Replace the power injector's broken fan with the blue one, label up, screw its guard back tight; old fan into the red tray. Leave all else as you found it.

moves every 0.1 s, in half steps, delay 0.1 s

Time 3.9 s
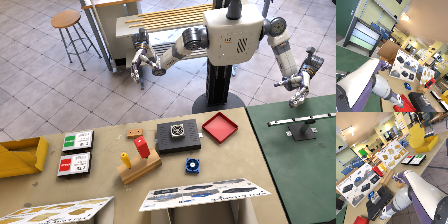C552 R454697464557536426421501439096t515488623i521606624m504606625r487607622l472604602e459758541 L605698417406525475478513597096t515512623i521394624m504394625r487393622l472396602e659762492

hold
R500496500 L500496500
R500488500e500490500 L500488500e500490500
R500478500e502478501 L500478500e499478502
R500466500e503466502 L500466500e501466503
R500456500e500456500 L500456500e500458500
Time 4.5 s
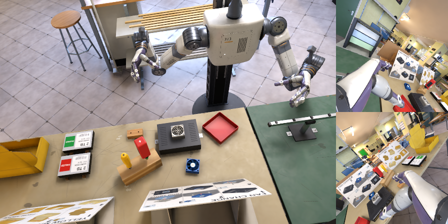C552 R454694464557535426421501439096t515488623i521606624m504606625r487607622l472604602e459754541 L605694417406525475478513597096t515512623i521394624m504394625r487393622l472396602e659758492

R500446500e494448499 L500446500e501450494
R500444500e492446498 L500444500e501448494
R500448500e494448499 L500448500e503450495
R500452500e497452498 L500452500e501452498
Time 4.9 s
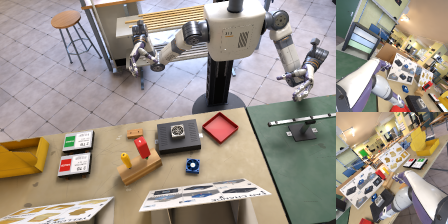C552 R454684464557536426421501439096t515488623i521606624m504606625r487607622l472604602e457746541 L605685417406525475478513597096t515512623i521394624m504394625r487393622l472396602e659750491

R500454500e498454499 L500454500e501454498
R500456500e500456500 L500456500e500456500
R500460500e503458502 L500458500e499458502
R500458500e502458501 L500458500e499458502
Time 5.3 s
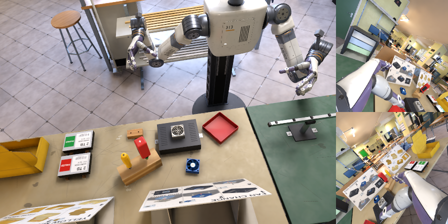C552 R454675464557536426421501439096t515488623i521606624m504606625r487607622l472604602e457737541 L605676417406525475478513597096t515512623i521394624m504394625r487393622l472396602e659741490

R500458500e503458499 L500458500e499458502
R500454500e500456500 L500456500e500456500
R500454500e500454500 L500454500e500454500
R500454500e500454500 L500454500e500454500
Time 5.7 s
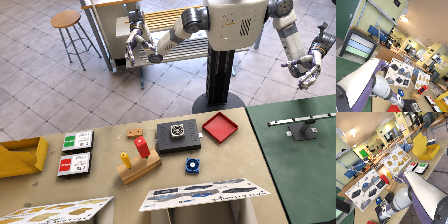C552 R454665464557536426421501439096t515488623i521606624m504606625r487607622l472604602e457726541 L605666417406525475478513597096t515512623i521394624m504394625r487393622l472396602e659730490

R500456500e503456499 L500456500e499454502
R500456500e502456501 L500456500e499456502
R500454500e500456500 L500454500e500454500
R500454500e500454500 L500454500e500454500
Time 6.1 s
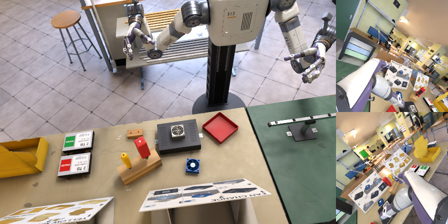C552 R454656464557536426421501439096t515488623i521606624m504606625r487607622l472604602e457717541 L605657417406525475478513597096t515512623i521394624m504394625r487393622l472396602e659721491

R500454500e500454500 L500454500e500454500
R500458500e503458502 L500458500e499456502
R500464500e508462502 L500464500e498460508
R500476500e512472502 L500476500e499470511
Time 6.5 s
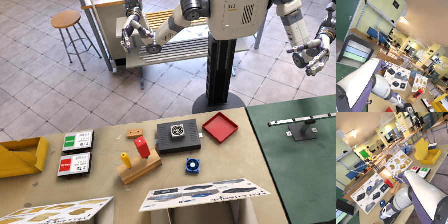C552 R454648464557536426421501439096t515488623i521606624m504606625r487607622l472604602e457710541 L605649417406525475478513597096t515512623i521394624m504394625r487393622l472396602e659714491

R500486500e508486502 L500486500e499484506
hold
hold
hold
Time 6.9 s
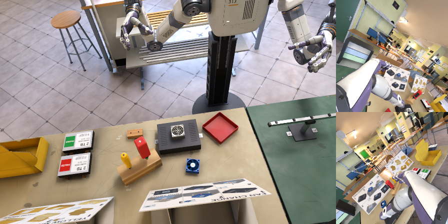C552 R454645464557535426421501439096t515488623i521606624m504606625r487607622l472604602e459706541 L605646417406525475478513597096t515512623i521394624m504394625r487393622l472396602e659710492

hold
hold
B500495498
B500485492
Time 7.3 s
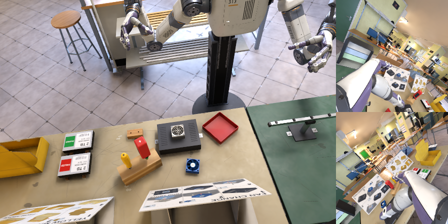C552 R454645464557536426421501439096t515488623i521606624m504606625r487607622l472604602e458706542 L605646417406525476478513597096t515512623i521394624m504394625r487393622l472396602e658710492

B500471484
B500458478
B501447473
B503441469
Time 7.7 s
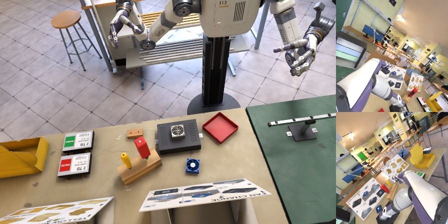C552 R433645469552536423417501444096t515488623i521606624m504606625r487607622l472604602e442706547 L581646414405525481484513598096t515512623i521394624m504394625r487393622l472396602e638710485

B504438467
B505439468
B506442469
B507450473
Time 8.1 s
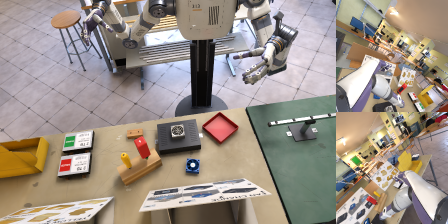C552 R403645477546535419413501451096t515488623i521606624m504606625r487607622l472604602e422706553 L546646409404525489493513599096t515512623i521394624m504394625r487393622l472396602e614710476

B507460478
B505472485
B502486492
hold
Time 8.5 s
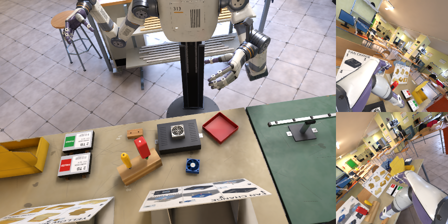C552 R382646483541535416410501456096t515488623i521606624m504606625r487607622l472604602e404706559 L520646407403526495499513599096t515512623i521394624m504394625r487393622l472396602e589710469

hold
hold
hold
hold
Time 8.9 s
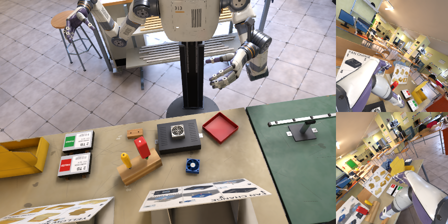C552 R385645483541536416410501457096t515488623i521606624m504606625r487607622l472604602e405706559 L523646407403525495498513599096t515512623i521394624m504394625r487393622l472396602e590710469

hold
hold
hold
hold
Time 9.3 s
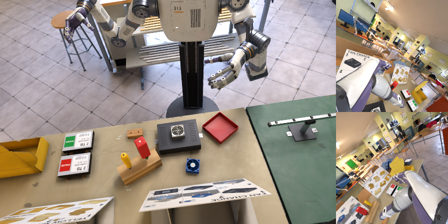C552 R384645483541535416410501457096t515488623i521606624m504606625r487607622l472604602e404706559 L522646407403525495498513599096t515512623i521394624m504394625r487393622l472396602e590710469

hold
hold
hold
Li501500500r500511501l500502501
Li502500500m501500500r500542494l502524507
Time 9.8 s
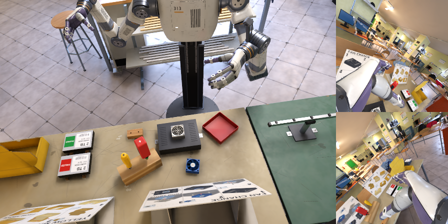C552 R384645483541535416410501457096t515488623i521606624m504606625r487607622l472604602e404706559 L522646407403525495498513599096t515512623i521394624m504394625r487393622l472396602e590710469

Li502500500m502500500r502563467l506554496
Lr503551448l507561468
Ll505539455
Ll501511465
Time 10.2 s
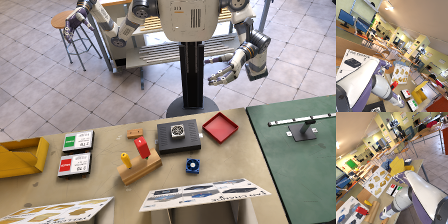C552 R384645483541535416410501457096t515488623i521606624m504606625r487607622l472604602e404706559 L522646407403525495498513599096t515512623i523394624m506394625r489457591l477450598e590710469

Ll500499484
Rt500501500i500499500m500499500r500499500l500499500 Lt500499500i501501500m500501500r500499495l500499494
R499506478t500512501i500488501m500488500r500488500l500491505 L503522499502502497500t500495501i501508501m500505500l501500497
R495516444t500511501i500487501l500492504 L508554498503504490500i500508501
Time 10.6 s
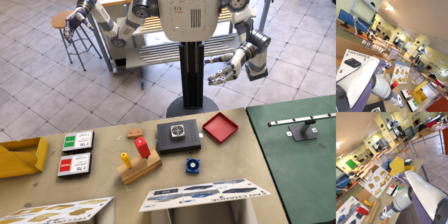C552 R384645483541535416410501457096t515488623i521605624m504606625r487606622l472604602e404706559 L522646407403525495498513599096t515512623i523395624m506394625r490460569l478461561e590710469

R492524413502500501500t500514501i500487501m500488500r500489500 L514586496503504486500t500492501i500506501m500505500r500500499
R492528394t500505500i500499500m500499500r500494500l501494502 L519604495505504482500i500502500m500505500
R490532388502500501500t500511501i500495500m500497500r500493500l500496502 L519612495506506481500t500498500m500501500
R491532387502498501500t500505500i500497500m500495500l500496501 L518612497506506481500t500493501i500504500m500504500r500500499l500500499
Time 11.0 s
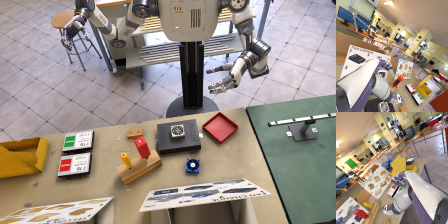C552 R382650466541536417410501456075t515503624i521592626m504594625r488592622l473591608e401705554 L525663407406535499503510599086t515503624i524403626m506401625r490460566l479461560e596715480

R491532387t500503500m500495500r500496500 L518612497505508480500t500499500i500501500m500502500e521514551
R489532386502500501500i500498500m500495500 L518614497505506480500t500501500i500499500e518512545
R489534386t500508500i500495500m500498500 L518614497506506481500t500503500i500498500e518508540
R489532386t501520498i500489499m500495499 L516612496506506481500e517506535
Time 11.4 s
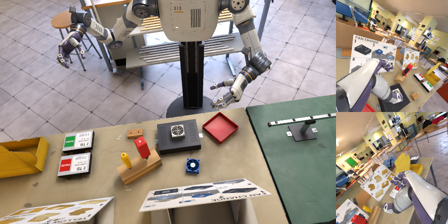C552 R381656443542538418411501455065t515508625i521587626m504588625r488587622l473588609e394701547 L529686406412547505508506600083t515502625i524404625m506403625r490460566l479461559e600717489

R492532385502500501500t500504500i500498500m500498500 L508612498505506482500r500500501
R494534386t500492500i500504500m500499500 L491612500504504484500
R500536387502500501500i500506500m500501500 L475600504503502490500
R508540389502500501500m500501500 L463578504501502494500
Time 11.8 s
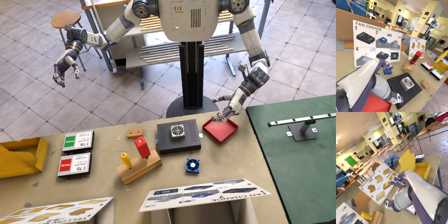C552 R380663421543539418411501454058t515512625i521585626m504585625r488587622l473588609e388696535 L529709406418556510512500599084t515503625i524404625m506403625r490460566l479461559e600719495

R525542397502500504500 L468550504
R542548402 L483522502
R562550416503500502500
R580552433
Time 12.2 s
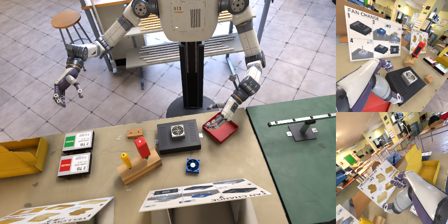C552 R385672401542541419411500454064t515508625i521586625m504586625r488587622l473588609e389698520 L524718407419558511513500599084t515503625i524404625m506403625r490460566l479461559e597721497

R593550454503498502500
R603548473503498502500
R607546490503498502500e550542480
R611544499e553542489
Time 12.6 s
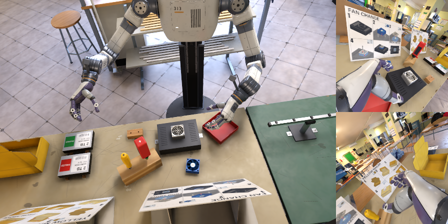C552 R404682393543544421412500453064t515508625i521586625m504586625r488587622l473588609e399706513 L524718407419558511513500599084t515503625i524404625m506403625r490460566l479461559e597720497

R611544503503498502500
R611542503
R604548495503498502500
R599556483
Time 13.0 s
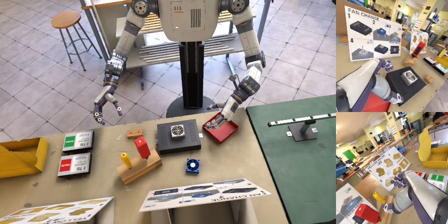C552 R426690393543546422412500452064t515508625i521586625m504586625r488587622l473588609e411715511 L524718407419558511513500599084t515503625i524404625m506403625r490460566l479461559e597720497

R580558469502498501500e558526480
R557556461
R530542467
R512522484
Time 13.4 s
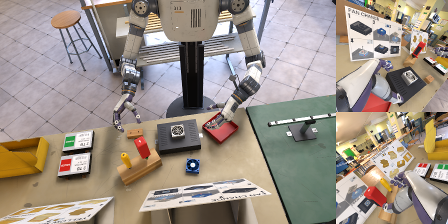C552 R439700388543547423413500451064t515508625i521586625m504586625r488587622l473588609e420719508 L525718407419558511513500599084t515503625i524404625m506403625r490460566l479461559e597720497

hold
hold
hold
hold
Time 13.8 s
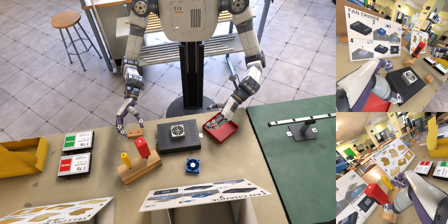C552 R441703386543547423413500451064t515508625i521586625m504586625r488587622l473588609e422719507 L524718407419558511513500599084t515503625i524404625m506403625r490460566l479461559e597720497

hold
hold
R500500500
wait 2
R511514476
R524528454
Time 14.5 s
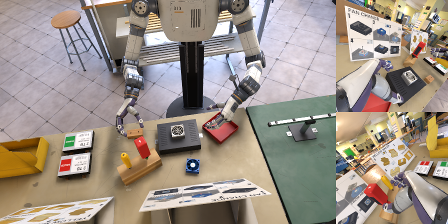C552 R441704385543547423413500451064t515508625i521586625m504586625r488587622l473588609e423719506 L524718407419558511513500599084t515503625i524404625m506403625r490460566l479461559e597720497

R534534441
R532534444
R528528451
R522526457e522494469
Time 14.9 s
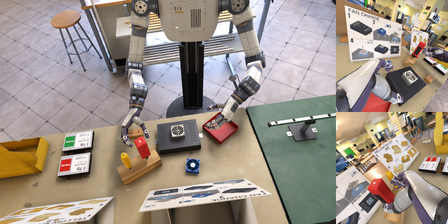C552 R447710375543547423413500451064t515508625i521586625m504586625r488587622l473588609e429720500 L524718406419558511513500599084t515503625i524404625m506403625r490460566l479461559e597720497

R521522464
R520522465
R513514477
hold
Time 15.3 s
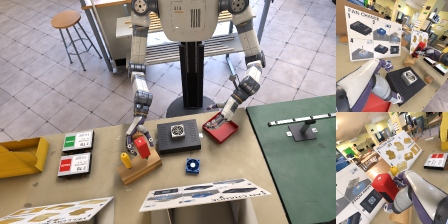C552 R451714367543547423413500451064t515508625i521586625m504586625r488587622l473588609e434719494 L524718406419558511513500599084t515503625i524404625m506403625r490460566l479461559e597720497

R500500500
hold
hold
Rt500512500i500488500m500488500r500488500l500487500
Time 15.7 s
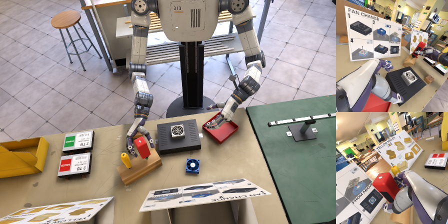C552 R451714367543547423413500451064t515508625i521586625m504586625r488587622l473588609e434719493 L524718407419558511513500599084t515503625i524404625m506403625r490460566l479461559e597720497

hold
Rt500511500i500488500m500488500r500488500l500489500
Rt500510500i500489500m500488500r500488500l500491500
Rt500506500i500495500m500495500r500495500l500495500
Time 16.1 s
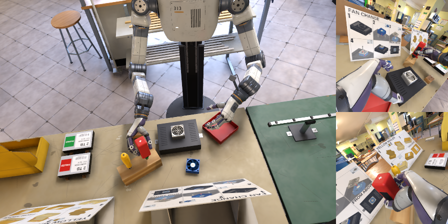C552 R451714367543547423413500451040t515519625i521574625m504574625r488574622l473575609e434719494 L524718407419558511513500599084t515503625i524404625m506403625r490460566l479461559e597720497

Rt500505498i500498499m500500499r500499499
Rt501520495i500494498m500498498r500497499
Rt503532490i499486496m500494497r500496499
Rt503533490i499484496m500492498
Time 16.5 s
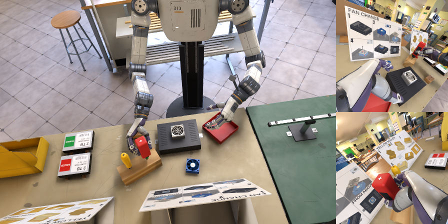C552 R451714367543547423413500451038t515520624i521572625m504573625r487573622l473571609e434719494 L524718407419558511513500599084t515503625i524404625m506403625r490460566l479461559e597720497

Rt503533489i499481495m500489497l500498500
hold
Rr501494499l500498500
hold
Rt505532489
hold
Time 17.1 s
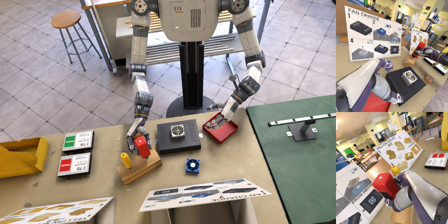C552 R451714367543547423413500451036t516521624i520572625m504573625r488572622l473568609e434719494 L524718407419558511513500599084t515503625i524404625m506403625r490460566l479461559e597720497

hold
Rt503532489r500495499
hold
Rt502532489
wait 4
R500470500
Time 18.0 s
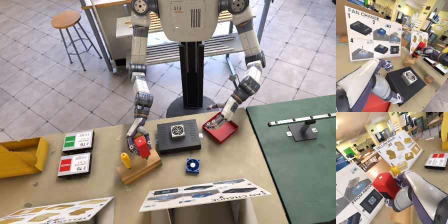C552 R451714367543547423413500451036t516521624i520572625m504572625r487572622l473568609e434719494 L524718407419558511513500599084t515503625i524404625m506403625r490460566l479461559e597720497

R500440500
R500414500
R501414503e486480469
R501412503
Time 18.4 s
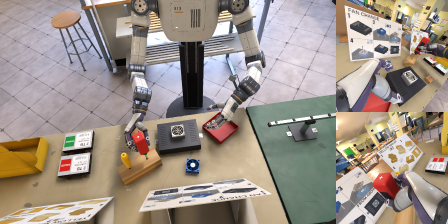C552 R451701367543547423413500451036t515521624i520572625m503573625r487573622l473568609e433716489 L524718406419558511513500599084t515503625i524404625m506403625r490460566l479461559e597720497

R502416504
R513426517500502500500
R529440537500504500500e506496490 L497498501501500503500
R550466565500506500500e497504510 L478488501500496512500
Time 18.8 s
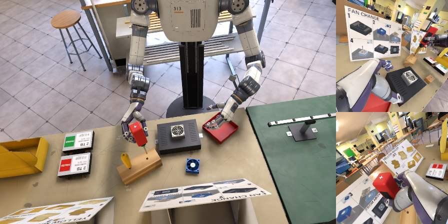C552 R453688369543547423412500452036t516521624i520572625m503572625r487572622l473568609e433713485 L524718406419558511513500599084t515503625i524404625m506403625r490460566l479461559e597721497

R564490585500510500500e500514525 L454476504500490521500
R573504594500510500500e500516528 L434468506499486530500
R573506594500510500500e509518524 L425464506502486533500
R574506595502510501500e507510516 L423462502501486535500e439520518
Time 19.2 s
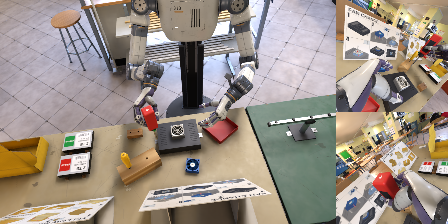C552 R467686388537547420409500458036t516521624i520572625m503572625r487572622l473568609e433716489 L513712407409542504505501600084t515503625i524404625m506403625r490460566l479461559e587725500

R574508593502510501500e520512514 L421460501500484537500e456512512
R565506581500510500500e531514515 L422462504500484537500e466508511
R552504566e538516515 L421464505501484535500e458508508
R530502540500504500500e525510509 L416470503502488529500e452506500
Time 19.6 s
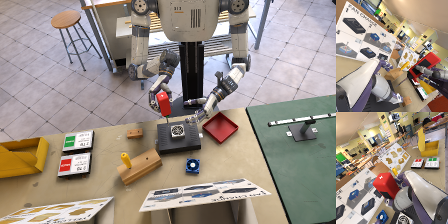C552 R478687403532547418407500464036t516521624i520572625m503572625r487572622l473568609e437718491 L499704407402521496496501600084t515503625i524404625m506403625r490460566l479461559e580726502

R512502516 L413478499501492522500e449504489
L418486495e457498478
L434494495e471496474
L460496498500498500500e485496482
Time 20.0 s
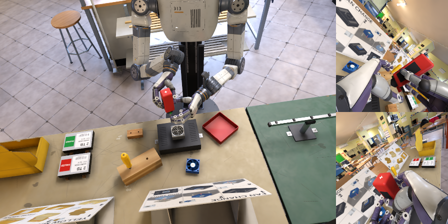C552 R480687406531547417406500465036t516521624i520572625m503572625r487572622l473568609e440719493 L481699406401509491491500600084t515503625i524404625m506403625r490460566l479461559e570727498

Le495500493
hold
hold
hold
L503502495
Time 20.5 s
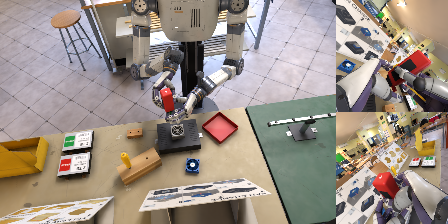C552 R480687406531547417406500465036t516521624i520572625m503572625r487572622l473568609e440720493 L479699406401509490490500599084t515503625i524404625m506403625r490460566l479461559e569727497

L507502488e517494482
R502498501 L508500482e525490473
L508500477e525490468
L508500477e518490473
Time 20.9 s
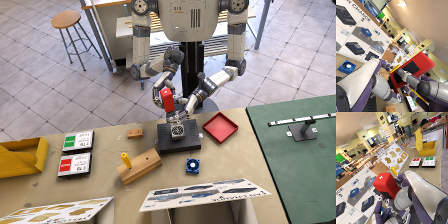C552 R481687406531547417406500465036t516521624i520572625m503572625r487572622l473568609e440719493 L480699403401509490490500600085t515503625i524404625m506403625r490460566l479461559e573725493

L507498479t500498500e513492477
L506498485t501496500e507494488
L504498498t501494500e503500499
L502500524e501508523
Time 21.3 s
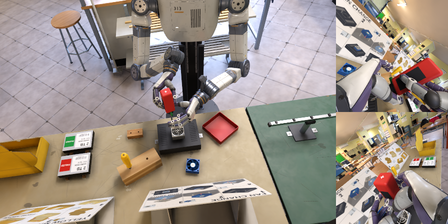C552 R481687406531547417406500465036t516521624i520572625m503572625r487572622l473568609e440719493 L481699400401509490490500600086t514505624i524404625m506403625r490460566l479461559e574724490

L510502547e507512543
L541508544500502496500e547504534
L572514523500506488500t500501500e590486508
L576524504499510481500
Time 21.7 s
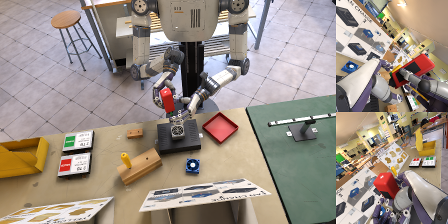C552 R480687406531547417406500465036t516521624i520572625m503572625r487572622l473568609e440720493 L486701407401511491490500600082t515501624i524404625m506403625r490460566l479461559e583725496

R503502499 L560528495499512474500t500502500
R500520500 L540530495498514471500
R497536501 L530528496498514471500
R497530501 L526530494501512470500
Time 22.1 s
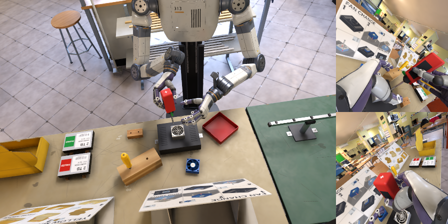C552 R481688406531547417406500465036t516521624i520572625m503572625r487572622l473568609e439720494 L497706407403526497498501600084t515503624i524404625m506403625r490460566l479461559e595719491

R499512502 L528530495501512470500
L529530494501512470500
L528530495498512471500
L524526495499512474500
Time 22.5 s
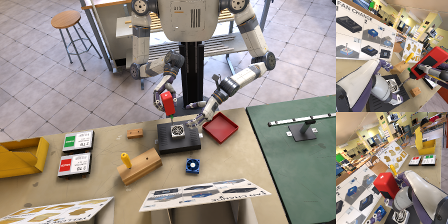C552 R481692406531547417406500465036t516521624i520572625m503572625r487572622l473568609e438721496 L503713406412546506507501600084t515503624i524404625m506403625r490460566l479461559e606711483

L521520496499510477500
L513512498
hold
hold
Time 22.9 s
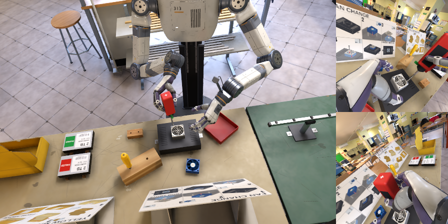C552 R480692406531547417406500465036t516521624i520572625m503572625r487572622l473568609e438721496 L507717405419557510513500599084t515503624i524404625m506403625r490460566l479461559e609708480

hold
hold
L500500500
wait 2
R498502499505500503500
R497504498509500508500
R498506496
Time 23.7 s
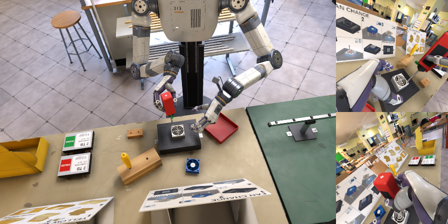C552 R480693406530550419406499465036t516521624i520572625m503572625r487572622l473568609e439720495 L507717405419557510513500599084t515503624i524404625m506403625r490460566l479461559e609708480

R498508499502500504500
R500510500
R499508502
R499508502e492500502
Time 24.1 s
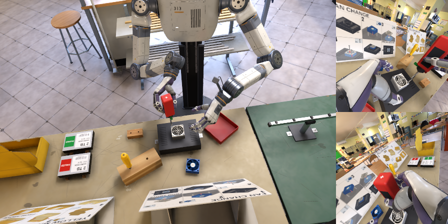C552 R480695406529552419406498465036t516521624i520572625m503572625r487572622l473568609e439721496 L507717405419557510513500599084t515503624i524404625m506403625r490460566l479461559e609708480

R499512502
R500516500
R502520501
hold
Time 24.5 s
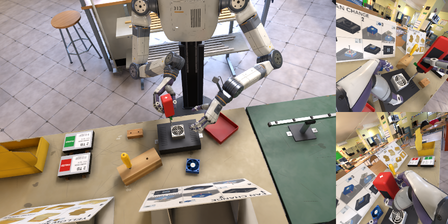C552 R480695406529550419406497465036t518521624i521572625m504572625r487571622l473568609e437721496 L507717406419557510513500599084t515503624i524404625m506403625r490460566l479461559e609708480

hold
R502518497
hold
hold
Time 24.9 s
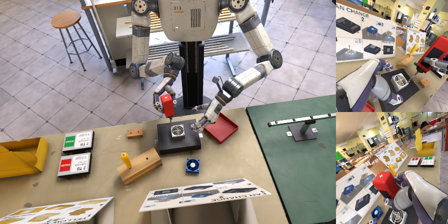C552 R480696406529550418406497465036t519522624i521572625m504572625r488571622l473568609e437721497 L507717406419557510513500599084t515503624i524404625m506403625r490460566l479461559e609708480

hold
hold
R503516499
hold
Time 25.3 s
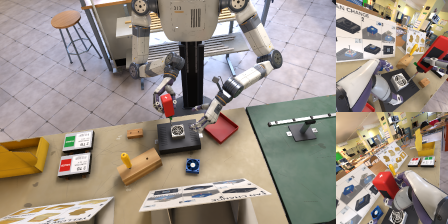C552 R480695406528550418406496465036t519522624i521573625m504572625r488571622l473568609e437721497 L507717406419557510513500599084t515503624i524404625m506403625r490460566l479461559e609708480

hold
hold
hold
hold
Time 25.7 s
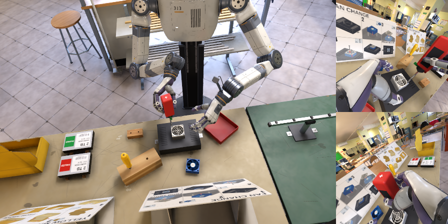C552 R480695406528550418406496465036t519522624i521573625m504572625r488571622l473568609e437721497 L507717406419557510513500599084t515503624i524404625m506403625r490460566l479461559e609708480

hold
R503516499
hold
hold
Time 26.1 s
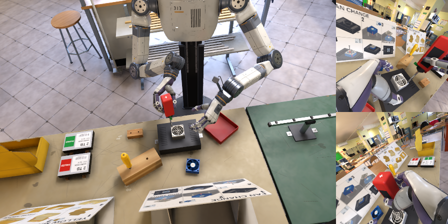C552 R480695406528550418406496465036t519522624i521572625m504572625r488571622l473568609e437721497 L507717406419557510513500599084t515503624i524404625m506403625r490460566l479461559e609708480

R502516497
hold
hold
R503516499
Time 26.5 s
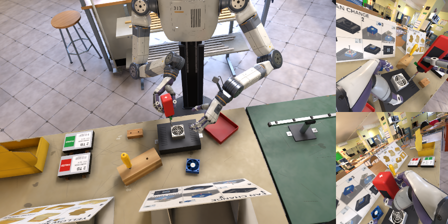C552 R480695406528550418406496465036t519522624i521573625m504572625r488571622l473568609e437721496 L507717406419557510513500599084t515503624i524404625m506403625r490460566l479461559e609708480

hold
hold
R503516499
hold
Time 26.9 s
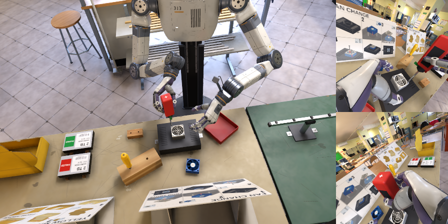C552 R480695406528550418406496465036t519522624i521573625m504572625r488571622l473568609e437721496 L507717406419557510513500599084t515503624i524404625m506403625r490460566l479461559e609708480

hold
hold
hold
hold
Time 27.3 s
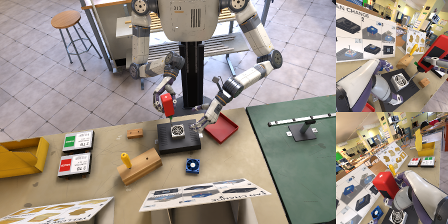C552 R480695406528550418406496465036t519522624i521572625m504572625r488571622l473568609e437721496 L507717406419557510513500599084t515503624i524404625m506403625r490460566l479461559e609708480

hold
hold
hold
hold
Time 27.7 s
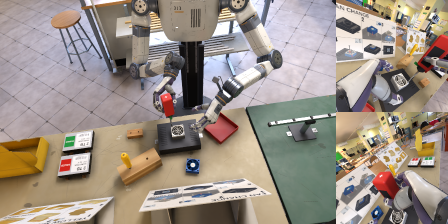C552 R480695406528550418406496465036t519522624i521572625m504572625r488571622l473568609e437721496 L507717406419557510513500599084t515503624i524404625m506403625r490460566l479461559e609708480

hold
hold
hold
hold
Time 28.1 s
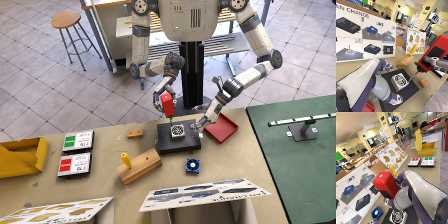C552 R480695406528550418406496465036t519522624i521572625m504572625r488571622l473568609e437721496 L507717406419557510513500599084t515503624i524404625m506403625r490460566l479461559e609708480

R503504499
R503494499
R504482498
R501474498
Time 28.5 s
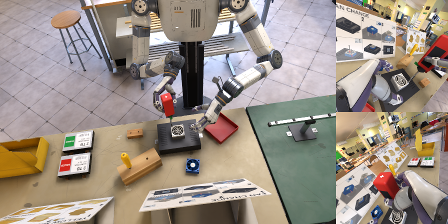C552 R480694406529552419406497465036t517521624i520572625m503572625r487571622l473568609e439720495 L507718405419557510513500599084t515503624i524404625m506403625r490460566l479461559e609708480

R499470502e502490480
R502476501
R513488489
R528498475
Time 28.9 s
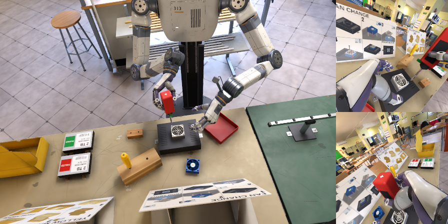C552 R480689406529552419406498465036t517521624i520572625m503572625r487571622l473568609e439719492 L507717405419557510513500599084t515503624i524404625m506403625r490460566l479461559e609708480

R548500461
R559502453
R554508457e541486468
R541516468e525490480
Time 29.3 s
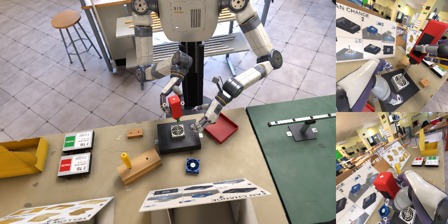C552 R490690397529552419406498465036t517521624i520572625m503572625r487571622l473568609e447717487 L507717405419557510513500599084t515503624i524404625m506403625r490460566l479461559e609708480

R521514484
R507506495
hold
hold
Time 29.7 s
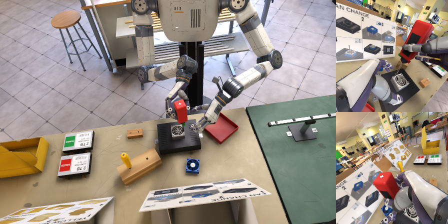C552 R494692394529552419406498465036t517521624i520572625m503572625r487571622l473568609e450716484 L507717405419557510513500599084t515503624i524404625m506403625r490460566l479461559e609708480

hold
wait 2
R499504502
R497508501
R497510501
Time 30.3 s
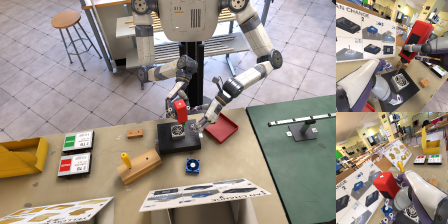C552 R493693394529552419406498465036t517521624i520572625m503572625r487571622l473568609e450717485 L507717405419557510513500599084t515503624i524404625m506403625r490460566l479461559e609708480

R500508500
R500510500
R500510500
R499510502
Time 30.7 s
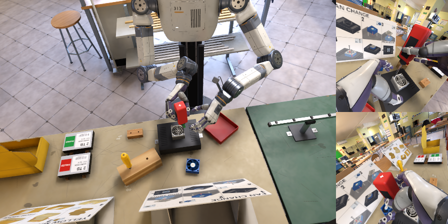C552 R493695394529552419406498465036t517521624i520572625m503572625r487571622l473568609e450717486 L507717405419557510513500599084t515503624i524404625m506403625r490460566l479461559e609708480

R501510503
R501514503
R500518500
R501518498503500499500
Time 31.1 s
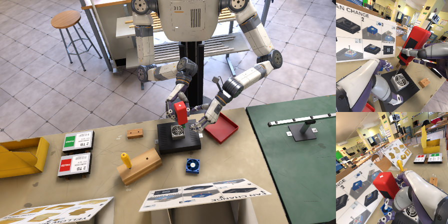C552 R493696395529551419406497465036t518522624i521572625m504572625r487571622l473568609e450717487 L507717405419557510513500599084t515503624i524404625m506403625r490460566l479461559e609708480

hold
R501516498
hold
hold
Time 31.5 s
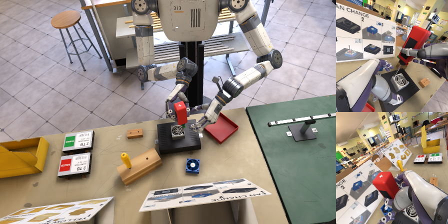C552 R493696394529550418406497465036t519521624i521572625m504572625r487571622l473568609e449718487 L507717406419557510513500599084t515503624i524404625m506403625r490460566l479461559e609708480

hold
hold
R501516498
hold
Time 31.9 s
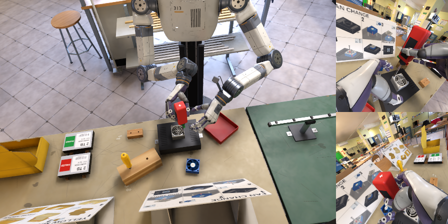C552 R493696394529550418406497465036t519522624i521572625m504572625r487571622l473568609e449718487 L507717406419557510513500599084t515503624i524404625m506403625r490460566l479461559e609708480

R501516498
hold
hold
R501516498
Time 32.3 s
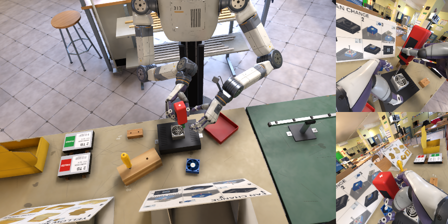C552 R493695395529550418406497465036t519522624i521573625m504572625r487571622l473568609e449718487 L507717406419557510513500599084t515503624i524404625m506403625r490460566l479461559e609708480

hold
hold
hold
R501516498
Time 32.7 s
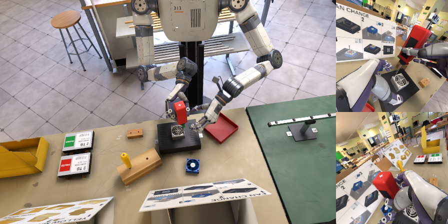C552 R493695395529550418406497465036t519522624i521573625m504572625r487571622l473568609e449718487 L507717406419557510513500599084t515503624i524404625m506403625r490460566l479461559e609708480

hold
hold
hold
hold
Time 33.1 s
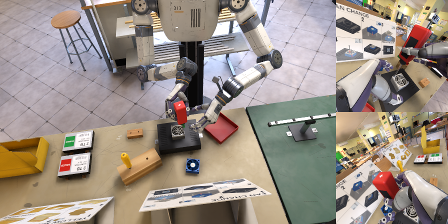C552 R493695395529550418406497465036t519522624i521573625m504572625r487571622l473568609e449718487 L507717406419557510513500599084t515503624i524404625m506403625r490460566l479461559e609708480

R503516499
hold
hold
R502516497
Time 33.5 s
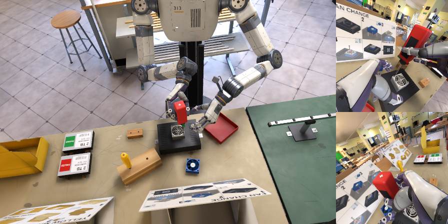C552 R493695395529550418406497465036t519522624i521573625m504572625r487571622l473568609e450718487 L507717406419557510513500599084t515503624i524404625m506403625r490460566l479461559e609708480

hold
hold
hold
hold
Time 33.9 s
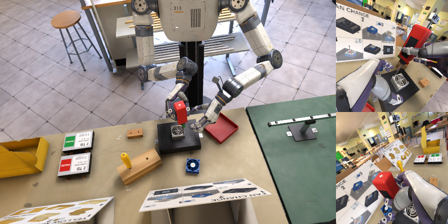C552 R493695394529550418406497465036t519522624i521573625m504572625r487571622l473568609e450717487 L507717406419557510513500599084t515503624i524404625m506403625r490460566l479461559e609708480

hold
hold
hold
hold
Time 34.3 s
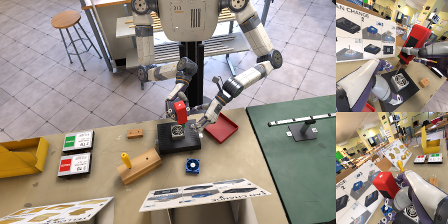C552 R493695394529550418406497465036t519522624i521573625m504572625r487571622l473568609e450717487 L507717406419557510513500599084t515503624i524404625m506403625r490460566l479461559e609708480

hold
hold
hold
hold
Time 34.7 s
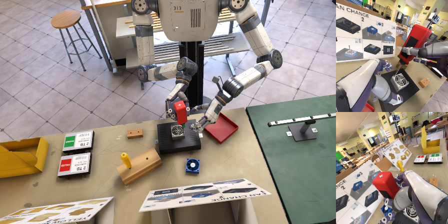C552 R493695394529550418406497465036t519522624i521573625m504572625r487571622l473568609e450717487 L507717406419557510513500599084t515503624i524404625m506403625r490460566l479461559e609708480

R501504498
R501492498
R501482498e502492485
R500472500
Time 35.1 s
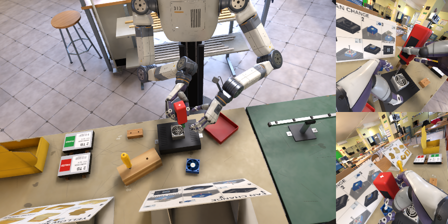C552 R493694394529552419406497465036t517521624i520572625m503572625r487571622l473568609e450717486 L507718405419557510513500599084t515503624i524404625m506403625r490460566l479461559e609708480

R501470503
R498476503
R482486503
R458492506
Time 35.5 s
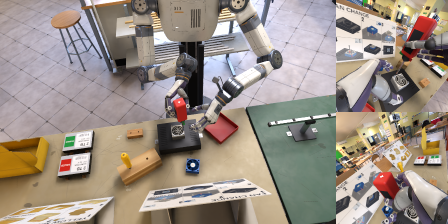C552 R492689395529552419406498465036t517521624i520572625m503572625r487571622l473568609e450716483 L507717405419557510513500599084t515503624i524404625m506403625r490460566l479461559e609708480

R425496510e441506522
R399494516e421506529
R383494519e411504539
R383494519e412502544
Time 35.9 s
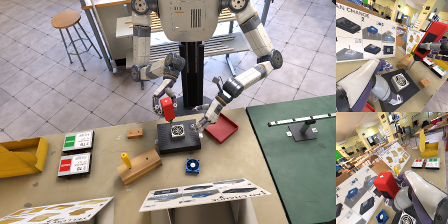C552 R475689397529552420406498465036t517521624i520572625m503572625r487571622l473568609e437717489 L507717405419557510513500599084t515503624i524404625m506403625r490460566l479461559e609708480

R383494519e411496546
R384494517e411492551
R382494518e414486554
R384494517e417482556
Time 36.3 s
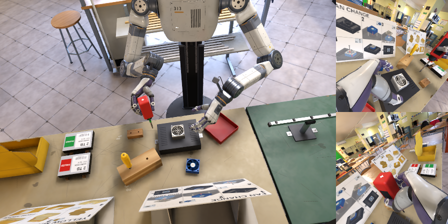C552 R454688400529552420406498465036t517522624i520572625m503572625r487571622l473568609e424716496 L507717405419557510513500599084t515503624i524404625m506403625r490460566l479461559e609708480

R399496516e428482553
R421494513e446482543
R454496508e469488526
hold
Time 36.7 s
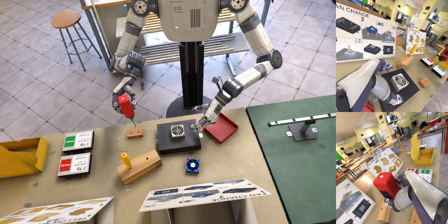C552 R435687402529551419406498465036t517522624i520572625m503572625r487571622l473568609e408712507 L507717405419557510513500599084t515503624i524404625m506403625r490460566l479461559e609708480

R499500502
hold
hold
R500500500
Re499494506 L500502500e501490498
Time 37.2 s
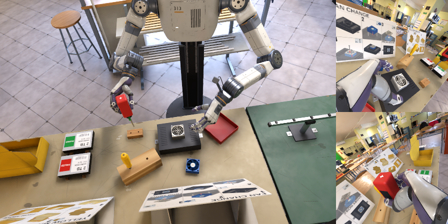C552 R435687402529552419406498465036t517522624i520572625m503572625r487571622l473568609e408712507 L507717405419557510513500599084t515503624i524404625m506403625r490460566l479461559e609708480

Re499486513 L500502500e502482501
R499500502e501478522 Le500476504
Re502474524 Le497472510
Re504470525 Le497470510
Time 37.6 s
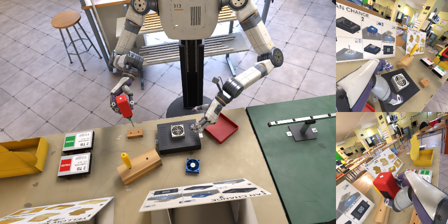C552 R435687402529552420406498465036t517522624i520572625m503572625r487571622l473568609e408709509 L507718405419557510513500599084t515503624i524404625m506403625r490460566l479461559e609705481

Re505468524 Le495468509
Re505470524 Le496468507
R502498501e502472520 L500500500e497470505
Re503476515 Le497476505
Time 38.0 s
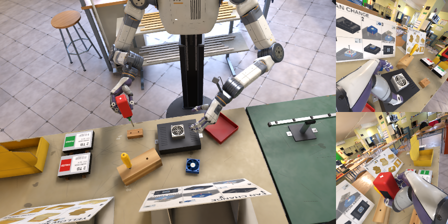C552 R435687402529552419406498465036t517522624i520572625m503572625r487571622l473568609e409702515 L507718405419557511513500599084t515503624i524404625m506403625r490460566l479461559e608697483

L500498500
R499498502
hold
R500496500
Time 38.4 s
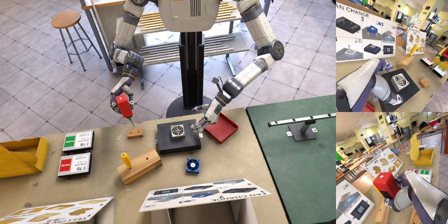C552 R435687402529552419406498465036t517522624i520572625m503572625r487571622l473568609e409700516 L507718405419557510513500599084t515503624i524404625m506403625r490460566l479461559e608695483

hold
hold
hold
L484504500500496488500t500495501i500501500m500501500
L467510497499490477500t501485501i500506501m500506500r500500498l500500499
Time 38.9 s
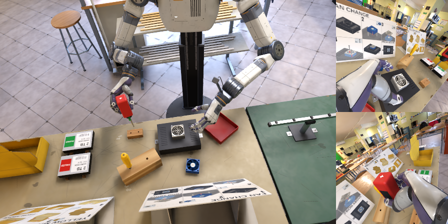C552 R435687402529552419406498465036t517522624i520572625m503572625r487571622l473568609e409700516 L506718405420559510512500599083t515502624i524404625m506403625r490460566l479461559e607696483

L453512494498482467500t500494501i500502500m500502500r500500499l500500501
L448514491498480464500t501485500i499507501m500508500r500500498l500500499
L446516490498480462500t500506499i500500499m501501500r500500501l500500501
L448522491499480465500
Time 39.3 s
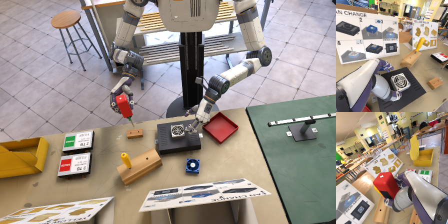C552 R435687402529552419406498465036t517522624i520572625m503572625r487571622l473568609e409700516 L498721403433574502501499600065t515490625i523409626m506409625r490460565l479461559e595702482

L454536492498484471500
L459554495499488478500i500499500
L474560497
L488558500
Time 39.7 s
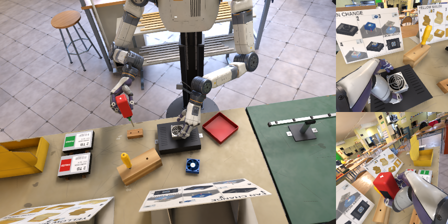C552 R435687402529552419406498465036t517522624i520572625m503572625r487571622l473568609e409700516 L489731401447585495491500600076t515499624i524407625m507408625r490460566l479461560e577706480

L500538500
hold
hold
hold
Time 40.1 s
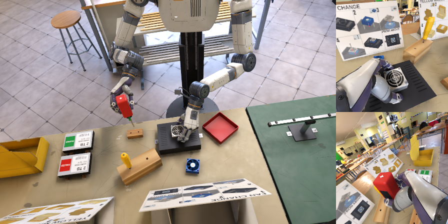C552 R435687402529552419406498465036t517522624i520572625m503572625r487571622l473568609e409700516 L489736401447585495491500600076t515499624i524408625m507408625r490460566l479461560e576706481

Lt500492500i500506500m500506500
L502502501t500487500i500512500m500512500
Li500512500
Li500502500m500503500r500500499l500500499
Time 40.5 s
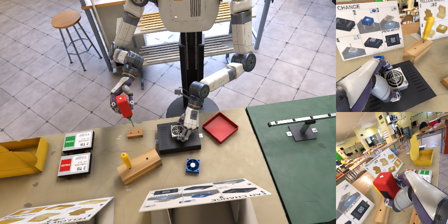C552 R435687402529552419406498465036t517522624i520572625m503572625r487571622l473568609e409700516 L489736401447585495491500600059t515490624i524416625m507416625r490460566l479461560e576706482

Lt500487499i499504500m499505499r500500497l500500498
Lt501477497i499509499m499510498l501500497
Lt501476496i499511499m499511497r500500497
Lt502474495i499515498m500515497r500500497l501499497
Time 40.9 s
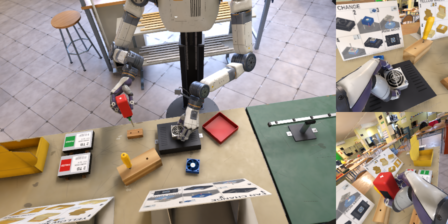C552 R435687402529552419406498465036t517522624i520572625m503572625r487571622l473568609e409700516 L489736401447585495491500600055t515487624i523417625m506417625r490460563l479461557e576706482

hold
Lt502475496i499514499r500500497l500500498
Lt501477496i499513499m499513498r500500497l500500498
L500494500t501479497i500511499m499511498l500500498
L500484500t501481497i500510499m500510498r500499497l500499498
L500468500t501483497i500509499l500499498
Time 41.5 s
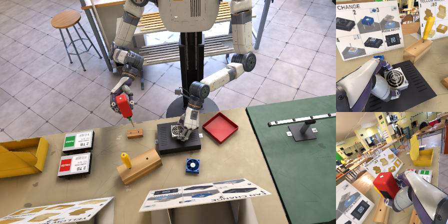C552 R435687402529552419406498465036t517522624i520572625m503572625r487571622l473568609e409700516 L489736401448585495491500600054t515487624i524417625m506417625r491460559l479460553e576706481

L500456500t501483498m500509499r499499498e502490488
L505444503500504500500t501484498i499508500r499499499l500499499e513486482
L516436504500510500500t501482498e526482478
L534448508500520500500i499509499m499509498r500498499e551478479
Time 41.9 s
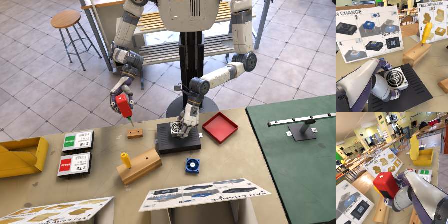C552 R435687402529552419406498465036t517522624i520572625m503572625r487571622l473568609e409700516 L489728401447585495491500600055t515488624i524418625m507417625r490459557l478459551e577705479

L556476511500530500500t501481497
L573502514500538500500m500510498
L579510515500542500500
L576512516500544500500
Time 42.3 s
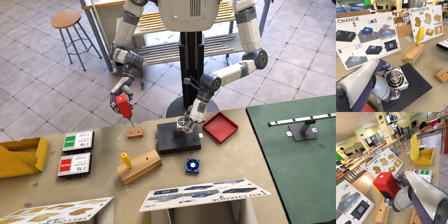C552 R435687402529552419406498465036t517522624i520572625m503572625r487571622l473568609e409700516 L499723404448585505510500600055t515488624i523418625m506418625r490457556l478459551e591700477

L576512516502544501500
L576514516502544501500
L577512514502542501500
L576514516500542500500
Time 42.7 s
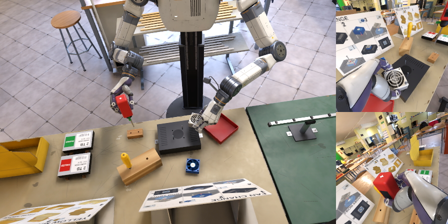C552 R435687402529552419406498465036t517522624i520572625m503572625r487571622l473568609e409700516 L514725407452585520538500592055t515488624i524418625m507418625r490457556l478459551e609690476

L577512514500542500500
L574514515500542500500
L573516514502542501500
L564526513502538501500
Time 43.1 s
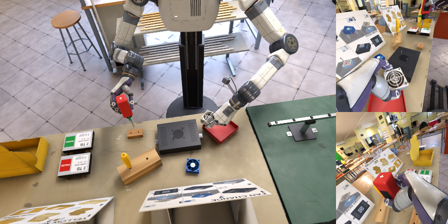C552 R435687402529552419406498465036t517522624i520572625m503572625r487571622l473568609e409700516 L529728411460585533563500578055t515488624i524418625m507418625r490457556l478459551e618682476

L548540509500528500500
L530542508500518500500
L513524505
L503506502
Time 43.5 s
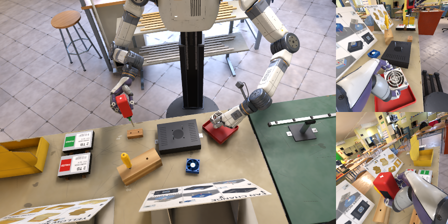C552 R435687402529552419406498465036t517522624i520572625m503572625r487571622l473568609e409700516 L540735413467585541578500563055t515488624i524418625m507418625r490457556l478459551e618682476

hold
hold
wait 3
L500520500
L500540500
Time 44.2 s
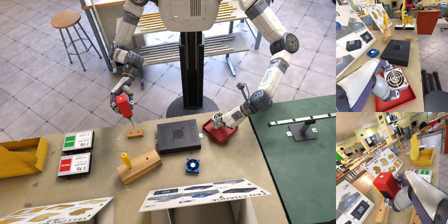C552 R435687402529552419406498465036t517522624i520572625m503572625r487571622l473568609e409700516 L540735414467585541578500563055t515488624i524418625m507418625r490457556l478459551e618682476

L501552503500502500500
L502546501
L500536500
L500524500
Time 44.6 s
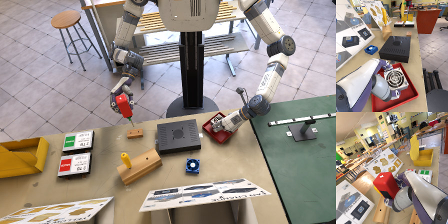C552 R435687402529552419406498465036t517522624i520572625m503572625r487571622l473568609e409700516 L540744414467585541578500562055t515488624i524418625m507418625r490457556l478459551e615686476

hold
L500504500
L500500500
hold
hold
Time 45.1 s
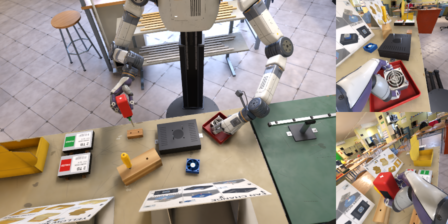C552 R435687402529552419406498465036t517522624i520572625m503572625r487571622l473568609e409700516 L540747414468585541578500562055t515488624i524418625m507418625r490457556l478459551e613687476

hold
Lt502481498
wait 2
Lt501490499i500504500m500505499
Lt499500500i500501500m500500501
L500498500t499502500i500498500m500498500
L499498502498500499500t500504500i500496500m500496500
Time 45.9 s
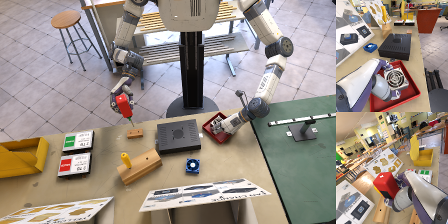C552 R435687402529552419406498465036t517522624i520572625m503572625r487571622l473568609e409700516 L540747414467585541578500562058t515490624i524417625m507417626r490457556l478459551e613687476

L498496503491500495500t500510500i500489500m500490499r500501502l500501502
L497494505482500487500t500510500i500491500r500503503l500501504
L497490505476500482500t500506500i500495500m500495500r500502506l500501503
L496490507473500478500r500501504l501501505
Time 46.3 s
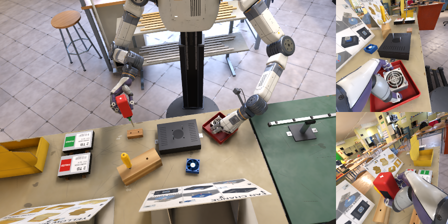C552 R435687402529552419406498465036t517522624i520572625m503572625r487571622l473568609e409700516 L540746414474591532578500562077t515499625i524407625m507407625r490460559l478460554e617685478

L495490509472500477500
L495490509470500476500r500500502l501501504
L496490507472500477500r500500502l500500502
L494490506471500479500r500500502
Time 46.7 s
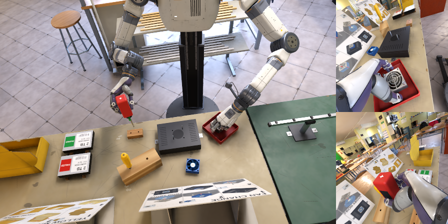C552 R435687402529552419406498465036t517522624i520572625m503572625r487571622l473568609e409700516 L539745415488598516578500562076t515499624i524407625m507408625r490460563l479461558e620683479

L494492506476500482500r500500502l500500501
L495494504481500485500r500500502
L499498502489500491500r500500502
hold
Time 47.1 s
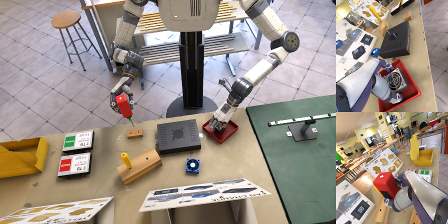C552 R435687402529552419406498465036t517522624i520572625m503572625r487571622l473568609e409700516 L539744415500600500578500562076t515499624i524407625m507408625r490460565l479461560e620684481

L502500501498500499500
L500498500
hold
hold
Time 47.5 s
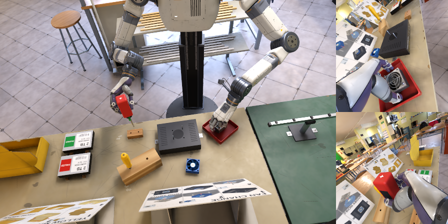C552 R435687402529552419406498465036t517522624i520572625m503572625r487571622l473568609e409700516 L539744415501600500578500562076t515499624i524407625m507408625r490460566l479461560e621684482

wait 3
Lt500488500i500512500m499512500
L502502501
Lt500493500i500505500m500506500
Lt500496500i500501500m500501500r500500499l500500499
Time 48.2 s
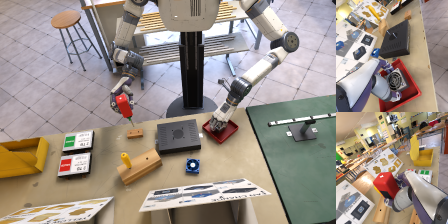C552 R435687402529552419406498465036t517522624i520572625m503572625r487571622l473568609e409700516 L539744415501600500578500562059t515491625i524416625m506417625r490460566l479461560e620684482

Lt500490499i499504500m500504499r500500497l500500498
Lt501484498i499508499m500508498l501500497
L499500502r500500497
Lt501483498i500510499m500511498r500500497l501499497
Lr500500497
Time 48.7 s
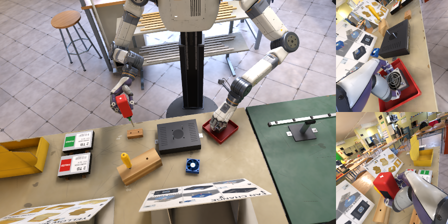C552 R435687402529552419406498465036t517522624i520572625m503572625r487571622l473568609e409700516 L539744415501600500578500562055t515488624i523418625m506418625r490460562l479461556e621684482

L500500500t500486499i500508500m500509499r500500497l500500498
Lt500487499i499507500m500507499r500500497l500500498
L500492500l500500498
L500478500t501487499r500499498l500499498
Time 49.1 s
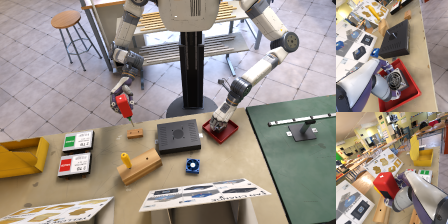C552 R435687402529552419406498465036t517522624i520572625m503572625r487571622l473568609e409700516 L539744415501600500578500562055t515489624i524418625m507418625r490460559l479460554e620684482

L500454500l500499498
L500430500
L500412500r499499499l500499499
L500406500500498500500e517466478
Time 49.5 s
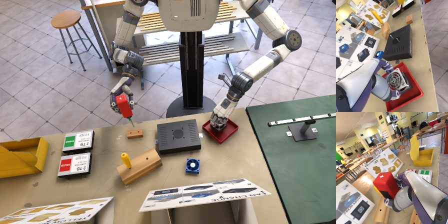C552 R435687402529552419406498465036t517522624i520572625m503572625r487571622l473568609e409700516 L539731415501600499578500562055t515489624i523418625m507418625r490459557l478459551e623680480

L488416484500492500500
L467436456502482501500r500499499
L448460429502472501500
L438482411500464500500
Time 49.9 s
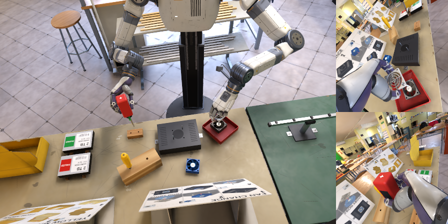C552 R435687403529552419406498465036t517522624i520572625m503572625r487571622l473568609e409700516 L535719410500600500573500569055t515489624i523418625m507418625r490458556l478458551e622678475

L433496407498462499500
L433500404498462499500
L433500404500460500500
L433500404500460500500
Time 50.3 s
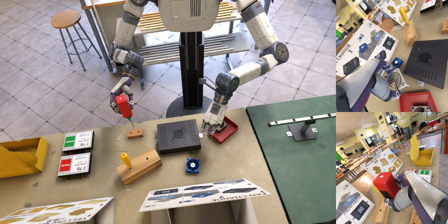C552 R435687402529552419406498465036t517522624i520572625m503572625r487571622l473568609e409700516 L521717388500600500550499587055t515489624i523418625m507418625r490457556l478458551e597684459

L431502403498460499500
L431502403497460498500
L436516410497464498500
L447542424497468501500
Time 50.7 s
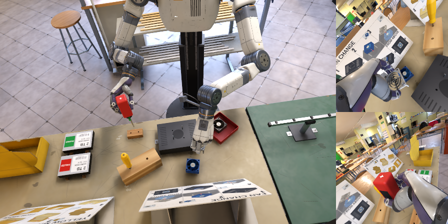C552 R435687402529552419406498465036t517522624i520572625m503572625r487571622l473568609e409700516 L507718369501600501525499597055t515489624i523418625m507418625r490457556l478458551e574681449

L464566447497478501500
L483576474
L498562492
L502536501
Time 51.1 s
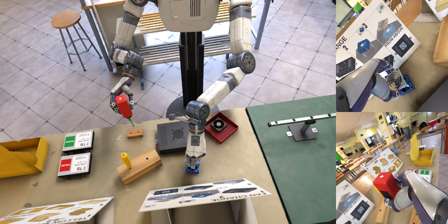C552 R435687402529552419406498465036t517522624i520572625m503572625r487571622l473568609e409700516 L502731362500600500516500599055t515489624i523418625m507418625r490457556l478458551e562680449

L502512501
hold
hold
hold
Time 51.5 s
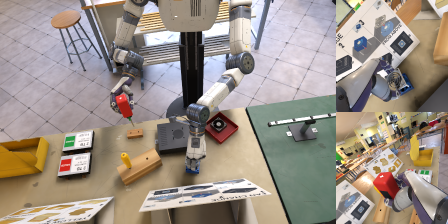C552 R435687402529552419406498465036t517522624i520572625m503572625r487571622l473568609e409700516 L502732362500600500516500599055t515489624i523418625m507418625r490457556l478458551e562681449

hold
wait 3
L500512500
L501526498498502499500
L503530499e496500500
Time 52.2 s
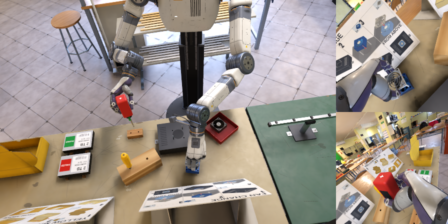C552 R435687402529552419406498465036t517522624i520572625m503572625r487571622l473568609e409700516 L503733362500600499516500599055t515489624i523418625m507418625r490457556l478458551e562681449

L501524498
L501524498500500500500
L499530502t500487499i501506500m499507500
L502536501
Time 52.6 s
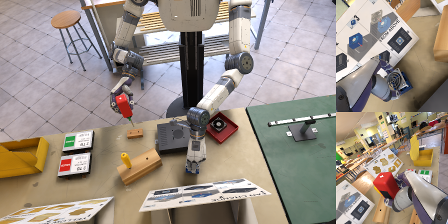C552 R435687402529552419406498465036t517522624i520572625m503572625r487571622l473568609e409700516 L503739362501600499517501599055t515489624i523418625m507418625r490457556l478458551e560681450

L502536501
L502524501
hold
L502508501t501489499i499505499m500506498r500499500
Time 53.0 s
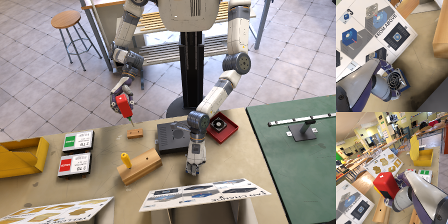C552 R435687403529552419406498465036t517522624i520572625m503572625r487571622l473568609e409700516 L503744362501600498517501599055t515489624i525418626m506418626r490458556l478458551e558682450

hold
hold
hold
Lt501487499i500506500
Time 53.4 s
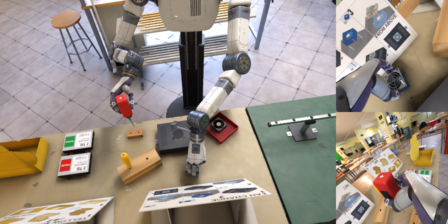C552 R435687403529552419406498465036t517522624i520572625m503572625r487571622l473568609e409700516 L503744362501600498517502599055t515489624i524418625m506418625r490457555l478458551e558682450

Lm499507499
hold
L502504501
L502496501
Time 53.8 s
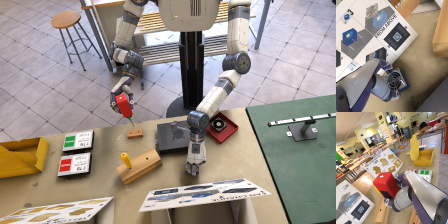C552 R435687403529552419406498465036t517522624i520572625m503572625r487571622l473568609e409700516 L503744362501600498517502599055t515489624i524418625m506418625r490457555l478458551e558682450

L502486501
L500476500
L500466500
L502464501
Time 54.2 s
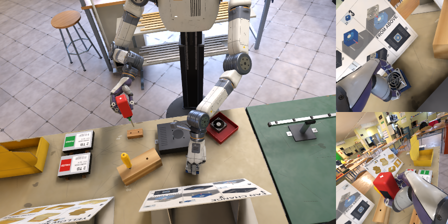C552 R435687402529552419406498465036t517522624i520572625m503572625r487571622l473568609e409700516 L503741362501600499517501599055t515489624i524418625m506418625r490457556l478458551e560681450

L500472500
L500486500
L500496500
hold
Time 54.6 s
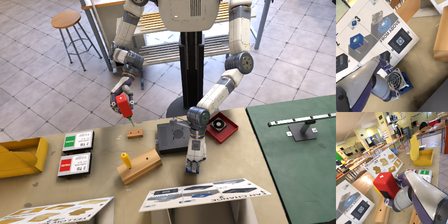C552 R435687402529552419406498465036t517522624i520572625m503572625r487571622l473568609e409700516 L503737362501600499517501599055t515489624i524418625m506418625r490457556l478458551e561681449

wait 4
L499500502
hold
L499502502
L499504502
L500508500
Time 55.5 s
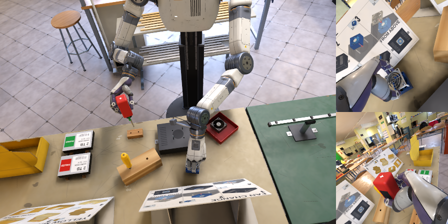C552 R435687402529552419406498465036t517522624i520572625m503572625r487571622l473568609e409700516 L503737362501600499517501599055t515489624i524418625m506418625r490457556l478458551e561681449

L500508500
L502508501
L500508500
L500506500
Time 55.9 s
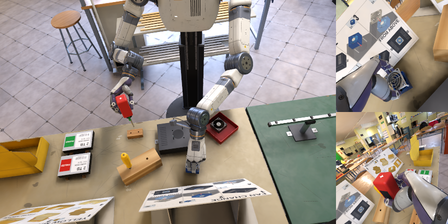C552 R435687402529552419406498465036t517522624i520572625m503572625r487571622l473568609e409700516 L503738362501600499517501599055t515489624i524418625m506418625r490457556l478458551e560681450

hold
hold
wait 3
L502512501
L502522501
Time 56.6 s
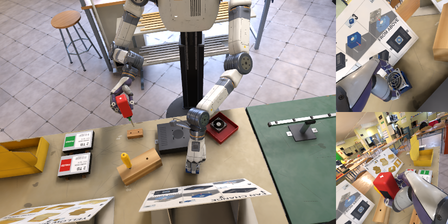C552 R435687402529552419406498465036t517522624i520572625m503572625r487571622l473568609e409700516 L503739362501600499517501599055t515489624i524418625m506418625r490457556l478458551e560681450

L501530503
L500528500t499487499i499506500m501506500
L502520501
hold
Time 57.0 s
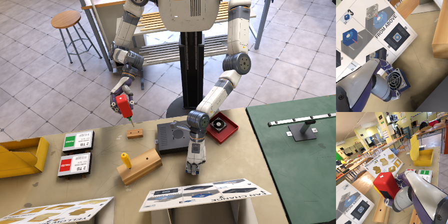C552 R435687402529552419406498465036t517522624i520572625m503572625r487571622l473568609e409700516 L503745362501600499517501599055t515489624i524418626m506418626r490457556l478458551e558682450

hold
Lt501488499m500507498
hold
Lt501494500i500503500m500503500
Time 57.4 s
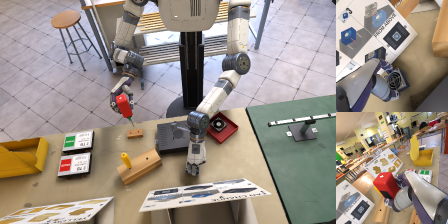C552 R435687402529552419406498465036t517522624i520572625m503572625r487571622l473568609e409700516 L503745362501600499517501599055t514489624i524418626m507418625r490457556l478458551e558682451

L500500500t499500500i500499500m500500501
Lt500502500i500498500m500498501
Lt500504500i500496500m500496500
L500500500501500505500t500508500i500492500m500492499r500501502l500501501
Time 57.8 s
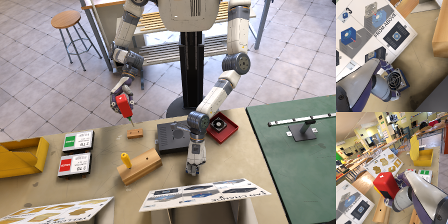C552 R435687402529552419406498465036t517522624i520572625m503572625r487571622l473568609e409700516 L503745362501600499517501599059t514490624i524416626m507416626r490457556l478458551e558682451

L503502499503500515500t501507500i500494500r500503503l500501503
L507504500506500526500t501504500r500502506l500501503
L509506500506500533500m499499500r500501504l501501506
L510506499506500538500
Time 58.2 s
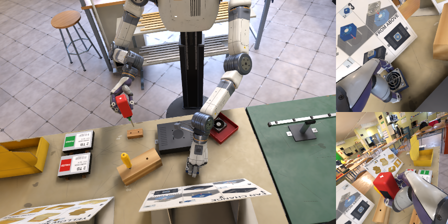C552 R435687402529552419406498465036t517522624i520572625m503572625r487571622l473568609e409700516 L503746362489599502517500599073t515497624i524410626m507409625r490460560l478460554e560683451

L508508498506500538500m500501500r500500502l500500503
L508508498506500538500r500500502l500500502
L507508500507498536500r500500502e520506505
L510508499506498533500r500500502
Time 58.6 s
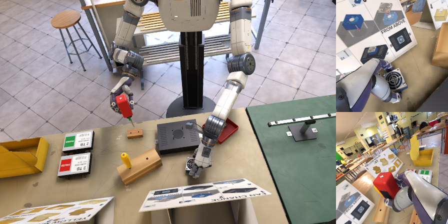C552 R435687402529552419406498465036t517522624i520572625m503572625r487571622l473568609e409700516 L503747362461592506517500599072t515497624i524410626m507410625r490459563l478460559e566686453

L508508498504498530500r500500502l501501501
L503504499502500520500r500500502
L502502501501500510500
hold
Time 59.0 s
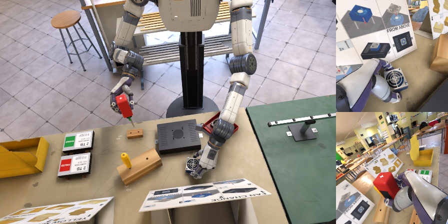C552 R435687402529552419406498465036t517522624i520572625m503572625r487571622l473568609e409700516 L504748362448585508516500599072t515497624i524410626m507410625r490460566l479461560e567687454

hold
hold
L500502500t500494500i500505500m500506500
L499502502t500499500i500499500m500501500
Lt500492500i500503500m500504499r500500499l500500499
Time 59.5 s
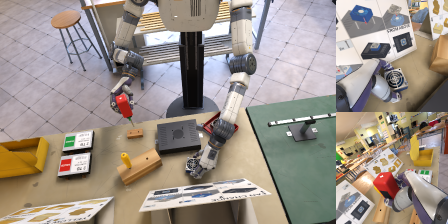C552 R435687402529552419406498465036t517522624i520572625m503572625r487571622l473568609e409700516 L504748362448585508516500599066t515494624i524412626m507413626r490460566l479461560e567687454

Lt500496500i500503500m500505500r500500501
Lt500496500i500509500
Lt500496500i500504500m500505501r500500501
Li500504500m499500500
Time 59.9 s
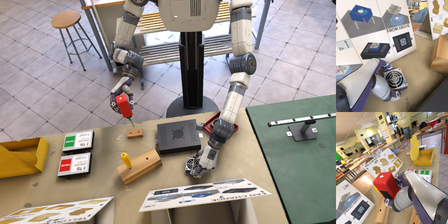C552 R435687402529552419406498465036t517522624i520572625m503572625r487571622l473568609e409700516 L504748362448585508516500599058t515491625i524417626m507417625r490460566l479461559e567687454

Lt500495500m500503500r500500499
Lt501485499i499507499m500507498r500500497l500499498
L500494500t502475496i499512498m500513497l501500497
L500478500t502474496i499512499r500500497l501500497
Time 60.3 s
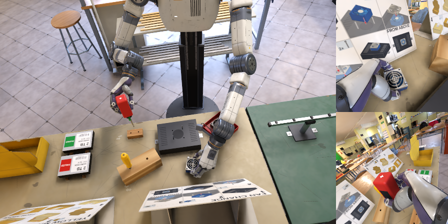C552 R435687402529552419406498465036t517522624i520572625m503572625r487571622l473568609e409700516 L504748362448585508516500599055t515489625i524419625m506418625r490460564l479461557e567687454

L500454500t501473495i499514498m499514497r500500497l501500498
L500424500t501475496i499513499l500500498
L500402504t501477496m500513497r500500497l500500498
L496388516500498500500t502478497i499511499m500512498l500500498
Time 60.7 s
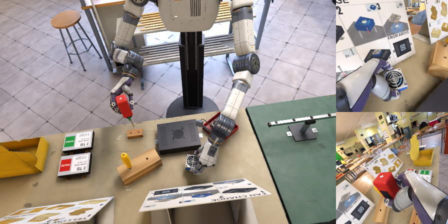C552 R435687402529552419406498465036t517522624i520572625m503572625r487571622l473568609e409700516 L504735362448585508516501599054t515488625i524419625m506419625r491460561l479461555e573687454

L488398537500494500500t501480497m500511498r499500497l500499498
L474430570500488500500t501481497i499510499m500510498l500499498
L463468597502482501500t501482498i499509499r500499498
L457492611502480501500m500509498r500499498l500499499e510552563
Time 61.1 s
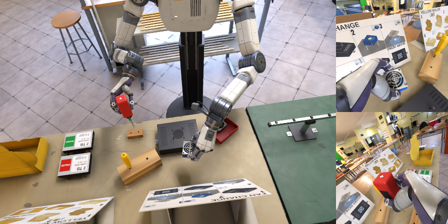C552 R435687402529552419406498465036t517522624i520572625m503572625r487571622l473568609e409700516 L501721371448585504510501600055t515489624i524419625m506419625r490460558l479460552e579689457

L457500616502480501500l500499499
L457506616500480500500r500499499
L461512604500482500500
L470526577500486500500
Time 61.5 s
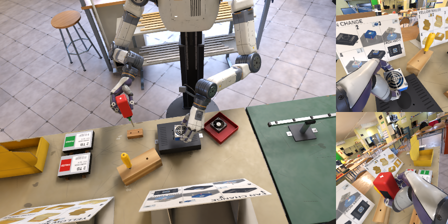C552 R435687402529552419406498465036t517522624i520572625m503572625r487571622l473568609e409700516 L491721395448585496494501600055t515489624i523419625m507419625r490458557l478459551e577702474

L483534546502492501500r499499499l500499500
L493524521
hold
hold
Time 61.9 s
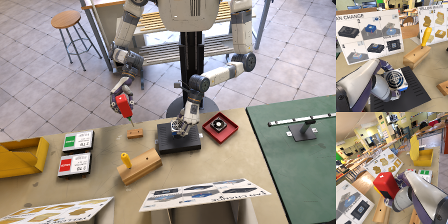C552 R435687402529552419406498465036t517522624i520572625m503572625r487571622l473568609e409700516 L489725401448585494490500599055t515489624i523419625m507419625r490458556l478458551e576705480

hold
hold
L500500500
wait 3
L498506499500496500500e502498497
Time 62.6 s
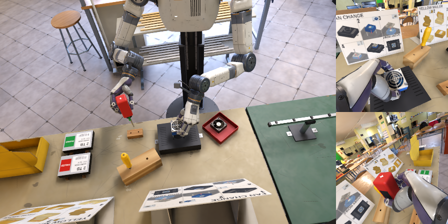C552 R435687402529552419406498465036t517522624i520572625m503572625r487571622l473568609e409700516 L489726401448585495490500600055t515489624i523419625m507419625r489458556l478458551e576705479

L497514498498494499500e503498495
L498520499e507496492
L500518500500498500500e510496494
L502512501e507496495
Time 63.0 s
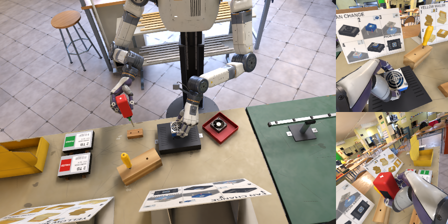C552 R435687402529552419406498465036t517522624i520572625m503572625r487571622l473568609e409700516 L489728401448585493488501599055t515489624i523419625m507419625r489458556l478458551e576704479

Le504498498
hold
hold
L500512500
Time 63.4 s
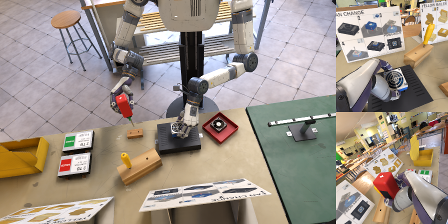C552 R435687402529552419406498465036t517522624i520572625m503572625r487571622l473568609e409700516 L489729401448585493487500599055t514489624i523419625m507419625r489458556l478458551e577704478

L500524500
L500528500
L500522500
L500518500
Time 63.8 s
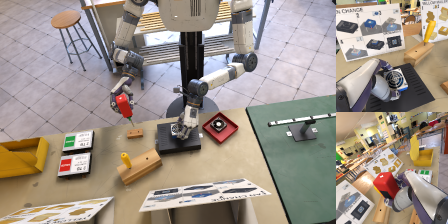C552 R435687402529552419406498465036t517522624i520572625m503572625r487571622l473568609e409700516 L489734401448585493487500599055t514489624i523419625m507419625r489458556l478458551e577705479

L502516501
L502510501t503481497i500508499r500499500
hold
hold
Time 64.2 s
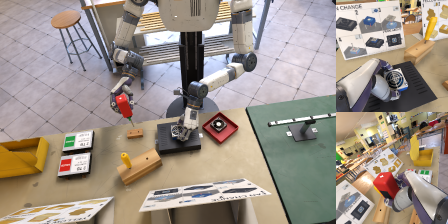C552 R435687402529552419406498465036t517522624i520572625m503572625r487571622l473568609e409700516 L489736401448585493487500599055t515489624i524419625m507419625r489458556l478458551e577705480

L500500500
Lt501482498
Lt501483499
Lm499508499
hold
L500500500t501482498
Lt501481497m499509498
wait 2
Lt501490500i500504500m500505500
Lt500500501i501500500m501500500
L500498500t500502500i500498500m500498500
Lt500504500i500496500m500496500
Lt500509500i499489500m500489500r500501502l500501501
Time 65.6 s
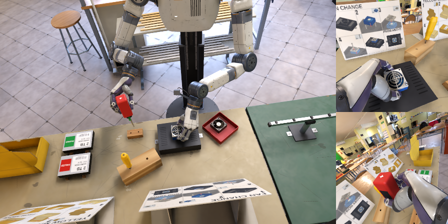C552 R435687402529552419406498465036t517522624i520572625m503572625r487571622l473568609e409700516 L489736401448585493487500599058t515491625i525418625m507418625r490457556l478458551e577705480

Lt500513500i500486500m500486500r500500504l501503503
Lt500509500m500490500r500501504l500501503
Li500496500l501501505
Lr500503504l501501504
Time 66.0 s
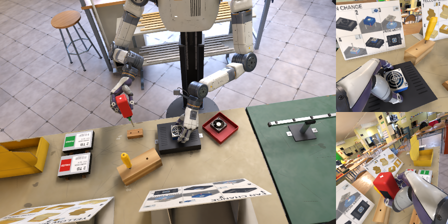C552 R435687402529552419406498465036t517522624i520572625m503572625r487571622l473568609e409700516 L489736401448585493487500599083t515503625i524404625m506405626r490458560l478460554e576705480

Lt500499500r500502504l501501504
hold
L500494500r500500502l500500502
L502468501499500502500r500500502
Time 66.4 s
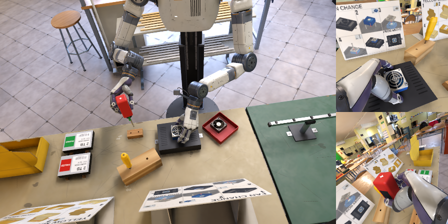C552 R435687402529552419406498465036t517522624i520572625m503572625r487571622l473568609e409700516 L489736401448585493487500599083t515503625i524404626m506404626r490460564l479461559e576705480

L503438502499500506500
L509424505497500517500e525494496
R506498501 L511428509497502526500
R530498503 L515444511496502535500
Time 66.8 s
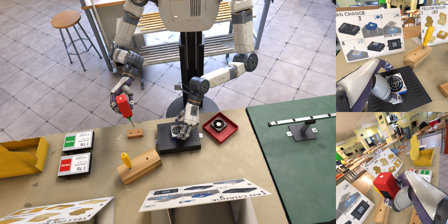C552 R435687402529552419406498465036t517522624i520572625m503572625r487571622l473568609e410700516 L489724401442581492487501599083t515503625i524404626m506404626r490460566l478461560e581704479

R562498505 L515456513497502537500
R588498507e557526473 L518468513496502539500
R602498507e564526468 L516470512495502541500
R606498508e572524467 L516472512495502541500
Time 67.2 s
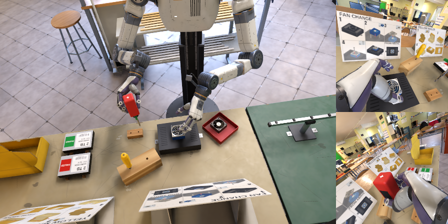C552 R447687403529552419406498465036t517522624i520572625m503572625r487571622l473568609e419705511 L491715403424564491489501599083t515503625i524404626m506404626r490460566l478461560e588705486

R604498507e575522469 L515472513498502540500
R604498507e576518472 L515472513498500540500
R600498506e571512472 L514474512496500539500
R588498507e550504469 L509474512495502541500
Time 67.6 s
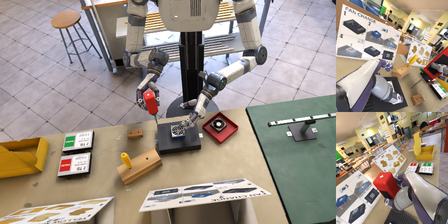C552 R465687405529552419406498465036t517522624i520573625m503572625r487571622l473568609e431708507 L494710406410544491489500599083t515503625i524404626m506404626r490460566l478461560e593706491

R568498506e524496466 L504476509496502539500
R539498504e507494476 L491478508496502535500
L474480506497500530500
L452484503498500520500
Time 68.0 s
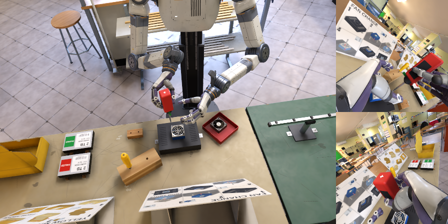C552 R480687406529552419406498465036t517522624i520572625m503572625r487571622l473568609e438708501 L494704407402518490490500600083t515503625i524404626m506404626r490460566l478461560e596706495

L443492500499500511500
L458496497
L482500499500500500500
hold
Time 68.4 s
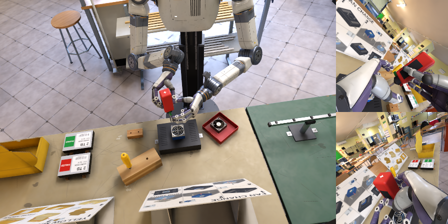C552 R480687406529552419406498465036t517522624i520572625m503572625r487571622l473568609e438707501 L485701407401509490490501600083t515503625i524404626m506404626r490460566l478461560e587708495

R502498501
hold
hold
L496500507
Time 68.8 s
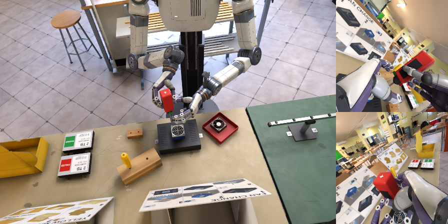C552 R480687406529552419406498465036t517522624i520572625m503572625r487571622l473568609e438707501 L485701407401509490490500600083t515503625i524404626m506404626r490460566l478461560e587708495

L493502517
L492502523
L492502526
L492500526
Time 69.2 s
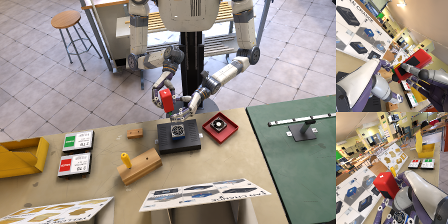C552 R480687406529552419406498465036t517522624i520572625m503572625r487571622l473568609e438707501 L483702410401509490490500600083t515503625i524404626m506404626r490460566l478461560e585709497

L491498525
L493500517
L500500504i500505501
L513500477
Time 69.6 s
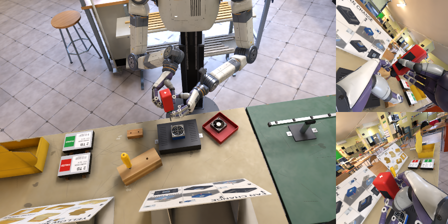C552 R480687406529552420406498465036t517522624i520573625m503572625r487571622l473568609e438707501 L482702414401509490490500600085t515503625i524401625m506404626r490460566l478461560e584711502

L532500456i500504501
L561506461500502496500
L583514483500506488500i500499500
L575520497499508481500
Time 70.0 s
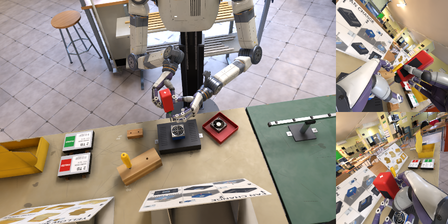C552 R480687405529552419406498465036t517522624i520573625m503572625r487571622l473568609e438707501 L490703408401511491491500600083t515503625i524405626m506404626r490460566l478461560e596705494

R502500504 L554522498499512474500
R499516502 L532526496499512469500
R498530499 L524526491499512469500
R498526499 L517526491501512470500
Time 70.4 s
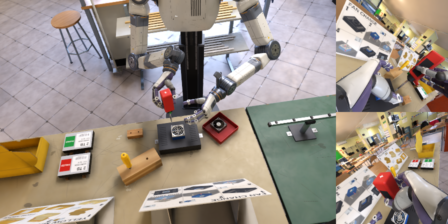C552 R480689406529552419406498465036t517522624i520573625m503572625r487571622l473568609e438708503 L500708408404528498499502600083t515503625i524404626m506404626r490460566l478461560e609696486

L518524492501514470500e536446445
L517524494499514469500e531446446
L518524492498512471500e523450451
L516520493499510474500
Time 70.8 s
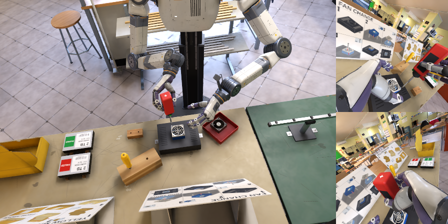C552 R480691406529552419406498465036t517522624i520573625m503572625r487571622l473568609e437708503 L504714406412547506508501600083t515503625i524404626m506404626r490460566l478461560e615686476

L513518494499510477500
L506510497
hold
hold
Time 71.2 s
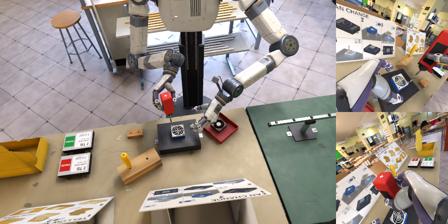C552 R480691406529552419406498465036t517522624i520573625m503572625r487571622l473568609e437708503 L507717405419558511513500599083t515503625i524404626m506404626r490460566l478461560e616681472

hold
hold
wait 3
R501504503496500502500 L501500503
R503508502494500503500
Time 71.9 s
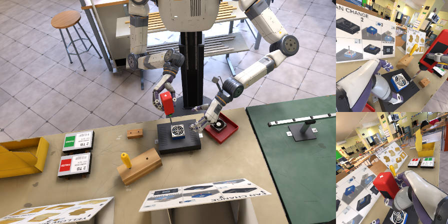C552 R480691406529552419406498465036t517522624i520573625m503572625r487571622l473568609e437708503 L507717405419557511513500599083t515503625i524404626m506404626r490460566l478461560e616681472

R503512502
R502510501497500501500
R499508502
R500508500
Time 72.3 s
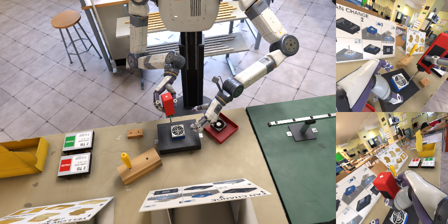C552 R480694406528549418406495465036t517522624i520573625m503572625r487571622l473568609e437709505 L507717405419557511513500599083t515503625i524404626m506404626r490460566l478461560e616681472

R500508500
R500510500
R499516502
R499520502e491500504
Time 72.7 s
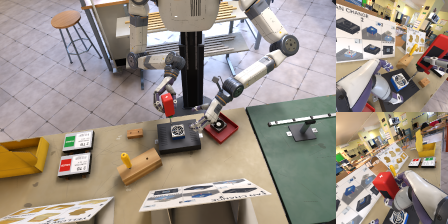C552 R480695406528549417406495465036t518522624i520573625m504572625r487571622l473568609e436709506 L507717406419557510513500599083t515503625i524404626m506404626r490460566l478461560e616681472

hold
R501518498
hold
hold
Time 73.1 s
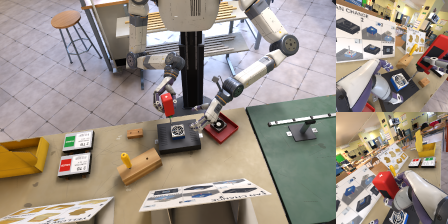C552 R480695406528548417406495465036t519522624i521573625m504572625r487571622l473568609e435709506 L507717406419557510513501599083t515503625i524404626m506404626r490460566l478461560e616681472

hold
L499500497
hold
hold
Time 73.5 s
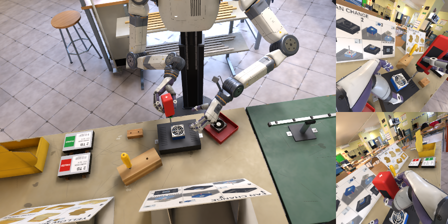C552 R480695406528548417406494465036t519522624i521573625m504572625r487571622l473568609e435709506 L507717406419557510513501599083t515503625i524404626m506404626r490460566l478461560e616681472

R501516498
hold
hold
hold
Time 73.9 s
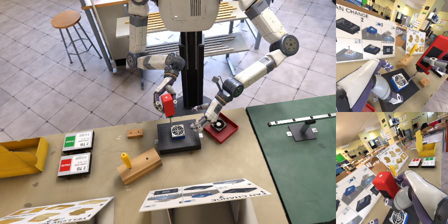C552 R480695406528548417406494465036t519522624i521573625m504572625r487571622l473568609e435709506 L507717406419557510513501599083t515503625i524404626m506404626r490460566l478461560e616681472

R500516500
hold
R503516499
R503516499
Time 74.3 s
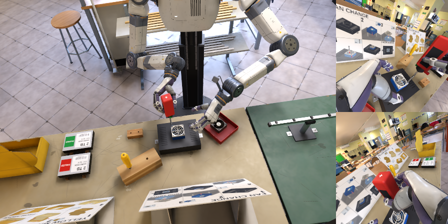C552 R480695406528548417406494465036t519522624i521573625m504572625r487571622l473568609e435709506 L507717406419557510513501599083t515503625i524404626m506404626r490460566l478461560e616681472

hold
hold
R501518498
hold
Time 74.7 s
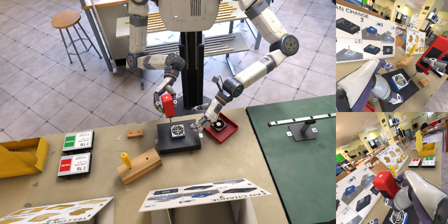C552 R480695406528548417406494465036t519522624i521573625m504572625r487571622l473568609e436709506 L507717406419557510513500599083t515503625i524404626m506404626r490460566l478461560e616681472

hold
hold
hold
hold
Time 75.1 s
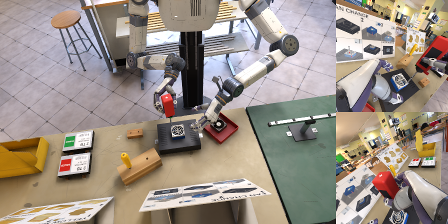C552 R480696406528548417406494465036t519522624i521573625m504572625r487571622l473568609e435709506 L507717406419557510513501599083t515503625i524404626m506404626r490460566l478461560e616681472

hold
R500516500
hold
hold
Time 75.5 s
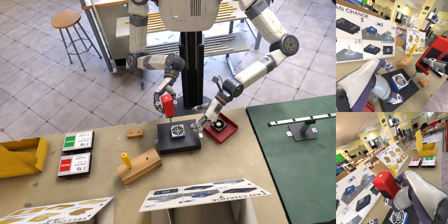C552 R480696406528548417406494465036t519522624i521573625m504572625r487571622l473568609e435709506 L507717406419557510513501599083t515503625i524404626m506404626r490460566l478461560e616681472

hold
R501516498
hold
hold
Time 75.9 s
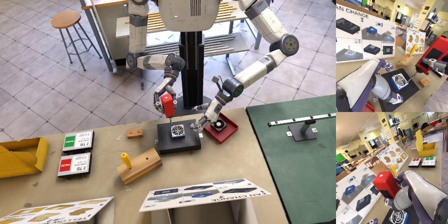C552 R480696406529548417407495464036t517522624i521573625m504573626r487573622l473568609e435709506 L507717406419557510513501599083t515503625i524404626m506404626r490460566l478461560e616681472

hold
R498518496
hold
hold
R498510496504502500500
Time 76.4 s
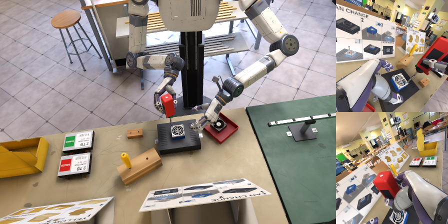C552 R480696406530548418407495463036t517523623i521573626m504573626r487574622l473568609e435709507 L507717406419557510513501599083t515503625i524404626m506404626r490460566l478461560e616681472

R498504496504500500500
R497502498503492499500
R497500498502484501500
R497500498502480501500
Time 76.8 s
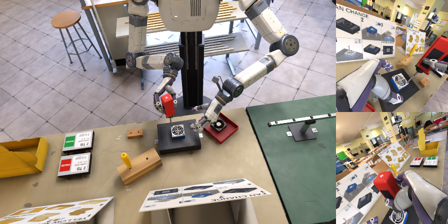C552 R480696406533549419408496460036t516522623i521573626m504573626r487573622l473568609e433708507 L507717406419557510513500599083t515503625i524404626m506404626r490460566l478461560e616681472

R497498498500482500500
R498496499500488500500
R500490500
R502482501e497494489
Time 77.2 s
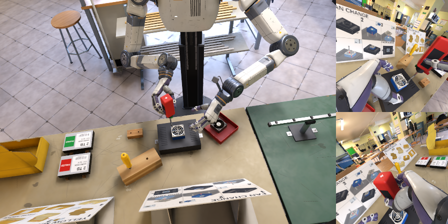C552 R480696406542549424414496449036t517522624i520573625m503573625r487572622l473568609e427707508 L506717405419557511513500599083t515503625i524404626m506404626r490460566l478461560e616681472

R502476501e498494487
R500476500
R501480498500502500500
R512486491500506500500
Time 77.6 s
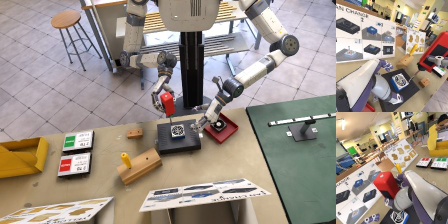C552 R480691406542549424414495449036t517522624i520573625m503573625r487572622l473568609e427706505 L507717405419557510513500599083t515503625i524404626m506404626r490460566l478461560e616681472

R528490479500510500500
R549494463500516500500
R562494452500522500500e593500442
R559502458500520500500e584496449
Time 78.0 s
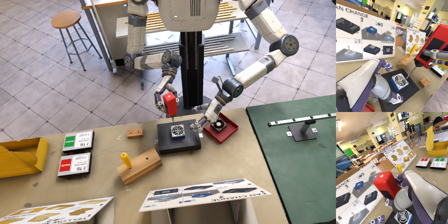C552 R486690400536549421410496456036t517522624i520573625m503573625r487572622l473568609e440707497 L506717405419558510513500599083t515503625i524404626m506404626r490460566l478461560e616681472

R543508469500516500500e560494467
R522510485
hold
hold
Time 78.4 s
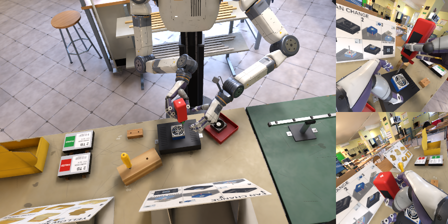C552 R494691394528549418406496465036t517522624i520573625m503573625r487572622l473568609e449706493 L507717405419557511513500599083t515503625i524404626m506404626r490460566l478461560e616681472

hold
hold
hold
hold
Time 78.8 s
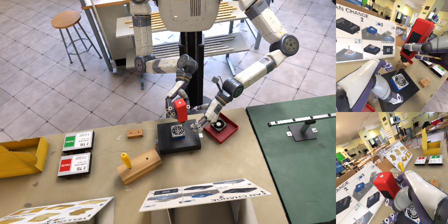C552 R494691395529549418407496465036t517522624i520573625m503573625r487572622l473568609e449706493 L507717405419557511513500599083t515503625i524404626m506404626r490460566l478461560e616681472

hold
R498506499
R499512497
R499512497
R501508498
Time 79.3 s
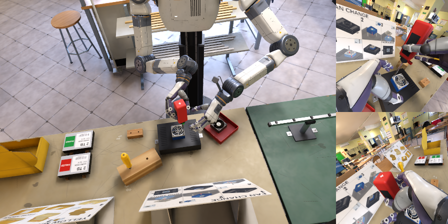C552 R494693394529549418407496465036t517522624i520573625m503573625r487572622l473568609e448706493 L507717405419557511513500599083t515503625i524404626m506404626r490460566l478461560e616681472

R500508500
R499510502
R499510502
R501512503503500499500
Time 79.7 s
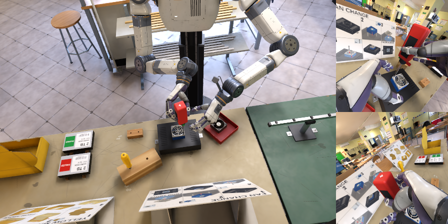C552 R494694394529549418407496465036t517522624i520573625m503573625r487572622l473568609e448706494 L507717405419557511513500599083t515503625i524404626m506404626r490460566l478461560e616681472

R502516501
R500520500
R501522498
hold
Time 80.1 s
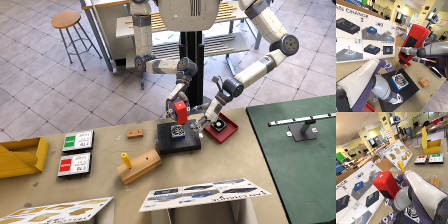C552 R494695394529549418407496465036t519522624i521573625m504572625r487572622l473568609e448706495 L507717406419557510513501599083t515503625i524404626m506404626r490460566l478461560e616681472

hold
hold
hold
hold
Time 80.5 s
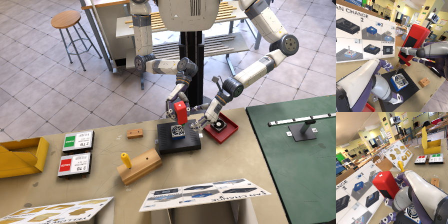C552 R494695394529549417407495465036t519522624i521573625m504572625r487572622l473568609e448706495 L507717406419557510513501599083t515503625i524404626m506404626r490460566l478461560e616681472

hold
R501520498
hold
hold
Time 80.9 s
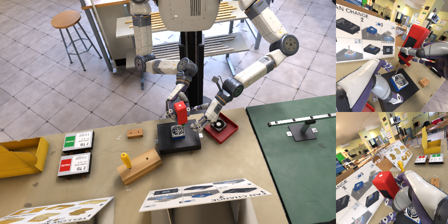C552 R494695394529549417407495465036t519522624i521573625m504572625r487572622l473568609e448706495 L507717406419557510513501599083t515503625i524404626m506404626r490460566l478461560e616681472

hold
hold
R502520501
hold
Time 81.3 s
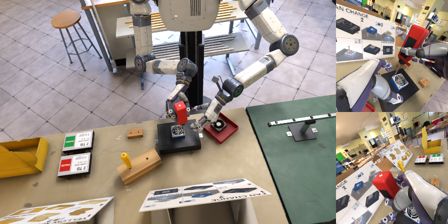C552 R494695394529549418407495465036t519522624i521573625m504572625r487572622l473568609e448706495 L507717406419557510513501599083t515503625i524404626m506404626r490460566l478461560e616681472

hold
R501520498
hold
hold
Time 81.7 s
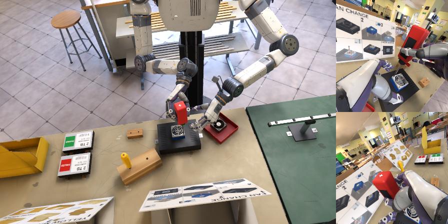C552 R494695394529549417407495465036t519522624i521573625m504572625r487572622l473568609e448706495 L507717406419557510513501599083t515503625i524404626m506404626r490460566l478461560e616681472

R501520498
hold
hold
hold
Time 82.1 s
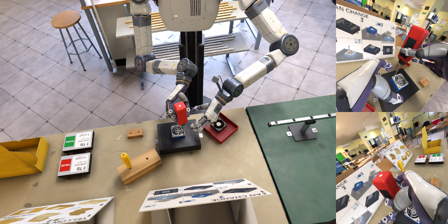C552 R494696394529549417407495465036t519522624i521573625m504572625r487572622l473568609e448706495 L507717406419558510513501599083t515503625i524404626m506404626r490460566l478461560e616681472

hold
R503520499
hold
hold
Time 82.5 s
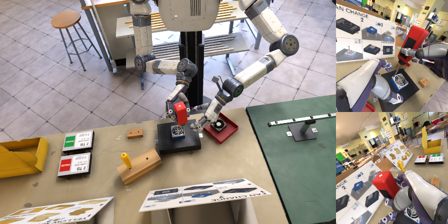C552 R494696394529549417407495465036t519522624i521573625m504572625r487572622l473568609e448707495 L507717406419557510513501599083t515503625i524404626m506404626r490460566l478461560e616681472

hold
hold
hold
hold
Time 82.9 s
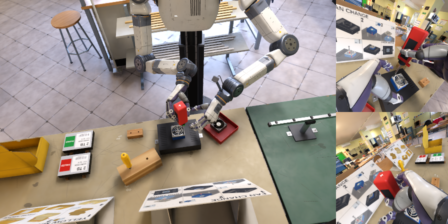C552 R494696395530548418407496463036t517523623i521574626m504574626r487574622l473568609e448707495 L507717406419558510513501599083t515503625i524404626m506404626r490460566l478461560e616681472

hold
hold
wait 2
R498512496503504502500
R497506498503500502500
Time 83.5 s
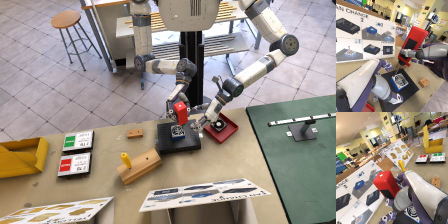C552 R494696394531549418407496463036t517523623i521574626m504574626r487574622l473568609e447707495 L507717406419557510513501599083t515503625i524404626m506404626r490460566l478461560e616681472

R497504498504492500500
R497502498503484499500e468496500 L503502499
R497502498502480501500 L522500501
R497502498500482500500 L544500504
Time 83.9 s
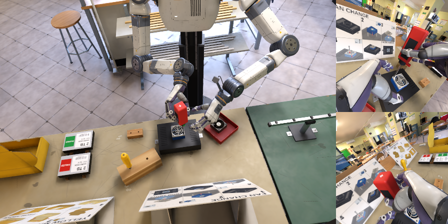C552 R494696394539550422412496454036t517522623i520573626m503573625r487573622l473568609e442706495 L508717406419557511513500599083t515503625i524404626m506404626r490460566l478461560e617680472

R500498500500488500500 L560500504
R503492499 L563500506
R501484498 L562500505
R500476500 L553500505
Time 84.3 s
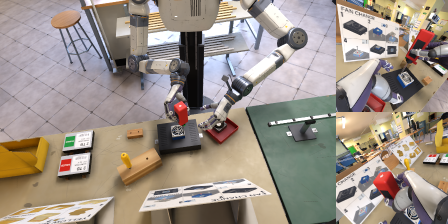C552 R494695394543550425414496449036t517522624i520573625m503573625r487572622l473568609e439705495 L520717407419557510513500599083t515503625i524404626m506404626r490460566l478461560e626672475

R499474502 L532500504
R496478500 L512500502
R484486491e486492488
R468494479e466484483
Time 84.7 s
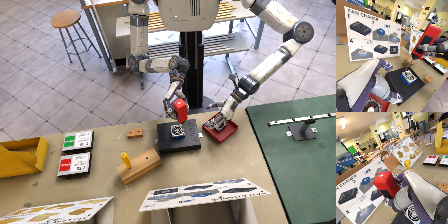C552 R494691394543550424414496449036t517522624i520573625m503573625r487572622l473568609e440705494 L524717407419557510513501599083t515503625i524404626m506404626r490460566l478461560e629669475

R443500463500502500500e451480481
R422500451e446478485
R407500445e444476489
R405498444e446474490
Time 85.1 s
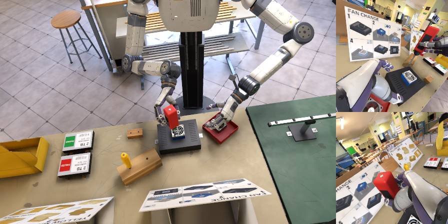C552 R480691384542550424414496450036t517522624i520573625m503573625r487572622l473568609e429700490 L524717407419557510513500599083t515503625i524404626m506404626r490460566l478461560e629669475

R405500441500502500500e450474490
R405498441e454472488
R405498441e457470487
R411502447e461472487
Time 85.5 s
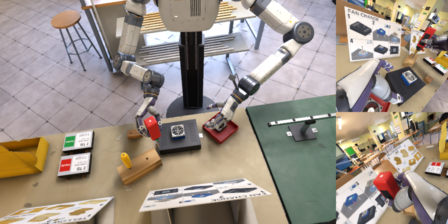C552 R461691372542550424413496450036t517522624i520573625m503573625r487572622l473568609e420695488 L524717407419557510513500599083t515503625i524404626m506404626r490460566l478461560e629669475

R435516461e478484494
R460530477500502500500e490496501
R484526491
R496512500
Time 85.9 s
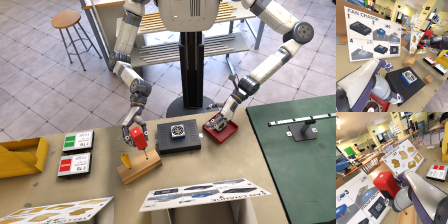C552 R451696366541550424413496451036t517522624i520573625m503573625r487572622l473568609e417693487 L524717407419558511513500599083t515503625i524404626m506404626r490460566l478461560e629669475

hold
hold
hold
hold
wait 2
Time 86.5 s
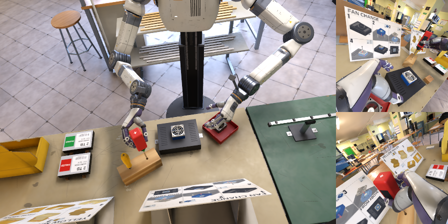C552 R451696366541550424413496451036t517522624i520573625m503573625r487572622l473568609e417693487 L524717407419557511513500599083t515503625i524404626m506404626r490460566l478461560e629669475

R501508503
R501520503
R501526503
R500522500
R500512500
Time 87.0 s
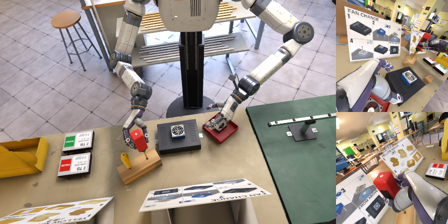C552 R451699366541550424413496451036t517522624i520573625m503573625r487572622l473568609e417694488 L524717407419557510513500599083t515503625i524404626m506404626r490460566l478461560e629669475

hold
R501498503
hold
hold
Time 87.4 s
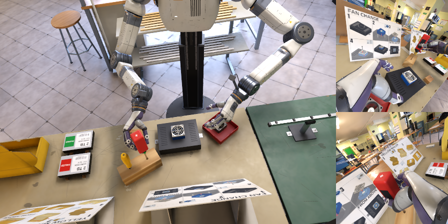C552 R451701366541550424413496451036t517522624i520573625m503573625r487572622l473568609e418695489 L524717407419557510513500599083t515503625i524404626m506404626r490460566l478461560e629669475

hold
R500524500
R500548500
R501558503e510512510
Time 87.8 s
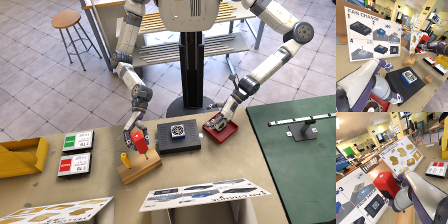C552 R451706366541550424413496451036t517522624i520573625m503573625r487572622l473568609e419696490 L524717407419557510513500599083t515503625i524404626m506404626r490460566l478461560e629669475

R502548501
R499538502
R499528502
R499512502
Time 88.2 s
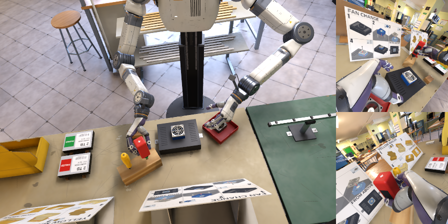C552 R451714366541550424413496451036t517522624i520573625m503573625r487572622l473568609e421698492 L524717407419557511513500599083t515503625i524404626m506404626r490460566l478461560e629669475

R502504501502500501500
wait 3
R500502500t501516496i500490498m500494498r500498500
Rt499500500i500499500m500499500r500499500
Rt500498500i500502500m500502500r500502500l500502500
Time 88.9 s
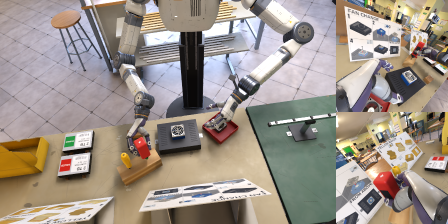C552 R451715366541550424413496451037t517521624i520573625m503573625r487572622l473568609e421698491 L524717407419557510513500599083t515503625i524404626m506404626r490460566l478461560e629669475

Rt500497500i500504500m500505500r500505500l500505500
Rt499490500i500511500m500511500r500510500l500516500
R498498503t498487500i500513499m500512499r500512499l500515500
R488492521t498491501i500508500m501507500
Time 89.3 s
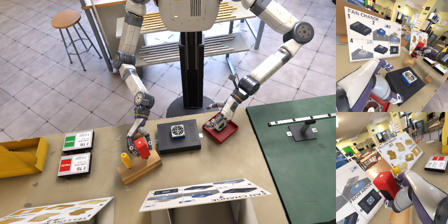C552 R451715366541550424413496451052t517514624i520581626m503581626r487580622l472579610e421698492 L524717407419557510513500599083t515503625i524404626m506404626r490460566l478461560e629669475

R477486540t499496500i501502500r501504500
R470484557l500502500e454498548
R468478560t500501500l500502500e451494550
R465470565l500502500e445488556
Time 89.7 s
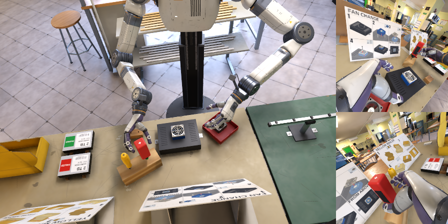C552 R447712375541551424413496451063t515508624i521586625m504585626r488586622l472586609e413698500 L524717407419557510513500599083t515503625i524404626m506404626r490460566l478461560e629669475

R463460569e441484559
R460450574e438476561
R462446575e438470561
R465450565e445468552
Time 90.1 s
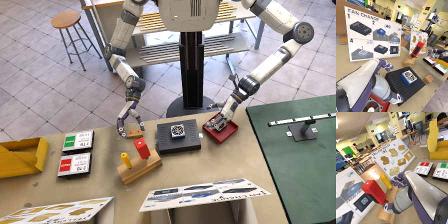C552 R439704389541550424413496451062t515509624i521586625m504585626r488586622l472588609e402693511 L524717407419557511513500599083t515503625i524404626m506404626r490460566l478461560e629669475

R473462551e456472541
R484478528e474482525
Re490492510
R500500500
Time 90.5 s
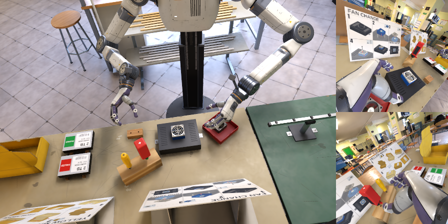C552 R435697397541550424413496451062t515509624i521586625m504585626r488586622l472588609e396690517 L524717407419557510513500599083t515503625i524404626m506404626r490460566l478461560e629669475

hold
hold
hold
hold
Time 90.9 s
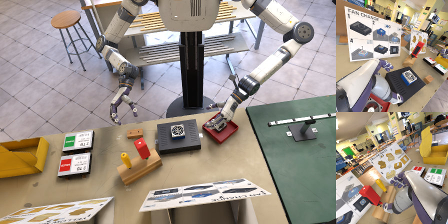C552 R435697397541550424413496451062t515509624i521586625m504585626r488586622l472588609e396690517 L524717407419557510513500599083t515503625i524404626m506404626r490460566l478461560e629669475

hold
hold
hold
hold
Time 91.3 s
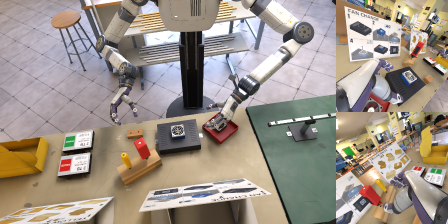C552 R435697397541550424413496451062t515509624i521586625m504585626r488586622l472588609e396690517 L524717407419557510513500599083t515503625i524404626m506404626r490460566l478461560e629669475

hold
hold
hold
hold
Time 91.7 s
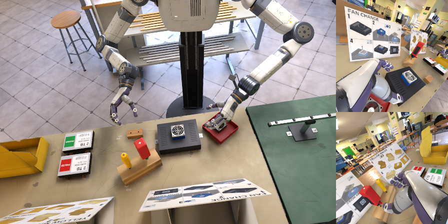C552 R435697397541550424413496451062t515509624i521586625m504585626r488586622l472588609e396690517 L524717407419557510513500599083t515503625i524404626m506404626r490460566l478461560e629669475

done
